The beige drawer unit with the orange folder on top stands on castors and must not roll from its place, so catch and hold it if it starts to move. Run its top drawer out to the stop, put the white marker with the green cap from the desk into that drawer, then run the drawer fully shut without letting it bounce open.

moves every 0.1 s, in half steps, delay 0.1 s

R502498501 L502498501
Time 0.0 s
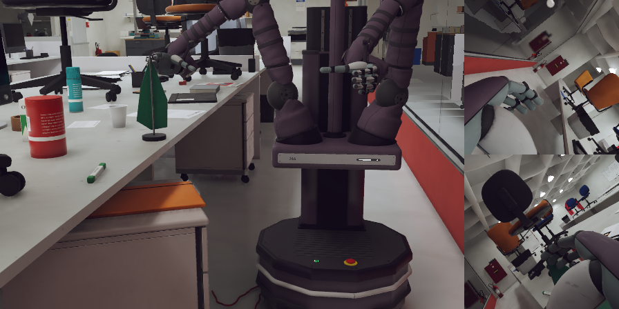C513 R453529706534510406411472465114t515476637i521609641m504609641r487610636l472611618e524477758 L571530609412498453453496588114t515524637i521391641m504391641r487390636l472389618e649475713

R512490507
R528476520 L502498501
R543464529
R550458534
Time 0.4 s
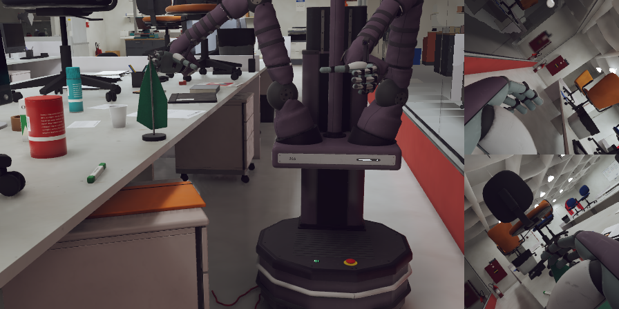C513 R456527708534510406411472465114t515476637i521609641m504609641r487610636l472611618e527476759 L571530609412499453453496588114t515524637i521391641m504391641r487390636l472389618e649475713

R540466527
R523478517
R510492506
hold
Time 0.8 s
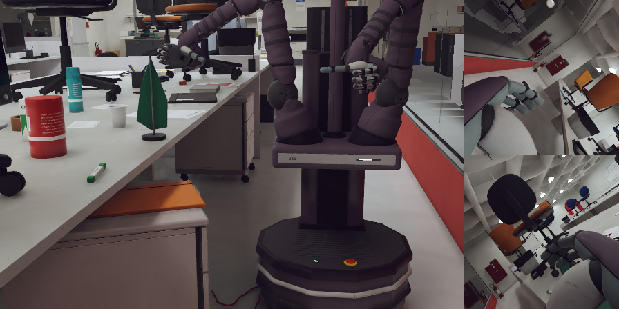C513 R462522712534510406411472465114t515476637i521609641m504609641r487610636l472611618e536475760 L571530609412499453453496588114t515524637i521391641m504391641r487390636l472389618e649475713

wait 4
R502496501
hold
hold
hold
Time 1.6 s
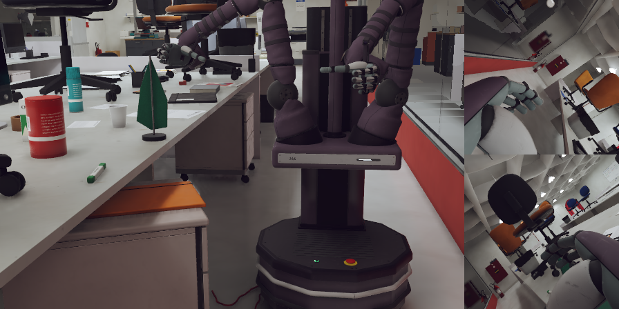C513 R462522712534510406411472465114t515476637i521609641m504609641r487610636l472611618e536474760 L571530609412499453453496588114t515524637i521391641m504391641r487390636l472389618e649475713

Lt501500500i500499500
Lt517487504i501490497m500495500r500499500
Lt555454499i502476490m500478498r499488498l499497498
Lt569417478i504465481m500464494r497472493l495489493
Lt544395454i505465476m500452480r496463485l490480484
Lt493403447m500468483r496465479l489479482
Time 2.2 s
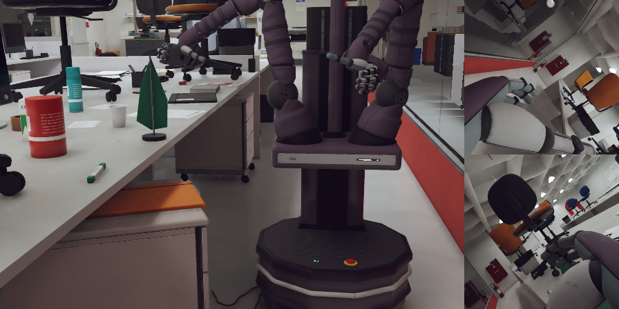C513 R462522712534510406411472465114t515476637i521609641m504609641r487610636l472611618e536474760 L571530609412499453453496588107t556496640i523373634m504375640r487382635l471388618e649475713

Lt473440465i502489490m500483487r497480485l492487487
Lt479476486r499491491
Lt491495499i499510508m500504503r500499498l499499498
Lt501502502i497540518m501528515r501514510l501504503
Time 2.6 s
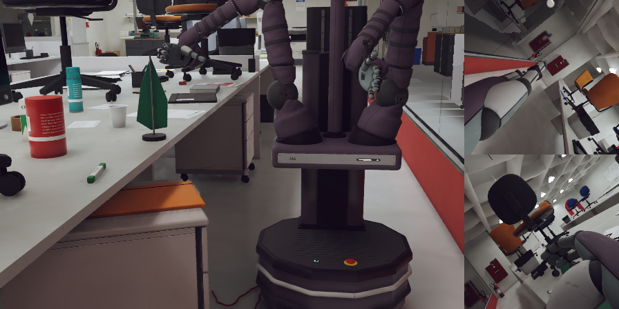C513 R462522712534510406411472465114t515476637i521609641m504609641r487610636l472611618e536474760 L571530609412499453453496588030t566384583i527343612m504334620r482341613l459367601e649475713

Lt503505504i496563511m501556514r503543519l504523512
Lt504505503i497559496m501564504r504565511l507546508
Lt506505502i499533492m500546494r503554498l507551498
Lm500522494r502532493l505536488
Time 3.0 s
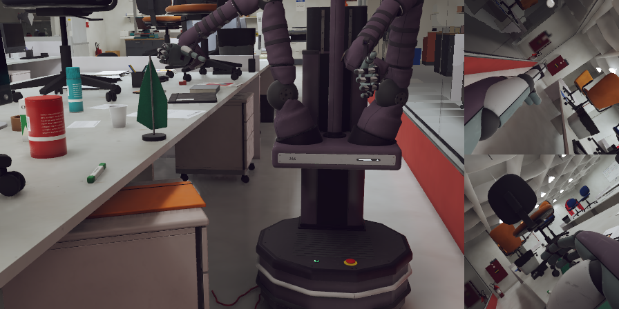C513 R462522712534510406411472465114t515476637i521609641m504609641r487610636l472611618e536474760 L571530609412499453453496588000t567387587i523407625m505391636r485387631l464396615e649475713

Lt503503502i500504498m500509496r501512496
Lm500505497r501508496
Ll500501499
Ri499500500m500490500r500497500 Lr500503498
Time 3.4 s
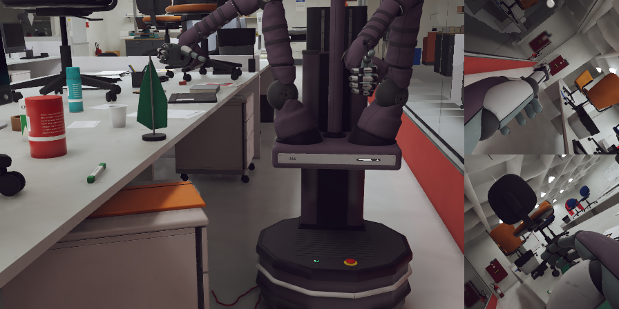C513 R462522712534510406411472465114t515476637i521609641m504609641r487610636l472611618e536474760 L571530609412499453453496588000t571391589i523420620m505415628r487419623l469432604e649475713

Ri497500500m500458490r500477498l499487506
Ri495500500m501435466r502437479l500450505
Ri495500500m502444448r503430450l504424477
Rm502471458r503453443l506439444
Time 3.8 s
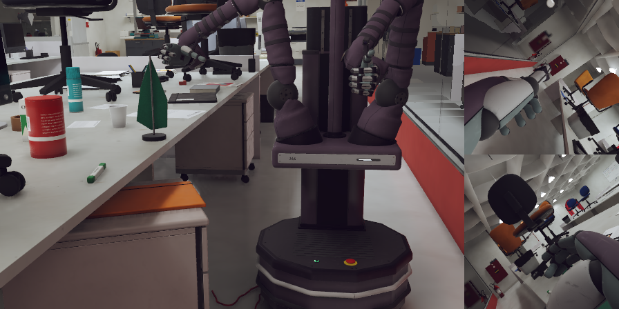C513 R462522712534510406411472465096t515475637i518609641m505564628r488578632l471590626e536474760 L571530609412499453453496588000t571392589i523420620m505416627r487422621l469432603e649475713

Rr502485463l506476443
Rm501498491l502500469
Rm500499493r500500493l501502491
R505500496500498500500r500501494l501500497 L498502499
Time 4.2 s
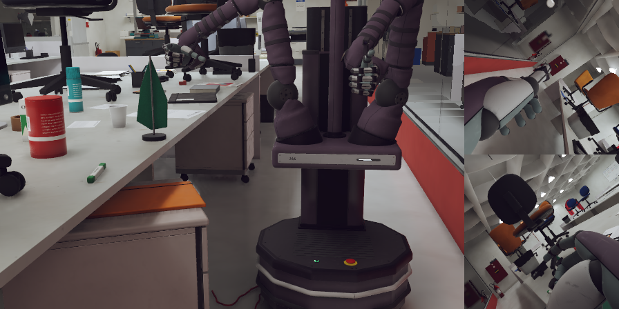C513 R462522712534510406411472465082t515475637i515609641m507535585r491531576l477531565e536474760 L571530609412499453453496588000t571392589i523420620m505416627r487422621l469432603e649475713

R521504478503494499500m500500498r500501496l500500499 L484518495499502497500
R538510455506488499500 L469536490500504493500
R555518428508482498500 L449556484502504489500
R566524409512478496500 L437568479501504487500
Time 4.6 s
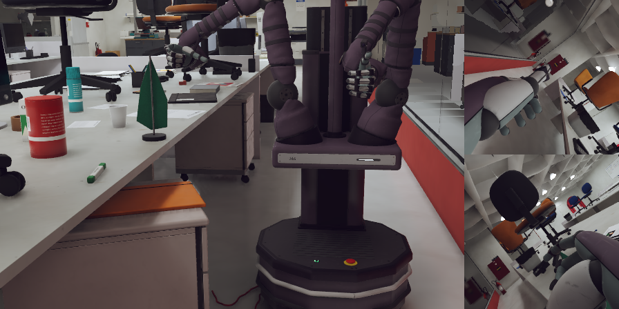C513 R465523709537511408412473462082t515475637i515609641m507535580r491532570l478532563e538474760 L568533608411500454454497589000t571392589i523420620m505416627r487422621l469432603e645476711

R569528397513476494500 L428574476501506487500
R568530392515476491500 L426578475501506484500
R563532388516478489500e501498494 L427578473501506484500
R556532384519482488500e492500490 L426576475502506482500
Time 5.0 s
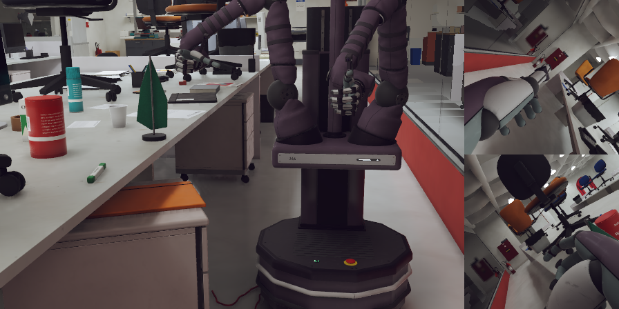C513 R477528692550515415417479448082t515475637i515609641m507535580r491532570l478532563e541474761 L556546604410508457457500590000t571392589i523420619m505416627r487422621l469432603e629479704

R546536382520486487500e481500488 L426576475502504482500
R538538380521488485500e468502487 L424576474502504482500
R526544379522494483500e457504482 L424576474502504482500
R514548379525498483500t500506502i500493500 L424576474502504482500e412554478
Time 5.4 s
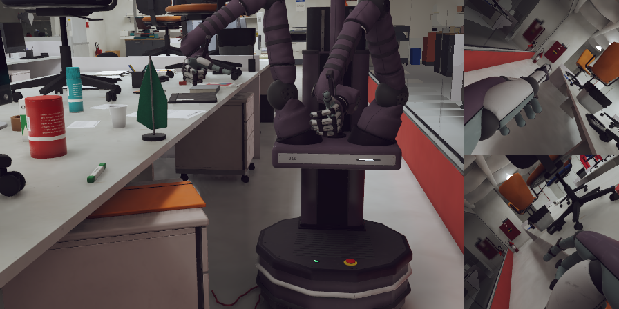C513 R485535672560520422422493438082t515475637i515609641m507535580r491532570l478532563e538474759 L543560600410518460460504591000t571392589i523420619m505416627r487422621l469432603e613486697

R503550382525504483500t500511502i500488500 L426574475501504479500
R493554383526510485500i500488500 L426574475501504479500
R483558388526516488500t500513500i500488500 L427574473501504479500
R475562392527520491500t500513500i500488500 L427576473501502479500
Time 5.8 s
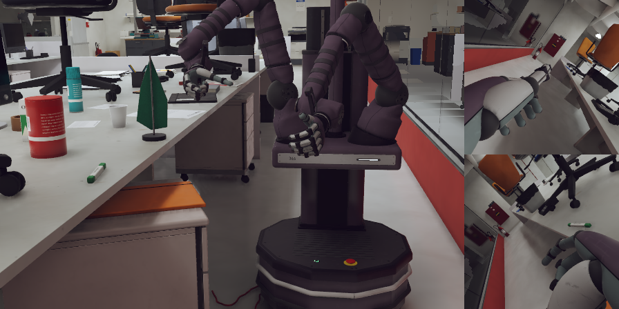C513 R487544651562525426422510438066t515485639i515598641m507535580r491532570l478532563e527476755 L529574595412529463463507593000t571392589i523420619m505416627r487422621l469432603e599496693

R470568398526524493500t500513500i500488500 L427578473501504479500
R466572400525528497500t500512500i500488500 L426578475500504481500e429580493
R462576406526530500500t500512500i500488500 L428578476500506481500e430586494
R460578409527532505500t500511500i500488500 L428578479498506480500
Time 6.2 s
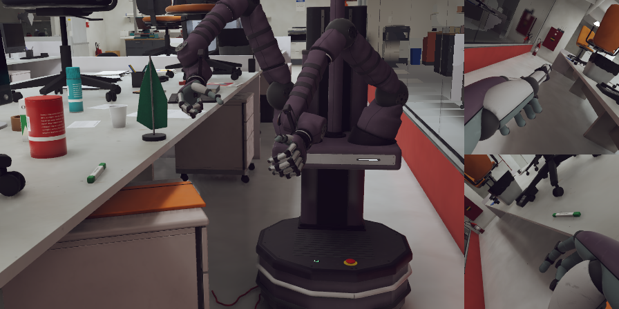C513 R482555634556532424417522448045t515500640i515585641m507535580r491532570l478532563e514480748 L518587591415538465466511593000t571392589i523420619m505416627r487422621l469432603e586509690

R460580413527534510500i500495500 L431580478498508480500
R458584417525536513500t500504500i500495500 L432582481498508480500
R461586419525536516500t500501500i500499500 L433584482497510482500
R464588423525536520500t500502500i501488498m500500498r500500498l500500498 L434586485496512483500
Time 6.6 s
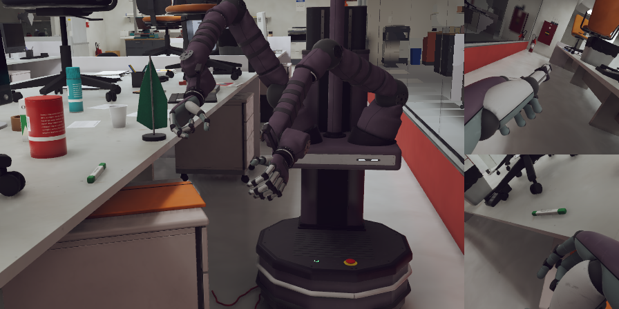C513 R475569618541546421409526468027t515512640i515572641m507535580r491532570l478532563e502487737 L506602587418548468472515595000t571392589i523420619m505416627r487422621l469432603e576524689

R469590426526536523500t500501500i500498500m499500500r500499500l500500499 L437590487495514485500
R472592428525534525500i500498500m500500501r500500501 L442590492496514488500
R474592432523534527500t500501500i500505501m500500501r500500501l500500501 L444592495495518490500
R478590437523532527500 L449592499494520491500
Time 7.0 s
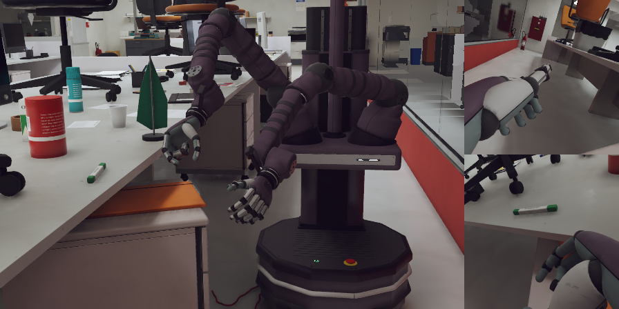C513 R467588603516562424402517493022t515514640i515567640m506535580r491532570l478532562e493497720 L493620584422556474482519596000t571392589i523420619m505416627r487422621l469432603e570543686

R482580446520526524500i500502500 L458584502494520494500
R489562458515520521500 L469566504493516496500
R492538476509514515500 L485538502497510498500
hold
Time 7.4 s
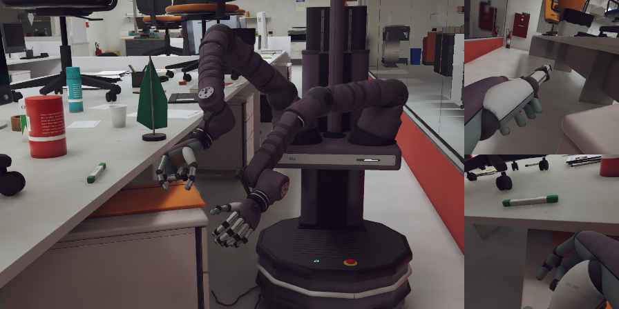C513 R462603593496572431401503510023t515515640i515569640m506535580r491532570l478532563e492510703 L484635584422560481494523597000t571392589i523420619m505416627r487422621l469432603e571561682

hold
hold
hold
hold
hold
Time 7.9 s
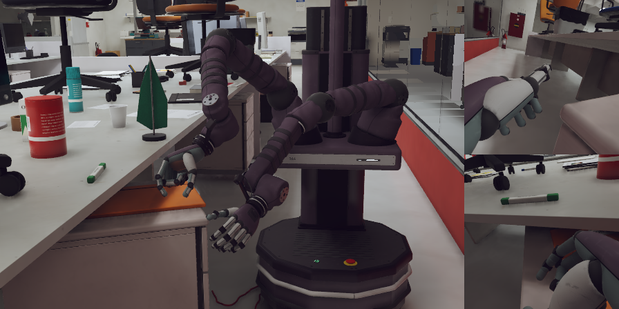C513 R462605592491573432401500513023t515515640i515569640m506535580r491532570l478532563e493512699 L484638584422560482496523597000t571392589i523420619m505416627r487422621l469432603e571564681

hold
L501494503
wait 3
R502514501 L500498504
R502532501 L496498507
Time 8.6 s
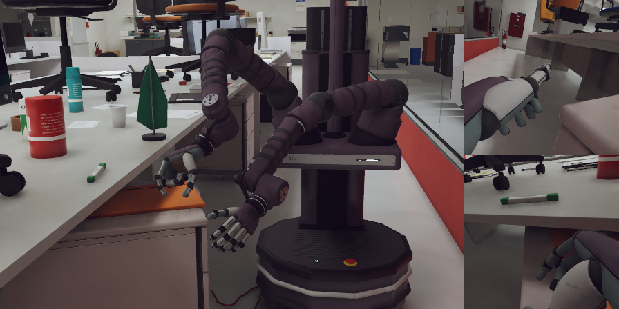C513 R461605592491573432401500513023t515515640i515569640m506535580r491532570l478532563e493513699 L483637584422560482496523597000t571392589i523420619m505416627r487422621l469432603e571564682

R500554500500498500500 L492500509
R500562500 L491502511e491518514
R500556500 L490502512
R502544501 L490500512
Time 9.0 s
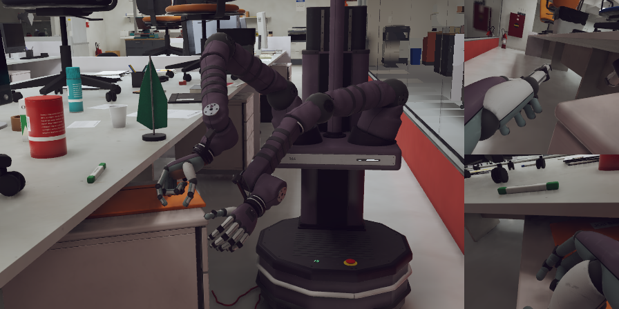C513 R461613592491573432401500512023t515515640i515569640m506535580r491532570l478532563e492517696 L482638585422560483496523597000t571392589i523420619m505416627r487422621l469432603e570565683

R502530501 L490500512
R502520501 L491500511
R502518501
hold
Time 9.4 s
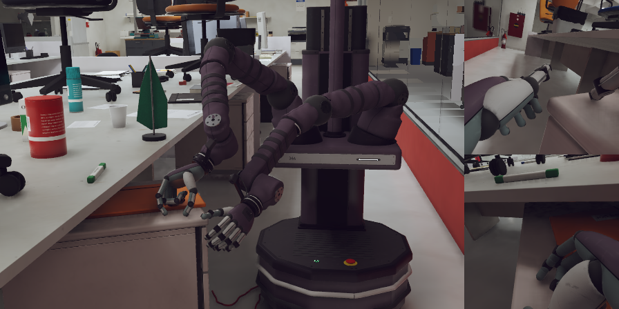C513 R461618592491574433401499512023t515515640i515569640m506535580r491532570l478531562e491520694 L480638587422560482496523597000t571392589i523420619m505416627r487422621l469432603e569567685

hold
hold
Rt498500500l501501501
hold
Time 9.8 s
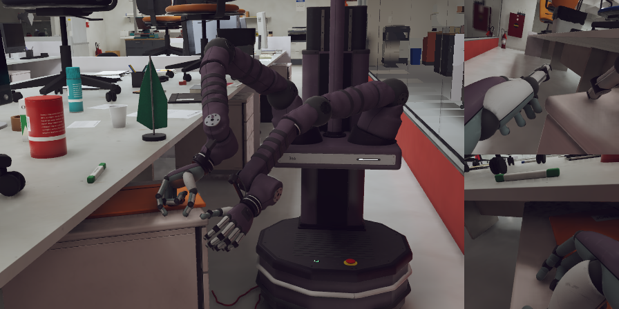C513 R461619592491575434401499512023t516515640i515569640m506535580r491532570l478531562e491520694 L480638588422560482496524597000t571392589i523420619m505416627r487422621l469432603e569567685

Rl500501502 L503500499
Rt498500500l500501502
Rt497500500
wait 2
L492498505500498500500
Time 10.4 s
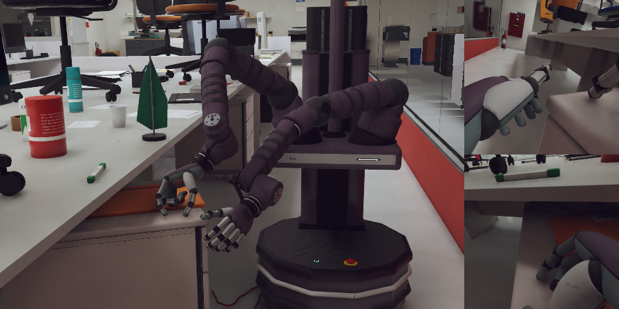C513 R461618591491575434401499512022t516515639i515569640m506535580r491532570l478532563e491520694 L480639587422560482496523597000t571392589i523420619m505416627r487422621l469432603e569568685

Rt497500500 L482502510
L472502518
L471502524
Rt496499500 L477502528
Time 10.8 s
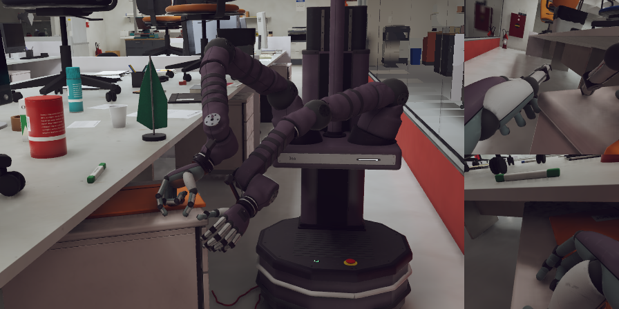C513 R461618591491575434401499512022t516515639i515569640m506535580r491532570l478532563e491520694 L477639589422560482495524597000t571392589i523420619m505416627r487422621l469432603e569571686

L485498528
L493498526500502500500
Rl499501502 L498496522
L502498515
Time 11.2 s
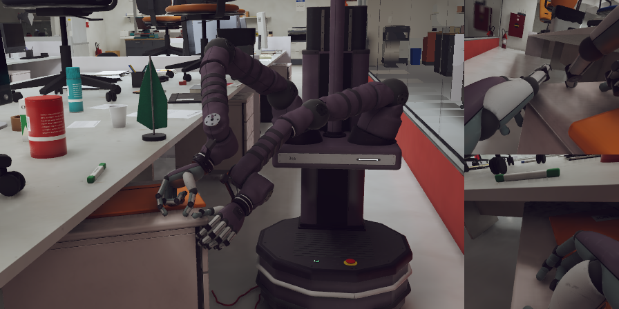C513 R461618591491575434401499512022t516515639i515569640m506535580r491532570l478532563e491520694 L474640593422560482495524597000t571392589i523418620m505416627r487422621l469432603e567571688

Rt496499500 L505498510
L512498507i500506498
Rl500500501 L518498509i500508497
Rt495498500 L521498508
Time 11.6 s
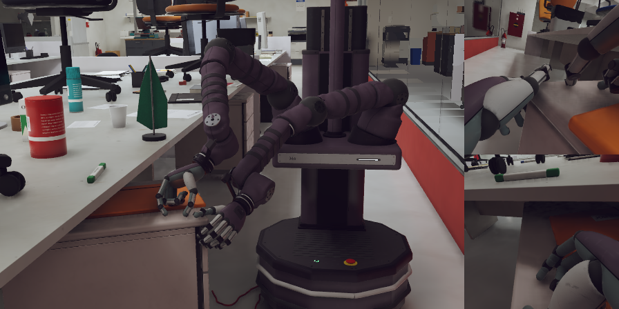C513 R461618591491575434401499513022t516515639i515569640m506535580r491532570l477532563e491520694 L475639595422560482496523597000t571392589i523418620m505416627r487422621l469432603e566568690

L528498508
L545498512i499506497
Re496514495 L565498517498502499500i499506497e499438502
L581498522498506499500i499505497e504428498
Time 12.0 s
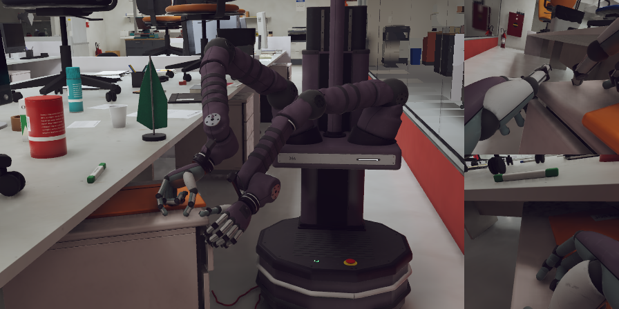C513 R461618592491574434401499513023t515514639i515569640m506535580r491532570l477531563e491520694 L480639596422560483497523597000t571392589i523420619m505416627r487422621l469432603e565563691

L592500527498508499500e514422490
Rl501501500 L604500530499510497500e522420481
Rt495500501 L615500532499510497500e527424477
L621500533499510497500e527436477
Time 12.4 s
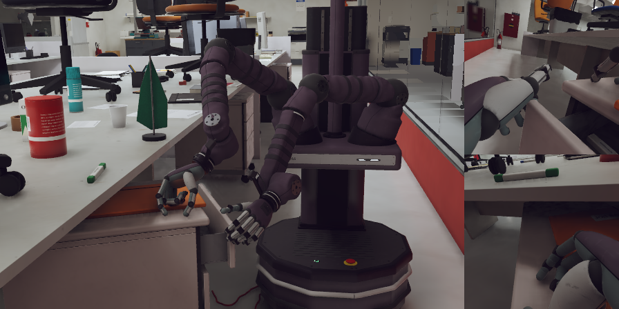C513 R461618592491574434401499513023t515514639i515569640m506535580r491532570l478531563e491520694 L496639601422561486502525597000t571392589i522421618m505416627r487422621l469432603e567550689

Rl500501501 L622502534498510499500i499502499e528444478
L625502534499512497500e529452476
L626502532499512497500e530460474
L626502532499510497500i500501500e530464474
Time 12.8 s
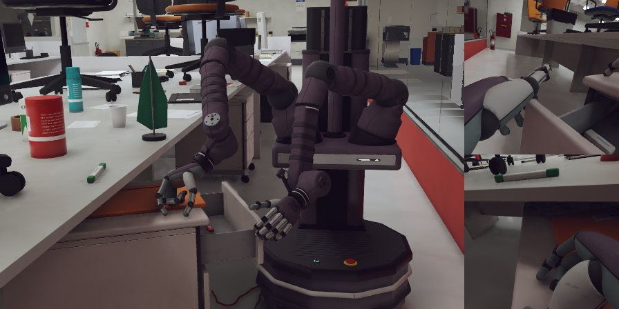C513 R461618592491574433401500512023t515515640i515569640m506535580r491532570l478532563e491520694 L513639606423563489508526596000t571392589i522421618m505416627r487422621l469432603e571539686

L626502532499510497500e530474471
Rt496499499l499500501 L626500532499510497500e530478471
L626502532498510496500m500501499e528488470
L626500532498510496500e530492467
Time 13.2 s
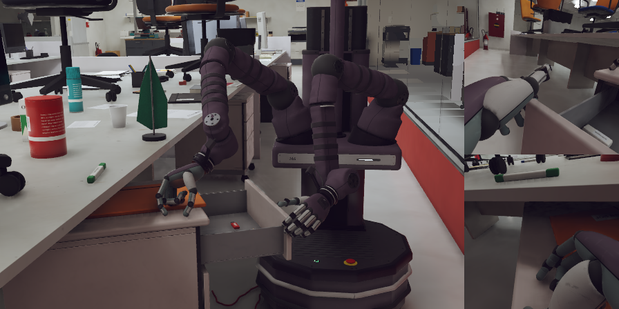C513 R461618592491574433401500512023t515515640i515569640m506535580r491532570l478532563e491520694 L537640612424564494515527595000t571392589i522420619m505416627r487422621l469432603e576534682

L623502530499510497500e531496465
Rt495500500 L606500527498508499500e527500468
L586500521500506500500e521504473
L563500516
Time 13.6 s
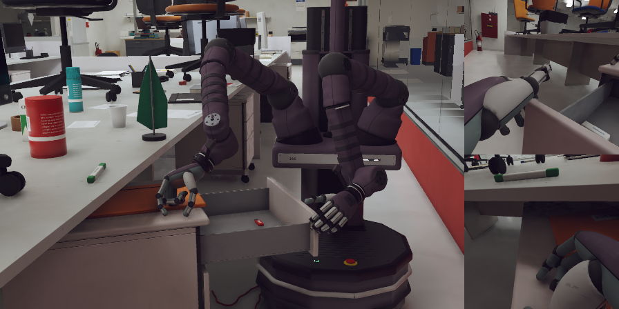C513 R461618592491574434401499513023t515514639i515569640m506535580r491532570l477532563e491520694 L556640617425566498521528594000t571392589i522420619m505416627r487422621l469432603e581533677

L547500511
L534500510500500500500
L526500507
Rl501501500 L518500504m500502500
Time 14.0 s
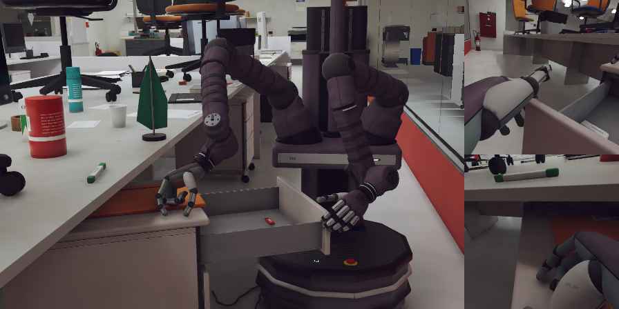C513 R461618592491574434401499513023t515514639i515569640m506535580r491532570l477532563e491520694 L563640619425566499522527594000t571392589i522420619m505416627r487422621l469432603e583533674

hold
Lm500502499
hold
Rl500500501 Lm500503499
Rt496501500
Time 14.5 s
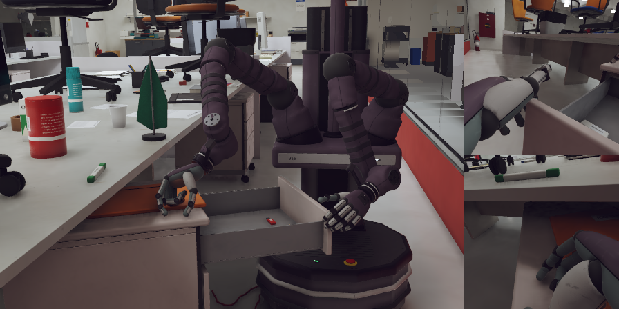C513 R461618592491574434401499512023t515514639i515569640m506535580r491532570l478532562e491520694 L565640620425566499523527593000t571392589i523420619m505415627r487422621l469432603e584533674

R502508501t496500500i500501500 L504500498
R500492500 L499500494i499502498
R498468499 L497500489m500503499
R495438497 L495498482
R490408494496500502500t501500500 L500498474m501500500
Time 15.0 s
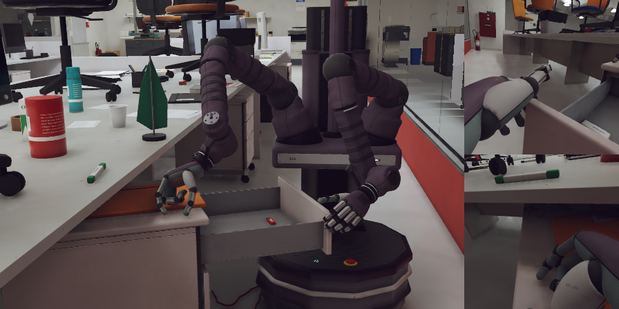C513 R461617591492574433401500512024t512514639i515570640m506535580r491532570l478532563e491519695 L564640619425566499523527594000t571392589i522421618m505418626r487422621l469432603e584533673

R478390493498502503500t503500500 L507498469m500498501
R465382492498502503500t504500500 L523500474i501499501e509512486
R453378492498502503500l500500499 L541498488
R440384493498502503500 L552498504
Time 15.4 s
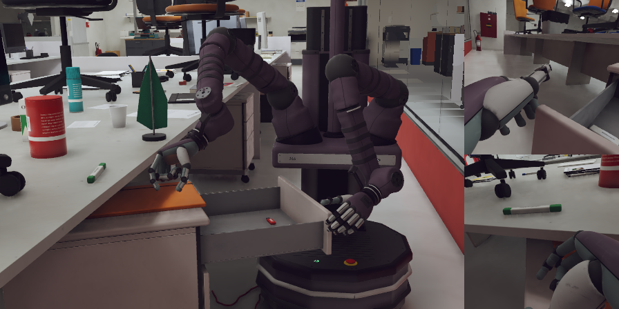C513 R456598590489573432401498513024t514514640i515570640m506535580r491532570l478532563e493511700 L566640614425566499522527594000t571392589i522421618m505417627r487422621l469432603e586534672

R428394495499504502500 L557498515i500499501
R412410497498504499500t500503500i500497500m500500499r500500499 L550500526502496501500
R400424498499504497500t500507499i500493498m500500496r500501497l500500497e469518519 L532500536502494504500e504500498
R387440502497504498500t499500500i500499500m500500501r500500501l499500500 L512498548504490505500e493496507
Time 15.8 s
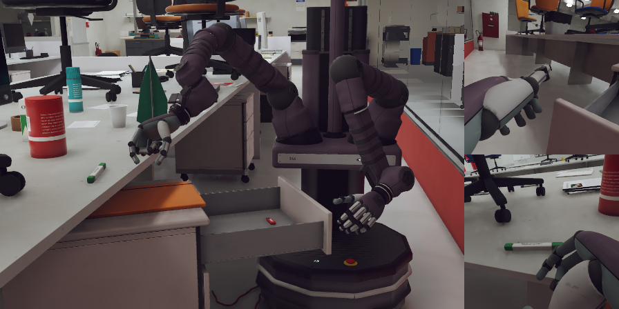C513 R443580589488572432401498516021t515516639i515568640m506535579r491532570l478532562e492508705 L575640616425566498521527594000t571392589i522420619m505417627r487422621l469432603e588534669

R381452508497504498500t500498500m500500502r500500501 L494498558506488506500e485490517
R387460511496504500500i500504501m500500502l500500502 L486498560507486507500e486488519
R403468512496504500500 L485498554507488507500e487488518
R430478510t500499500 L488498537507492504500
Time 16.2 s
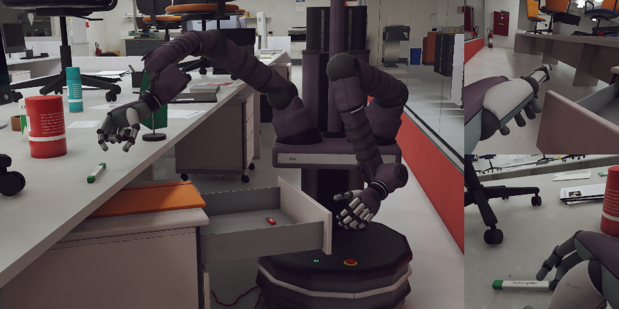C513 R425573589487572432402500518021t515515639i515568640m506535580r491532570l477532562e486513707 L574640624423564495514525596000t571392589i522420619m505417627r487422621l469432603e587533671

R462488507 L494498520503496502500
R488492504497500501500
R499496502
hold
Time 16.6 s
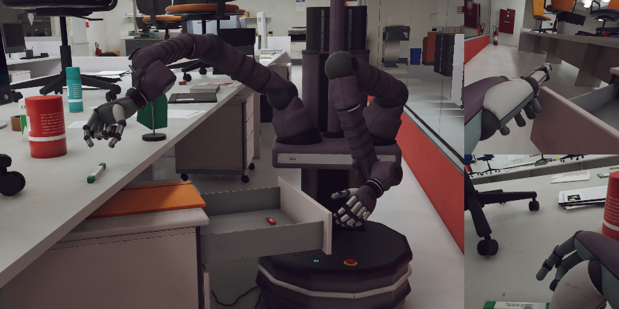C513 R416570590487571431402500519023t515515639i515569640m506535580r491532570l478532563e483516708 L573640629422562493510523597000t571392589i522420619m505417627r487422621l469432603e585531673

hold
R501508491t500501500
R499520478t500505500i500495499m500500499r500500499l500500499
R497534463t500501500i500500501m501500500r500499500l500499500
R495540455t500506499i500495499m500500499r500500499l500500499
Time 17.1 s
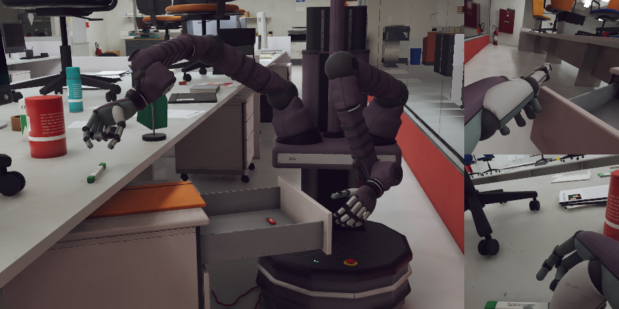C513 R416572589487571431402500519021t515516639i515568640m506535580r491532570l478532562e483518706 L573640629422562493510523597000t571392589i522420619m505417627r487422621l469432603e585532673

R497542453500502500500t500499500i500501500m500500501r500500501l500500501
R497542460
R498538473i500502501
R500534488
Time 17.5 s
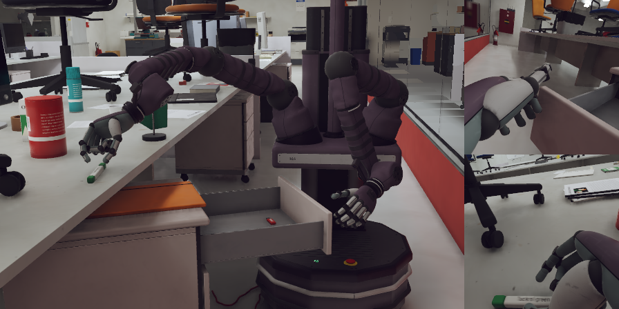C513 R414579582487571431402500519017t515519639i515566640m507535580r491532570l478532562e483528698 L573640629422563493510523597000t571392589i522420619m505417627r487422621l469432603e585532673

R501526498
R502520501
hold
hold
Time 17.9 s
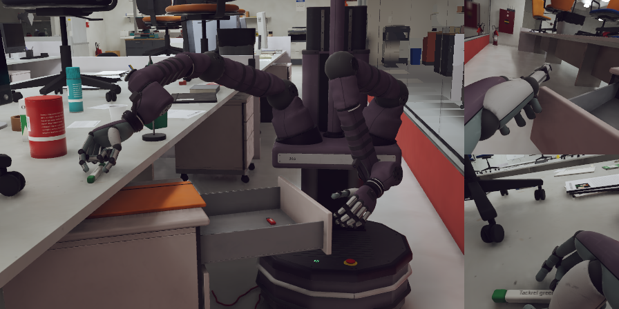C513 R414584579486571431402500520020t515517639i515567641m507535580r491532570l478532563e483531696 L573640629422562493510523597000t571392589i522420619m505417627r487422621l469432603e585532673

Rt500505500i500495500
hold
Rt500505500i500494500
Rt500504500i500494500
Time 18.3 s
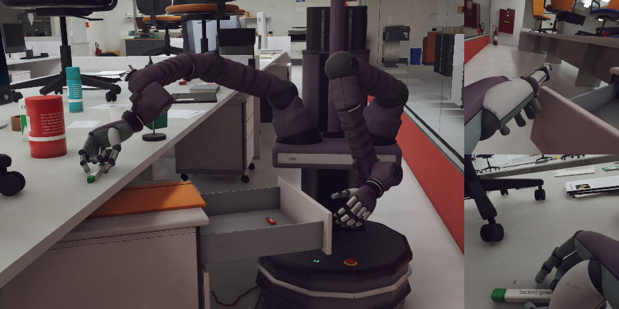C513 R414584579486572432402499520014t515520639i515564641m507535580r491532570l478531562e483531695 L573640629422562493510523597000t571392589i522420619m505417627r487422621l469432603e585532673

Rt500504500i500494500
Rt500504500i500494500
Rt500504500i500494500
Rt500504500i500494499
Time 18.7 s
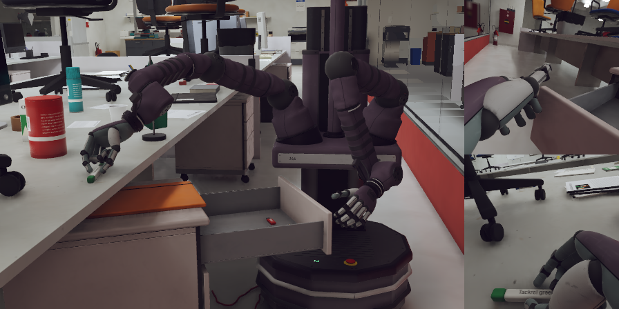C513 R414584579486572432402499520006t515525639i515557641m507535580r491532570l478531562e483531695 L573640629422562493510523597000t571392589i522420619m505417627r487422621l469432603e585532673

Rt500504500i500497499
Rt500502499i500495498m500500499
Rt500508498i501490496m500500497r500500497l500501498
Rt501513496i502484493m500500496r500500496l500500497
R503506502t501515496i502484493m500500496l500500497
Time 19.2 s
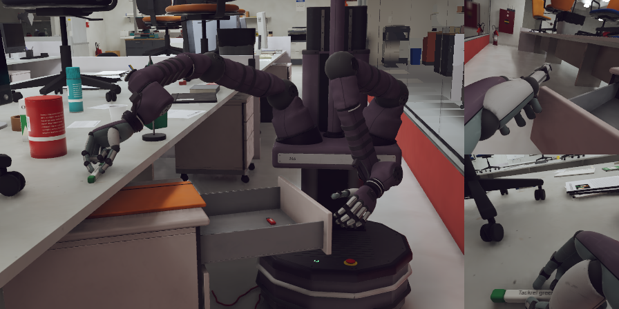C513 R414584579486572432402499520002t515527639i515553641m507535579r491532570l478532562e483531695 L573640629422562493510523597000t571392589i522420619m505417627r487422621l469432603e585532673

R505498508t501516496m500500496r500501496l500501497
R506486513m500500496l500501497
R506472520m500500496r500501497l500501497
R507458523t501513497i502487495m500500496r500501497l500501497
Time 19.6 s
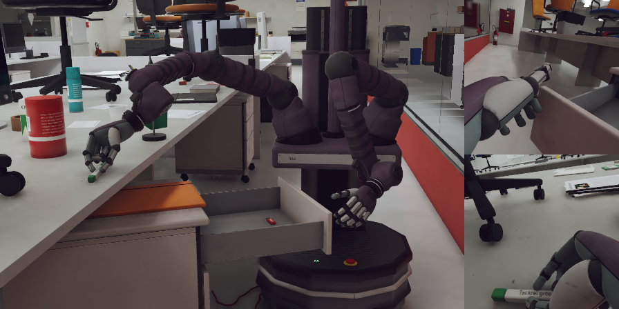C513 R414584580486572432402500520001t515528639i514552640m507535574r491533564l478533558e483530696 L573640629422562493510523597000t571392589i522420619m505417627r487422621l469432603e585532673

R507452526t501508498i502492497m500500496r500501497l500501497
R507454526t501506498i502493498m500500496r500501497l500501497
R506454525m500501497r500501497l500501498
R507456523t500507498r500501498l499501499
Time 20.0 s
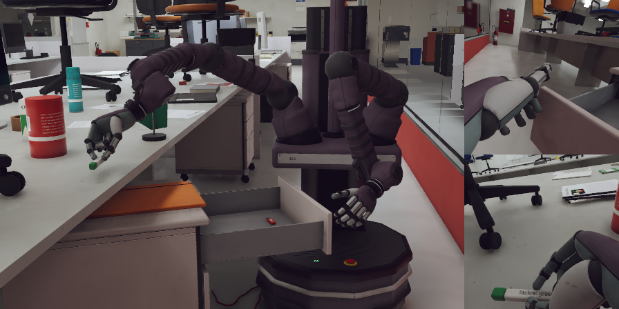C513 R415577585486571431402500520002t515527639i515553641m507535568r491534560l478534553e483524701 L573640629422562493510523597000t571392589i522420619m505417627r487422621l469432603e585532673

R506462520m500502499r500501499
R505472515
hold
hold
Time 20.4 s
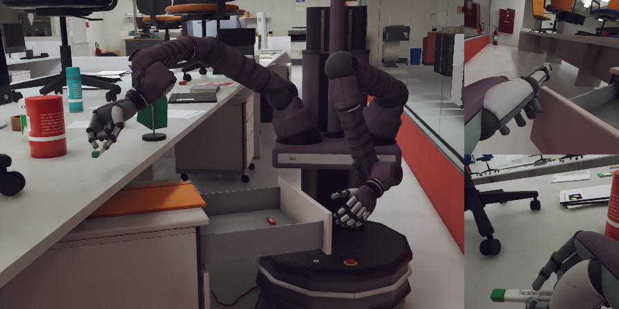C513 R416571588486571431402500520003t515527639i515553641m507537566r491536559l477535553e483519705 L573640629422562493510523597000t571392589i522420619m505417627r487422621l469432603e585532673

hold
Rt500504499i500496498l500501500
Rt500499502i499500502m499497514r500497512l501497510
Rt500500502
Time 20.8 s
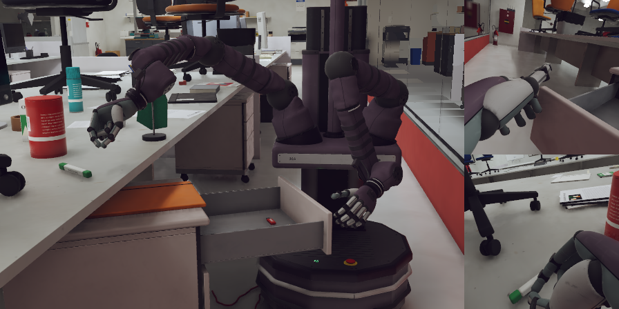C513 R416571588486571431402500520000t515534638i516546638m507537567r491535559l477535553e483518705 L573640629422562493510523597000t571392589i522420619m505417627r487422621l469432603e585532673

Rt500501501i499499501r500498509
Rt500504500
Rt500496500i500508500
R500498500502498501500t500483500i499520500
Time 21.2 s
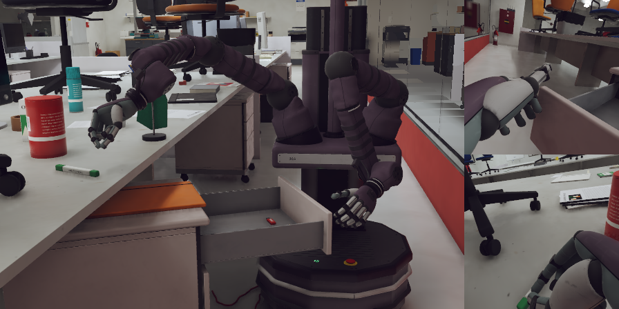C513 R416571588486571431402500520000t515534640i515547641m506535580r491532570l478532563e483518705 L573640629422562493510523597000t571392589i522420619m505417627r487422621l469432603e585532673

R496500500503496502500t500472500i499526500
R492504497508494503500t500472500i500529500
R489506495511492502500
R487504494511492502500
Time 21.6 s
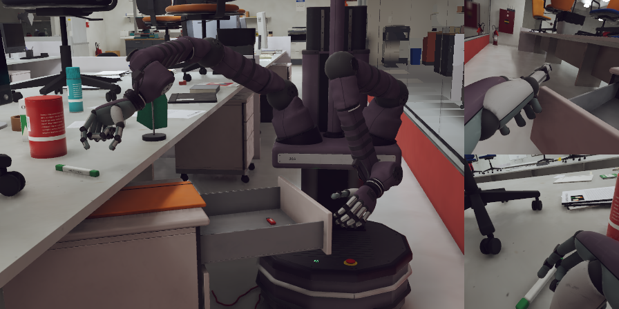C513 R415572587487573433402499517037t515504640i515578641m506535580r491532570l478532563e483520705 L573640629422562493510523597000t571392589i522420619m505417627r487422621l469432603e585532673

R488504493511492502500
R488504493510492504500
R488504493511492505500
R488506493512492503500
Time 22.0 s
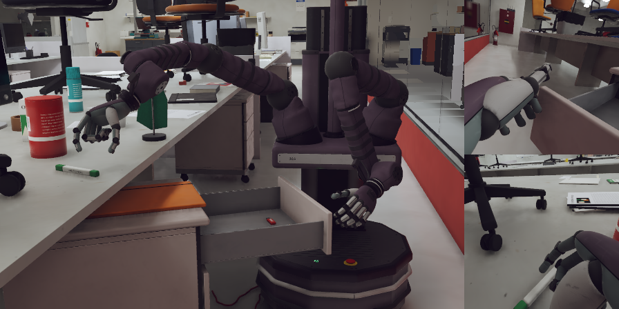C513 R412573586489577437401496512044t515500640i515584640m506535580r491532570l478532563e482524702 L573640629422562493510523597000t571392589i522420619m505417627r487422621l469432603e585532673

R488504493512490503500
R488506493511490502500
R487504494511492502500
R487504494510492504500
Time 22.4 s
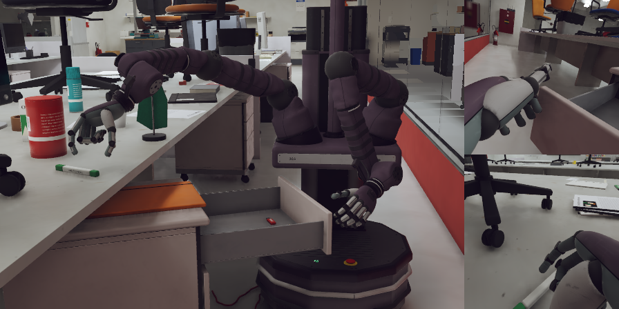C513 R410574585491581442400495507044t515500640i515584640m506535580r491532570l478532563e481530699 L573640629422562493510523597000t571392589i522420619m505417627r487422621l469432603e585532673

R488504493510492504500
R485506493511492505500
R487506494512492503500
R490508494511492502500
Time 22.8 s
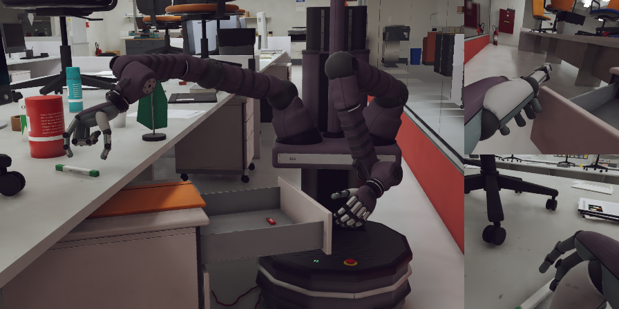C513 R408576584493585447400492502044t515500640i515584640m506535580r491532570l478532563e482536694 L573640629422562493510523597000t571392589i522420619m505417627r487422621l469432603e585532673

R490510496508492503500
R495514497506494501500
R496518500
R500520500
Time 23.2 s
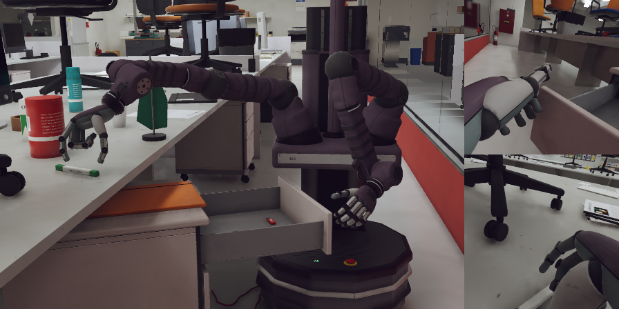C513 R406578583494587452400492496044t515500640i515584640m506535580r491532570l478532563e486544687 L573640629422563493510523597000t571392589i522420619m505417627r487422621l469432603e585532673

R502522501502500501500
R501520503
R502518504
R502514504
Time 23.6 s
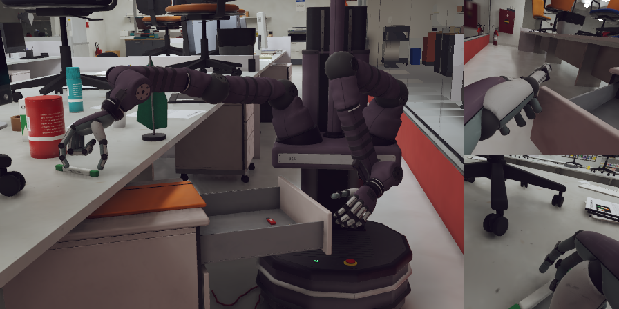C513 R405583583494588453400492496044t515500640i515584640m506535580r491532570l478532563e487547686 L573640629422562493510523597000t571392589i522420619m505417627r487422621l469432603e585532673

R503510502
hold
hold
hold
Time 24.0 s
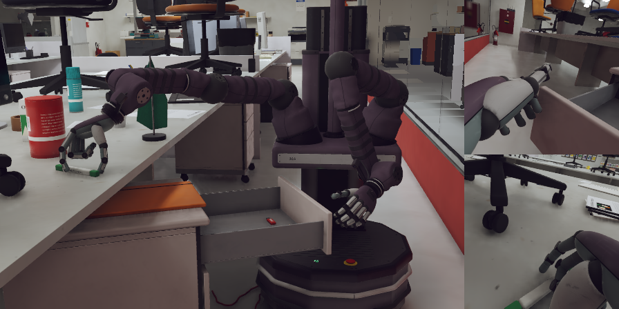C513 R405585583494588453400491496044t515500640i515584640m506535580r491532570l478532563e486547687 L573640629422562493510523597000t571392589i522420619m505417627r487422621l469432603e585532673

Rt500503500i500497500m500500499
R503500502t500507500i500493499m500500497r500500498l500500498
R505500503498500499500t500513500i501488499m501500496r500500496l500500497
R504500505499500497500t500512500i501490499m501500496
R506500506t500513499i501489498m500500496r500500496l500501497
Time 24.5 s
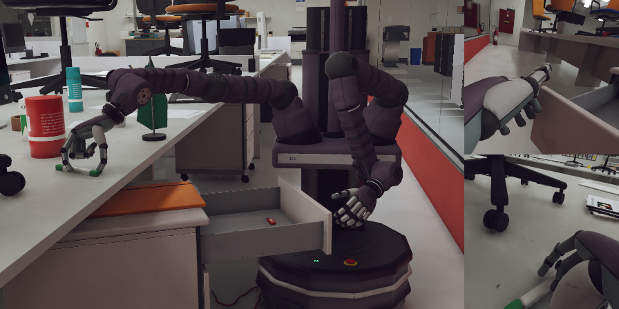C513 R406585583495588453400492496031t516509640i516574640m507535577r491532567l478532560e485547687 L573640629422562493510523597000t571392589i522420619m505417627r487422621l469432603e585532673

R507500504500500496500i500493499m500500496r500501496l500501497
R507498504500500496500t499509499i500492499m500500496l500501497
R507498504t500509499i500491499m500500496r500501497l500501497
R508498505500500496500t500510498i500490498m500500496r500501497l500501497
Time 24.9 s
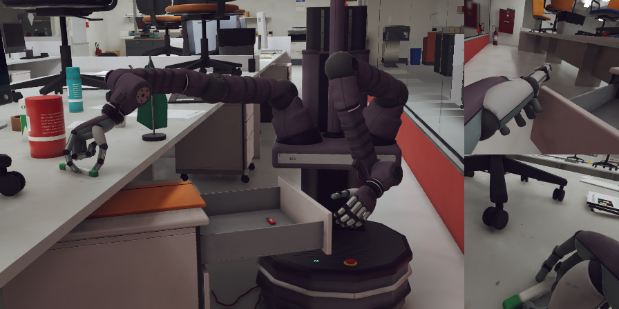C513 R406586583497588453400495496013t516521639i516563638m507535572r491533563l478533557e485547687 L573640629422562493510523597000t571392589i522420619m505417627r487422621l469432603e585532673

Rt500503500i500497501m500500496r500501497l500501497
R507498504499500497500t499499501i499501502m500501498r500501497l500501498
Rt499494501i499506502m500502500r500501500l500501500
Rt499491501i499508502m500499509r500498507l500498506
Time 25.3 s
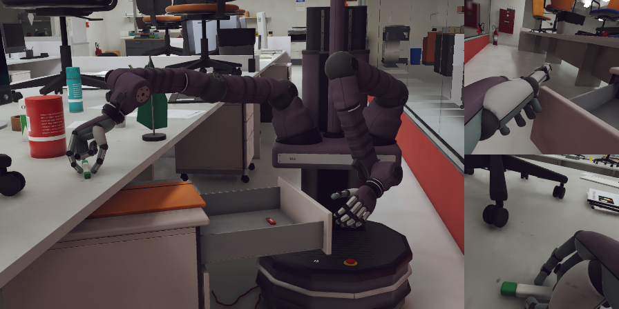C513 R407586584499588453400497496007t516525639i515559639m507535567r491535559l478534553e485547688 L573640629422562493510523597000t571392589i522420619m505417627r487422621l469432603e585532673

Rm500499508r500498507l500498506
Rt499493501m500500508r500499507l500499506
Rt499505501i500495500m500501505r500499505l500499504
Rt499505501l500499503
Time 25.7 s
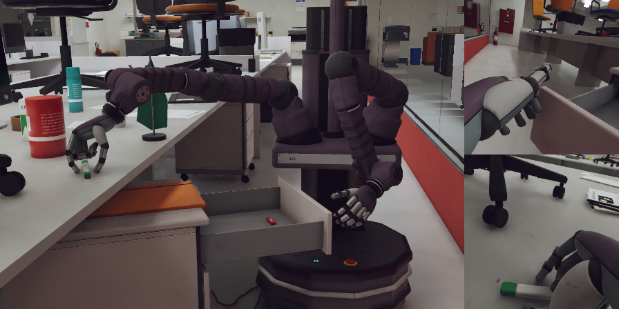C513 R407586584499588453400497496018t515518639i515566641m507535577r491533567l478533560e484546688 L573640629422562493510523597000t571392589i522420619m505417627r487422621l469432603e585532673

Ri500495500
Rt499506500i500495500
R502500501500500500500t499506499i500495500
Rt499506499i500494500
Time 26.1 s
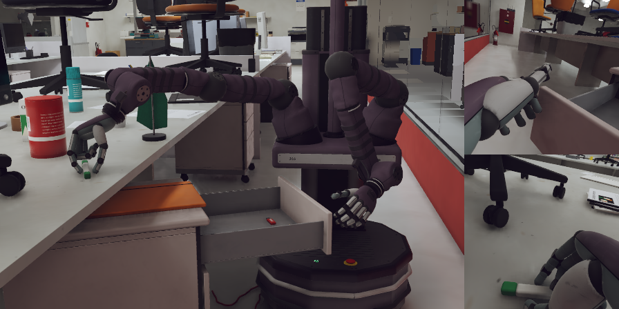C513 R407585584499588453400497496010t516523640i515560641m507535579r491532570l478532562e484546688 L573640629422562493510523597000t571392589i522420619m505417627r487422621l469432603e585532673

Rt499505500i500494500
Ri500494500
Rt500503499i501496498
Rt501509497i502491495m500500497r500501497l500501498
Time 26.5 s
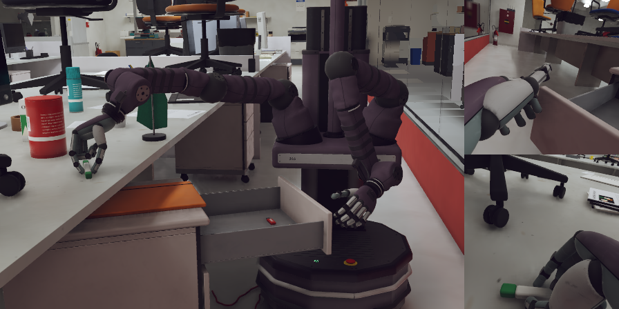C513 R407585584500588453400497496003t515527640i515555642m507535579r491532570l478532562e485547688 L573640629422562493510523597000t571392589i522420619m505417627r487422621l469432603e585532673

Rt501515495i502486493m500500496r500500496l500500497
Rt501516495i502486494m500500496r500500496l500500497
Rt500513497i501488496m500500496r500501496l500501497
Rt499507498i501493498m500500496r500501496l500501497
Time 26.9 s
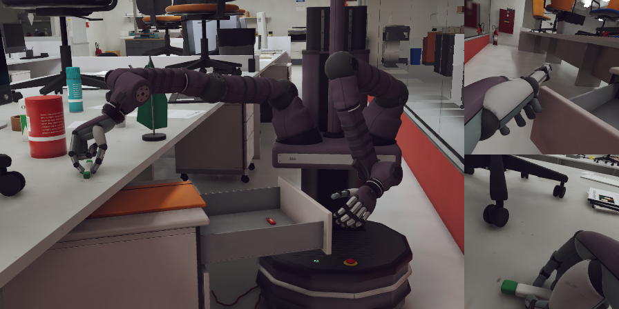C513 R407586584500588453400497496001t516529639i516554640m507535575r491532566l478532559e485547688 L573640629422562493510523597000t571392589i522420619m505417627r487422621l469432603e585532673

R502494504t499506499i500494498m500500496l500501497
R504488505m500500496r500501497l500501497
R508476505m500500496r500501497l500501497
R515462507m500501497
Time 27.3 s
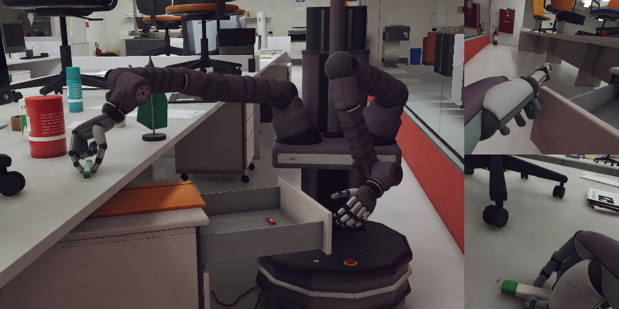C513 R407585584499588453400497496002t516528640i515554640m507536570r491534561l478534555e484546688 L573640629422562493510523597000t571392589i522420619m505417627r487422621l469432603e585532673

R522450509m500501498r500502498l500501498
R529442511
R529442511
R525448509
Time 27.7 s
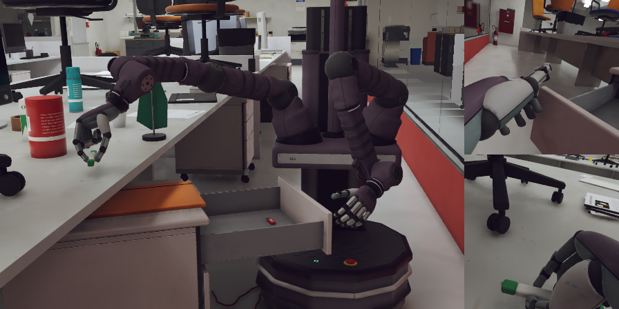C513 R411577585499588453400497496002t516528640i515554640m507537567r491536559l478535553e483539692 L573640629422562493510523597000t571392589i522420619m505417627r487422621l469432603e585532673

R519462507
hold
R507490504
hold
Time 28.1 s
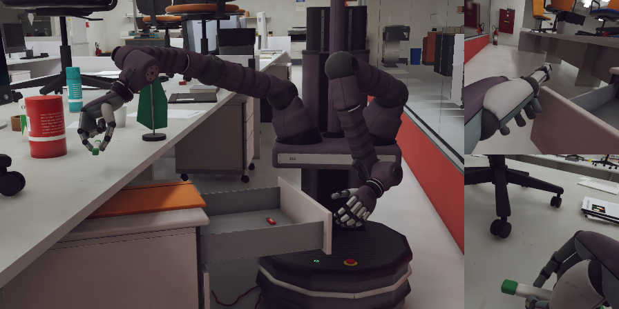C513 R413572586499588453400497496002t516528640i515554640m507537567r491536559l478535553e483533694 L573640629422562493510523597000t571392589i522420619m505417627r487422621l469432603e585532673

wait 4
R503496502
R503494502
hold
hold
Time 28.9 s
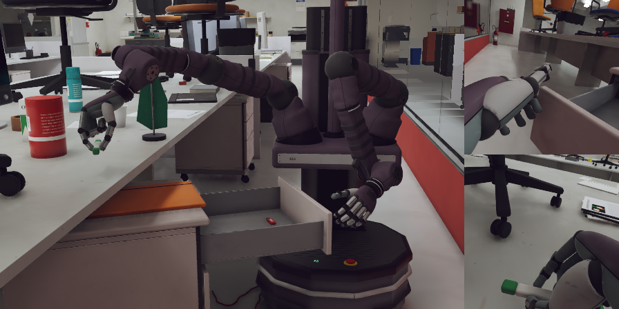C513 R414571586499588453400497496002t516528640i515554640m507537567r491536559l478535553e483533695 L573640629422562493510523597000t571392589i522420619m505417627r487422621l469432603e585532673

hold
R528500504504502498500
R558506506507502497500
R593510509509504494500
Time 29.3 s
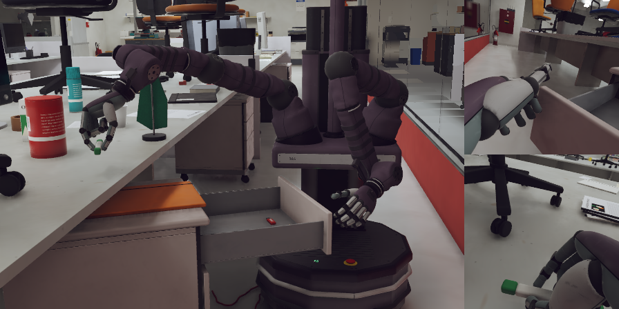C513 R416572586500589454400498496002t516528640i515554640m507537567r491536559l478535553e483532695 L573640629422562493510523597000t571392589i522420619m505417627r487422621l469432603e585532673

R613518516510504495500
R623522526510504495500t499508498i501492497m500501499r500500499
R625528534509502496500t500510497i502491496l499501499
R623532542507502497500t500512497i502489496
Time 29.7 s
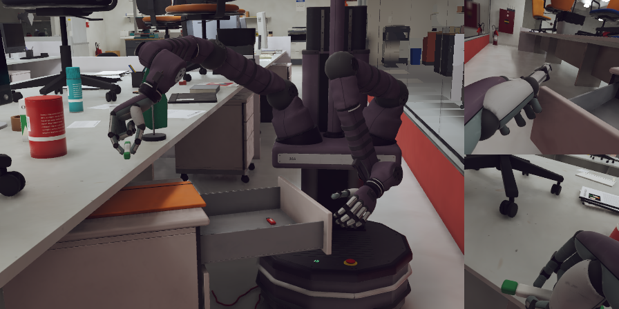C513 R435575589501591459400501499003t515528640i515554640m507537567r491536558l478535553e485521701 L573640629422562493510523597000t571392589i522420619m505417627r487422621l469432603e586532673

R622534546t500513496i502488495
R618538553503498499500t500514496i502486495
R616542556502496501500t500515496i502485494m500500499
R611546560502494501500
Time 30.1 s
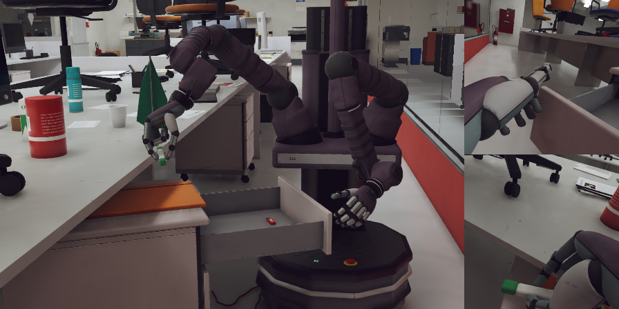C513 R453581596502592460400501499002t515529639i515554640m507538566r491536558l477536552e489509708 L573640629422562494510523597000t571392589i522420619m505417627r487422621l469432603e585532673

R609548564499494502500
R604552568498492503500
R599556572498492503500t500512497i502488495r500501499
R595562574496490502500t501513496i503486494
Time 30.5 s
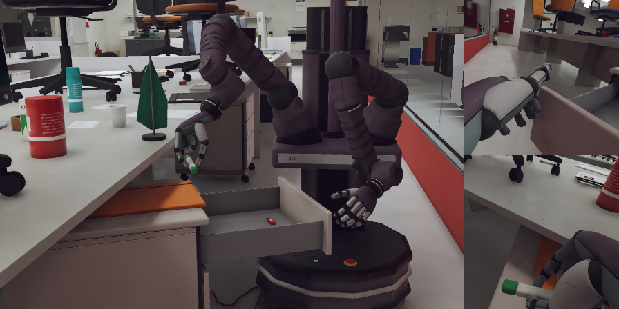C513 R472589606501591459400500496002t515529639i515554640m507537565r491536558l477536552e493501713 L573640629422562493510523597000t571392589i522420619m505417627r487422621l469432603e585532673

R592566575496488502500t501514496
R587570576496486502500
R583574575494484501500
R576580574494482501500
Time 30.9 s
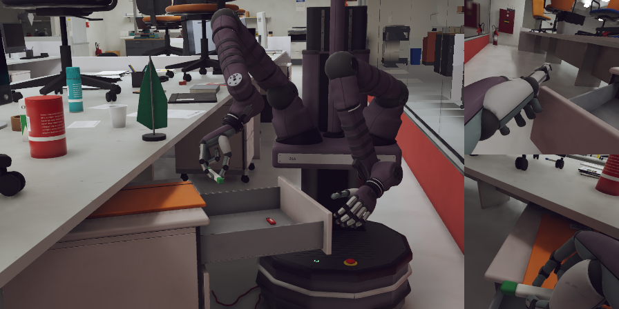C513 R490603620503590457401497488002t515529639i516554640m507537565r491537557l477536552e497497716 L573640629422562493510523597000t571392589i522420619m505417627r487422621l469432603e585532673

R570586570496480500500
R554598557497482498500
R539608543498486499500
R525620525498492499500t501512496i500488495
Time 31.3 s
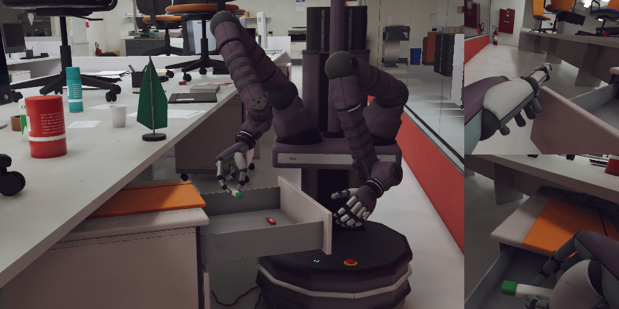C513 R501619631508589454403497477002t515529639i516554640m507537565r491537557l477536552e496499713 L573640629422562493510523597000t571392589i522420619m505417627r487422621l469432603e585532673

R511624512t501514496i501487495e459602427
R504624505t501512496i501488495e459612430
R501616503t501514496i502487494e467608439
R502588501i501486494e479584454
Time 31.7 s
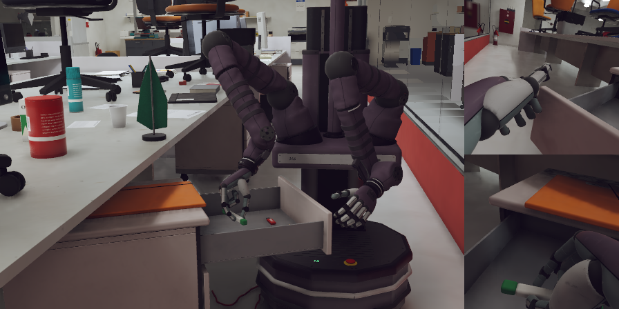C513 R503640634510588454403498474002t515529639i515554640m507537565r491537557l477536552e489514701 L573640629422563493510523597000t571392589i522420619m505417627r487422621l469432603e585532673

R503560502i502486494
R502534501
R501522503t501510498i502491497
R501512503t500506499i501495499
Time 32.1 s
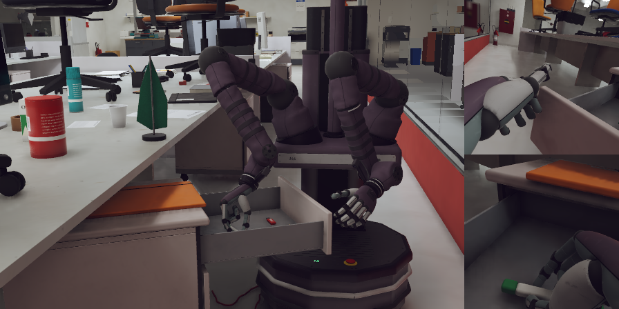C513 R503651634510588454403498474002t516529639i515554640m507537565r491537557l477536552e486526695 L573640629422562493510523597000t571392589i522420619m505417627r487422621l469432603e585532673

Rm500500501r500499501
Ri501494498
Rl500500501
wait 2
Rt500503499i500497499
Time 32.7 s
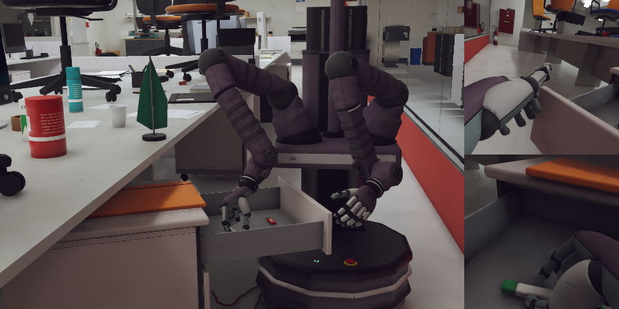C513 R503652634510588454403497475003t516528639i515555641m507538566r491536558l477536553e486528694 L573640629422562493510523597000t571392589i522420619m505417627r487422621l469432603e585532673

Rt499500500i500500501l500500499
Rt500498500i500502500
Rt500496500i500504500
Rt500489500i500511499m500499503r500499503l500499503
Rt499488500m500499507r500498506l501498505
Rt499489500i500506500m499499507r500497508l501498505
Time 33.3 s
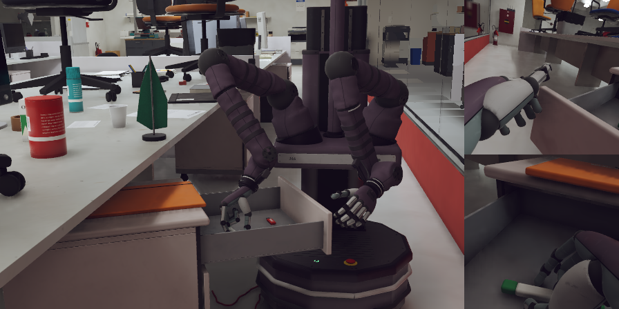C513 R503652634510588454403497475013t516522639i515563641m507537568r491535560l477535554e486528694 L573640629422562493510523597000t571392589i522420619m505417627r487422621l469432603e585532673

Ri500501500m499500507r500498508l500499505
R500490500t499495500m500499506l500498505
R501474498t498497500m500499505r500500503l500498504
R502450497t499502500m500499503l501499503
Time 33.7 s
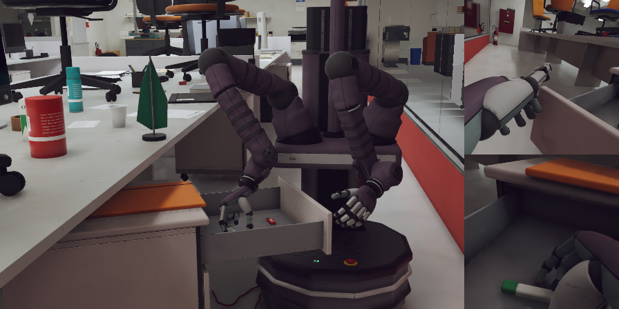C513 R503652634510588454403498475022t516514639i515566641m506536577r491532568l477533560e486528694 L573640629422562493510523597000t571392589i522420619m505417627r487422621l469432603e585532673

R501424494498500499500t500505500
R495404485496502500500r500500501l500500501
R486392473494504499500t500503500e519420552
R477390462491506499500e519428552
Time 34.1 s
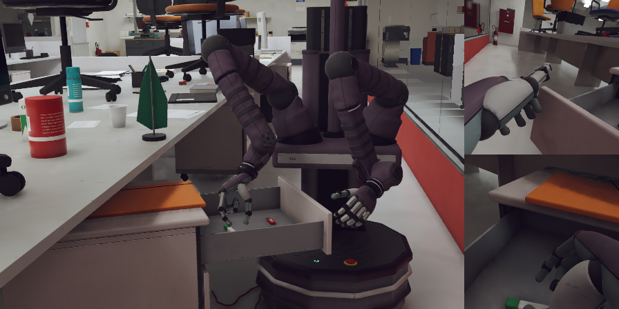C513 R502639632510588453403497475018t515517639i515566641m506535579r491533570l478532563e489518699 L573640629422562493510523597000t571392589i522420619m505417627r487422621l469432603e585532673

R464392452490510501500e520438548
R455400444489512503500e518452535
R446408435491516504500e516468524
R437418432491518504500
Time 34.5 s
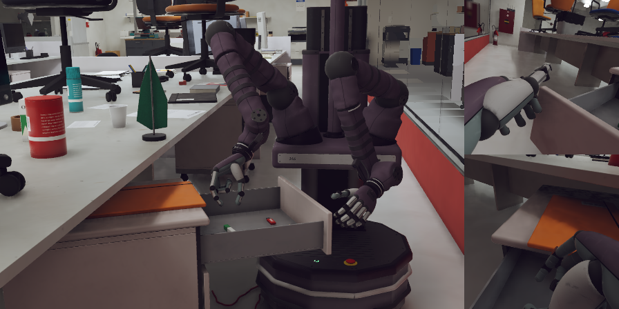C513 R496621623506585447402496481018t515518639i515566641m506535579r491533570l478532563e492506707 L573640629422562493510523597000t571392589i522420619m505417627r487422621l469432603e585532673

R431428429490520505500
R425440424488520504500
R421452422488522504500
R415466421487522501500
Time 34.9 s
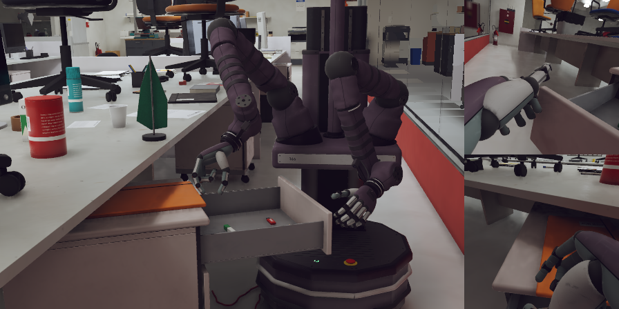C513 R483609610498582442400492494018t515518639i515566641m506535579r491533570l478532563e494504708 L573640629422562493510523597000t571392589i522420619m505417627r487422621l469432603e585532673

R412480421484524499500
R414500427483522494500
R419526437481518488500
R436548455484514488500e470568469
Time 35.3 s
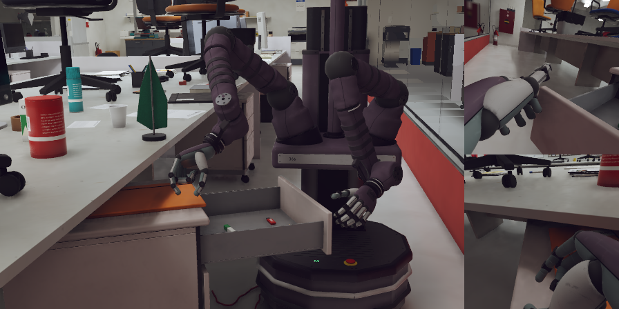C513 R467606596491576436400495508018t515518639i515566641m506535579r491533570l478532563e492511702 L573640629422563493510523597000t571392589i522420619m505417627r487422621l469432603e585532673

R463560477
R486558491
R500546500
R502534501
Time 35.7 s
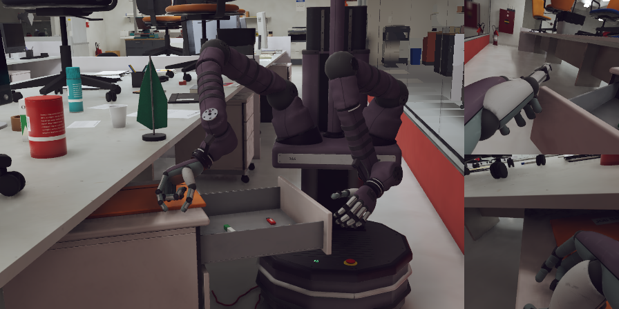C513 R461616591491573433401500512018t515518639i515566641m506535579r491533570l478532563e488521697 L573640629422562493510523597000t571392589i522420619m505417627r487422621l469432603e585532673

R503524502
R503520502
hold
hold
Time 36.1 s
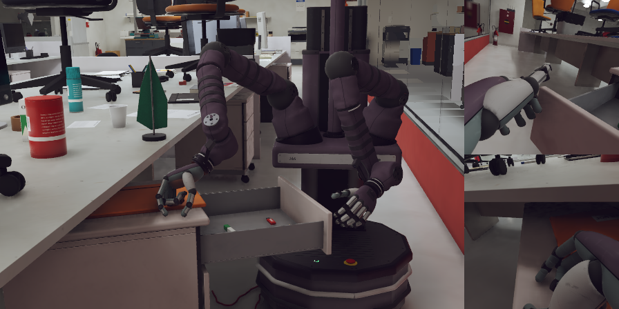C513 R461618591491574433401499513018t515518639i515566641m506535579r491533570l478531562e488523696 L573640629422562493510523597000t571392589i522420619m505417627r487422621l469432603e585532673

hold
L489498498
Rl501501501 L477498495
Rt498500501 L457498490
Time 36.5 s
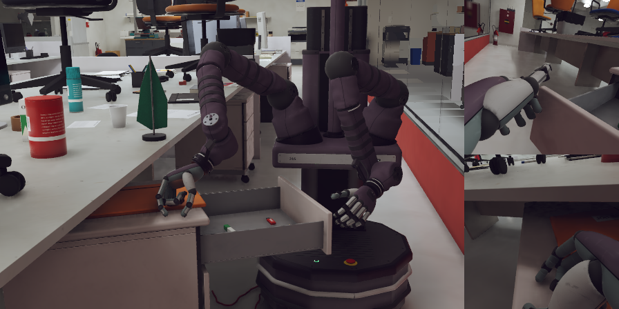C513 R461619591491574434401499512017t516518639i515566641m506535579r491533570l477531562e488523696 L573640629422562493510523597000t571392589i522420619m505417627r487422621l469432603e585532673

L440498486499498502500e486492519
Rl500501501 L420498481e477490528
L402498476500496500500e473492535
L388498472500496500500e473490535
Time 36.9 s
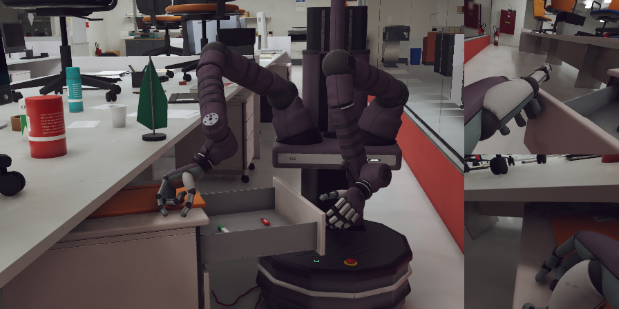C513 R461618591491574434401499512017t516519640i515566641m506535579r491533570l478532562e488523696 L564640627422562492508523597000t571392589i522421619m505417627r487422621l469432603e583530675

Rt497499500 L382496470500496500500e469498537
L379496471499496502500
L379496471499496502500
L379496471500494500500i501498501
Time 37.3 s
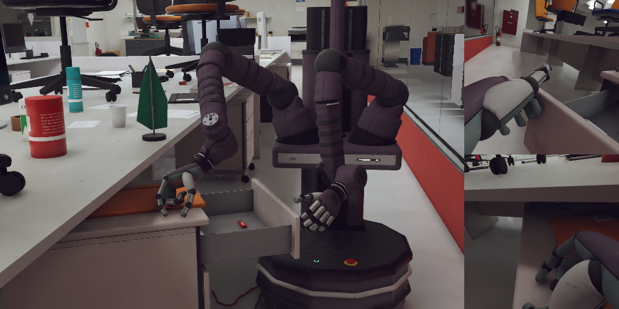C513 R461618591491574434401499512017t516519640i515566641m506535579r491533570l478532562e488523696 L542640621421561490505523597000t571392589i522421619m505417627r487422621l469432603e579530681

L379496471e472516530
Rt496499500 L379496471498496499500i501497501e469524530
L379496471497496501500e467532529
R502518504 L379496471499494502500e470538526
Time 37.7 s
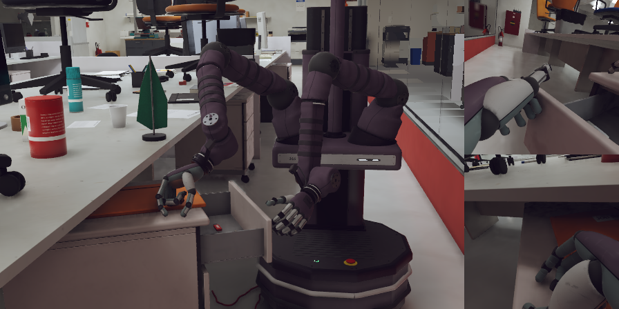C513 R461618591491574434401499512017t516519640i515566641m506535579r491533570l478532562e488523696 L522640615422561487502523597000t571392589i522421619m505417627r487422621l469432603e574533686

L379496471499494502500
Rt496499499 L380496472499494502500i501497501
Rt495499499l499501502 L380496472497496501500
L388496472497496501500
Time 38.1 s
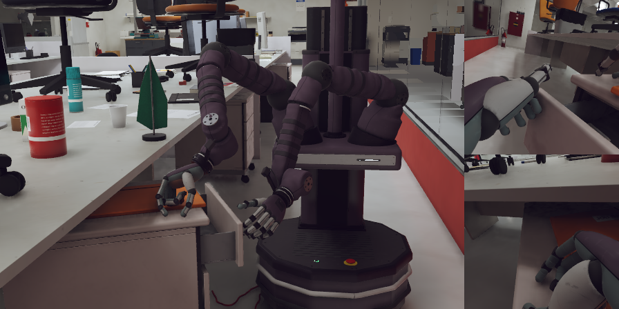C513 R461618591491574434401499513017t516518640i515566641m506535579r491533570l478532562e488523696 L504640611422560484498523597000t571392589i522421619m505417627r487422621l469432603e569540689

L400496475497496501500i501497501e476566520
Rl500500501 L424496483
L447496490
L462496493500500500500
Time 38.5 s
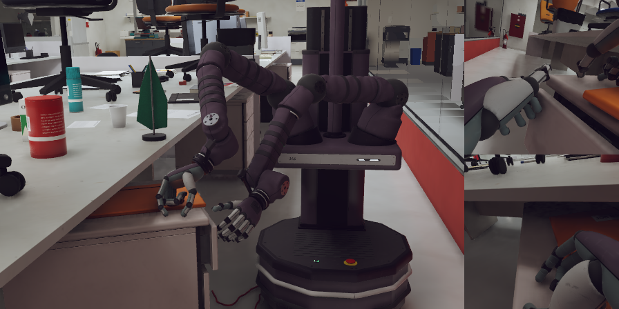C513 R461619591490574434401499513017t515519639i515566641m506535579r491533570l477532563e488523695 L485640606422559482496524597000t571392589i523419619m505417627r487422621l469432603e566550692

Rt495499501 L469496493
Rl501501501 L475496494i500500501
L479498496i500501500
Rt495498500
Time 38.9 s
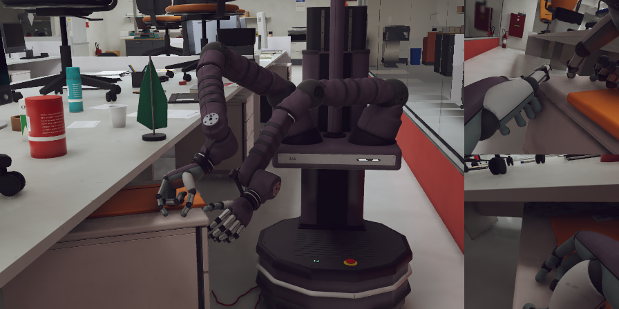C513 R461618591491574434401499513017t515519640i515566641m506535579r491533570l478531563e488523696 L480639605422559482495524597000t571392589i523419619m505417627r487422621l469432603e565555693

hold
hold
Rl500501500 L496500502
hold
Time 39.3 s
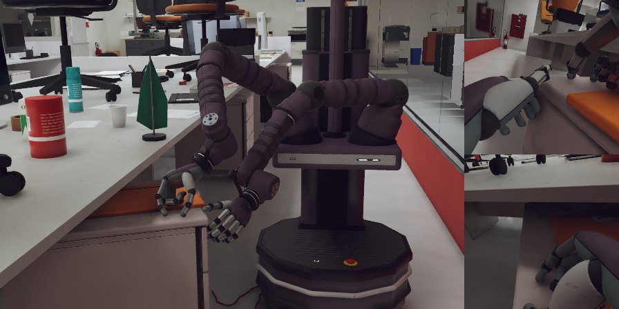C513 R460618591491574434401499512017t515519639i515566641m506535579r491533570l478532563e488523696 L479639604422559481494524597000t571392589i522420618m505417627r487422621l469432603e565556693

Li500500502
R505510503 L506500501
R505492503t495497500l500500501 L521500504
R507468507t496494500i500502500 L550496503i501500502
R510438511t496494500 L580484501i501500500
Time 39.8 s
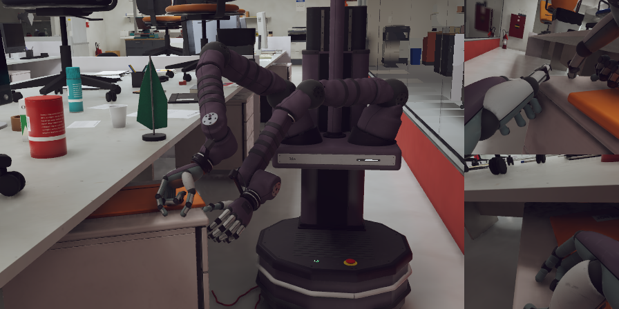C513 R460618591491574434401500513018t513518640i515566641m506535579r491533570l478532563e488523696 L481640604422559482495524597000t571392589i522420620m505417627r487422621l469432603e565555693

R519410522t501488500i500511500 L604470497i500500499e524422480
R532396539t503490500i499511500l500500499 L617460493e532416475
R538400548t504493500i500510500 L616460492e538420474
R538410548t503492500i500510500 L602462491e538432474
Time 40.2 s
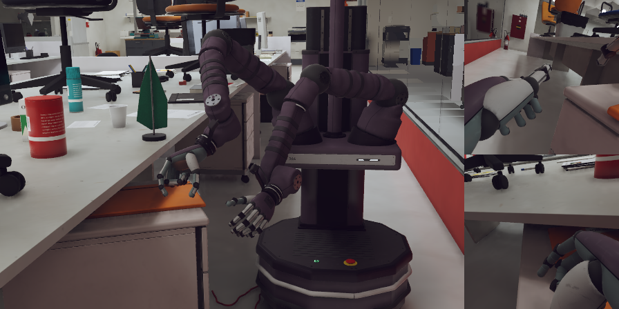C513 R464603595491573432401500513036t513505640i515577641m506535579r491533570l478532563e490513702 L498635603422560481495524597000t571392589i522420619m505417627r487422621l469432603e568542690

R530436535t501494500 L573472494
R518464521 L540484497
hold
hold
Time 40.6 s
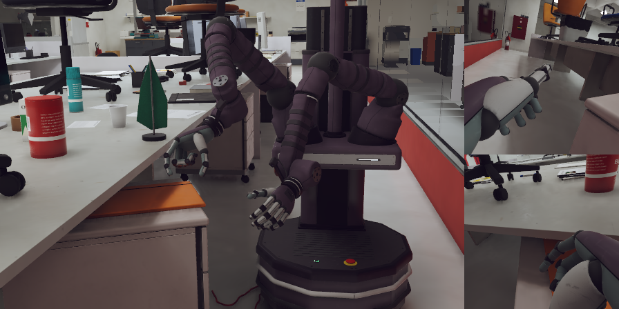C513 R468593601491573432401500513046t515499640i515585641m506535579r491533570l478532562e493503710 L510630602422559482496524597000t571392589i522420619m505417627r487422621l469432603e574532686

hold
L502498501
hold
hold
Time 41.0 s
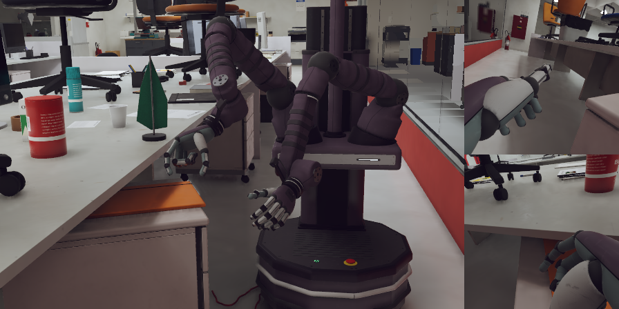C513 R469593601491573432401500513047t515499640i515585641m506535579r491533570l478532562e493503710 L510630602422560482496524597000t571392589i522420619m505417627r487422621l469432603e574532686

hold
hold
hold
hold
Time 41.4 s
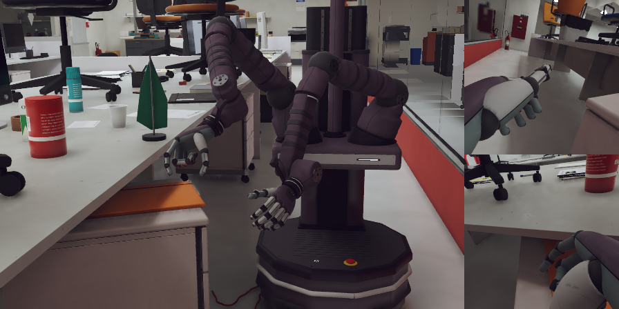C513 R469593601491573432401500513047t515499640i515585641m506535579r491533570l478532562e493503710 L510630602422560482496524597000t571392589i522420619m505417627r487422621l469432603e574532686

done
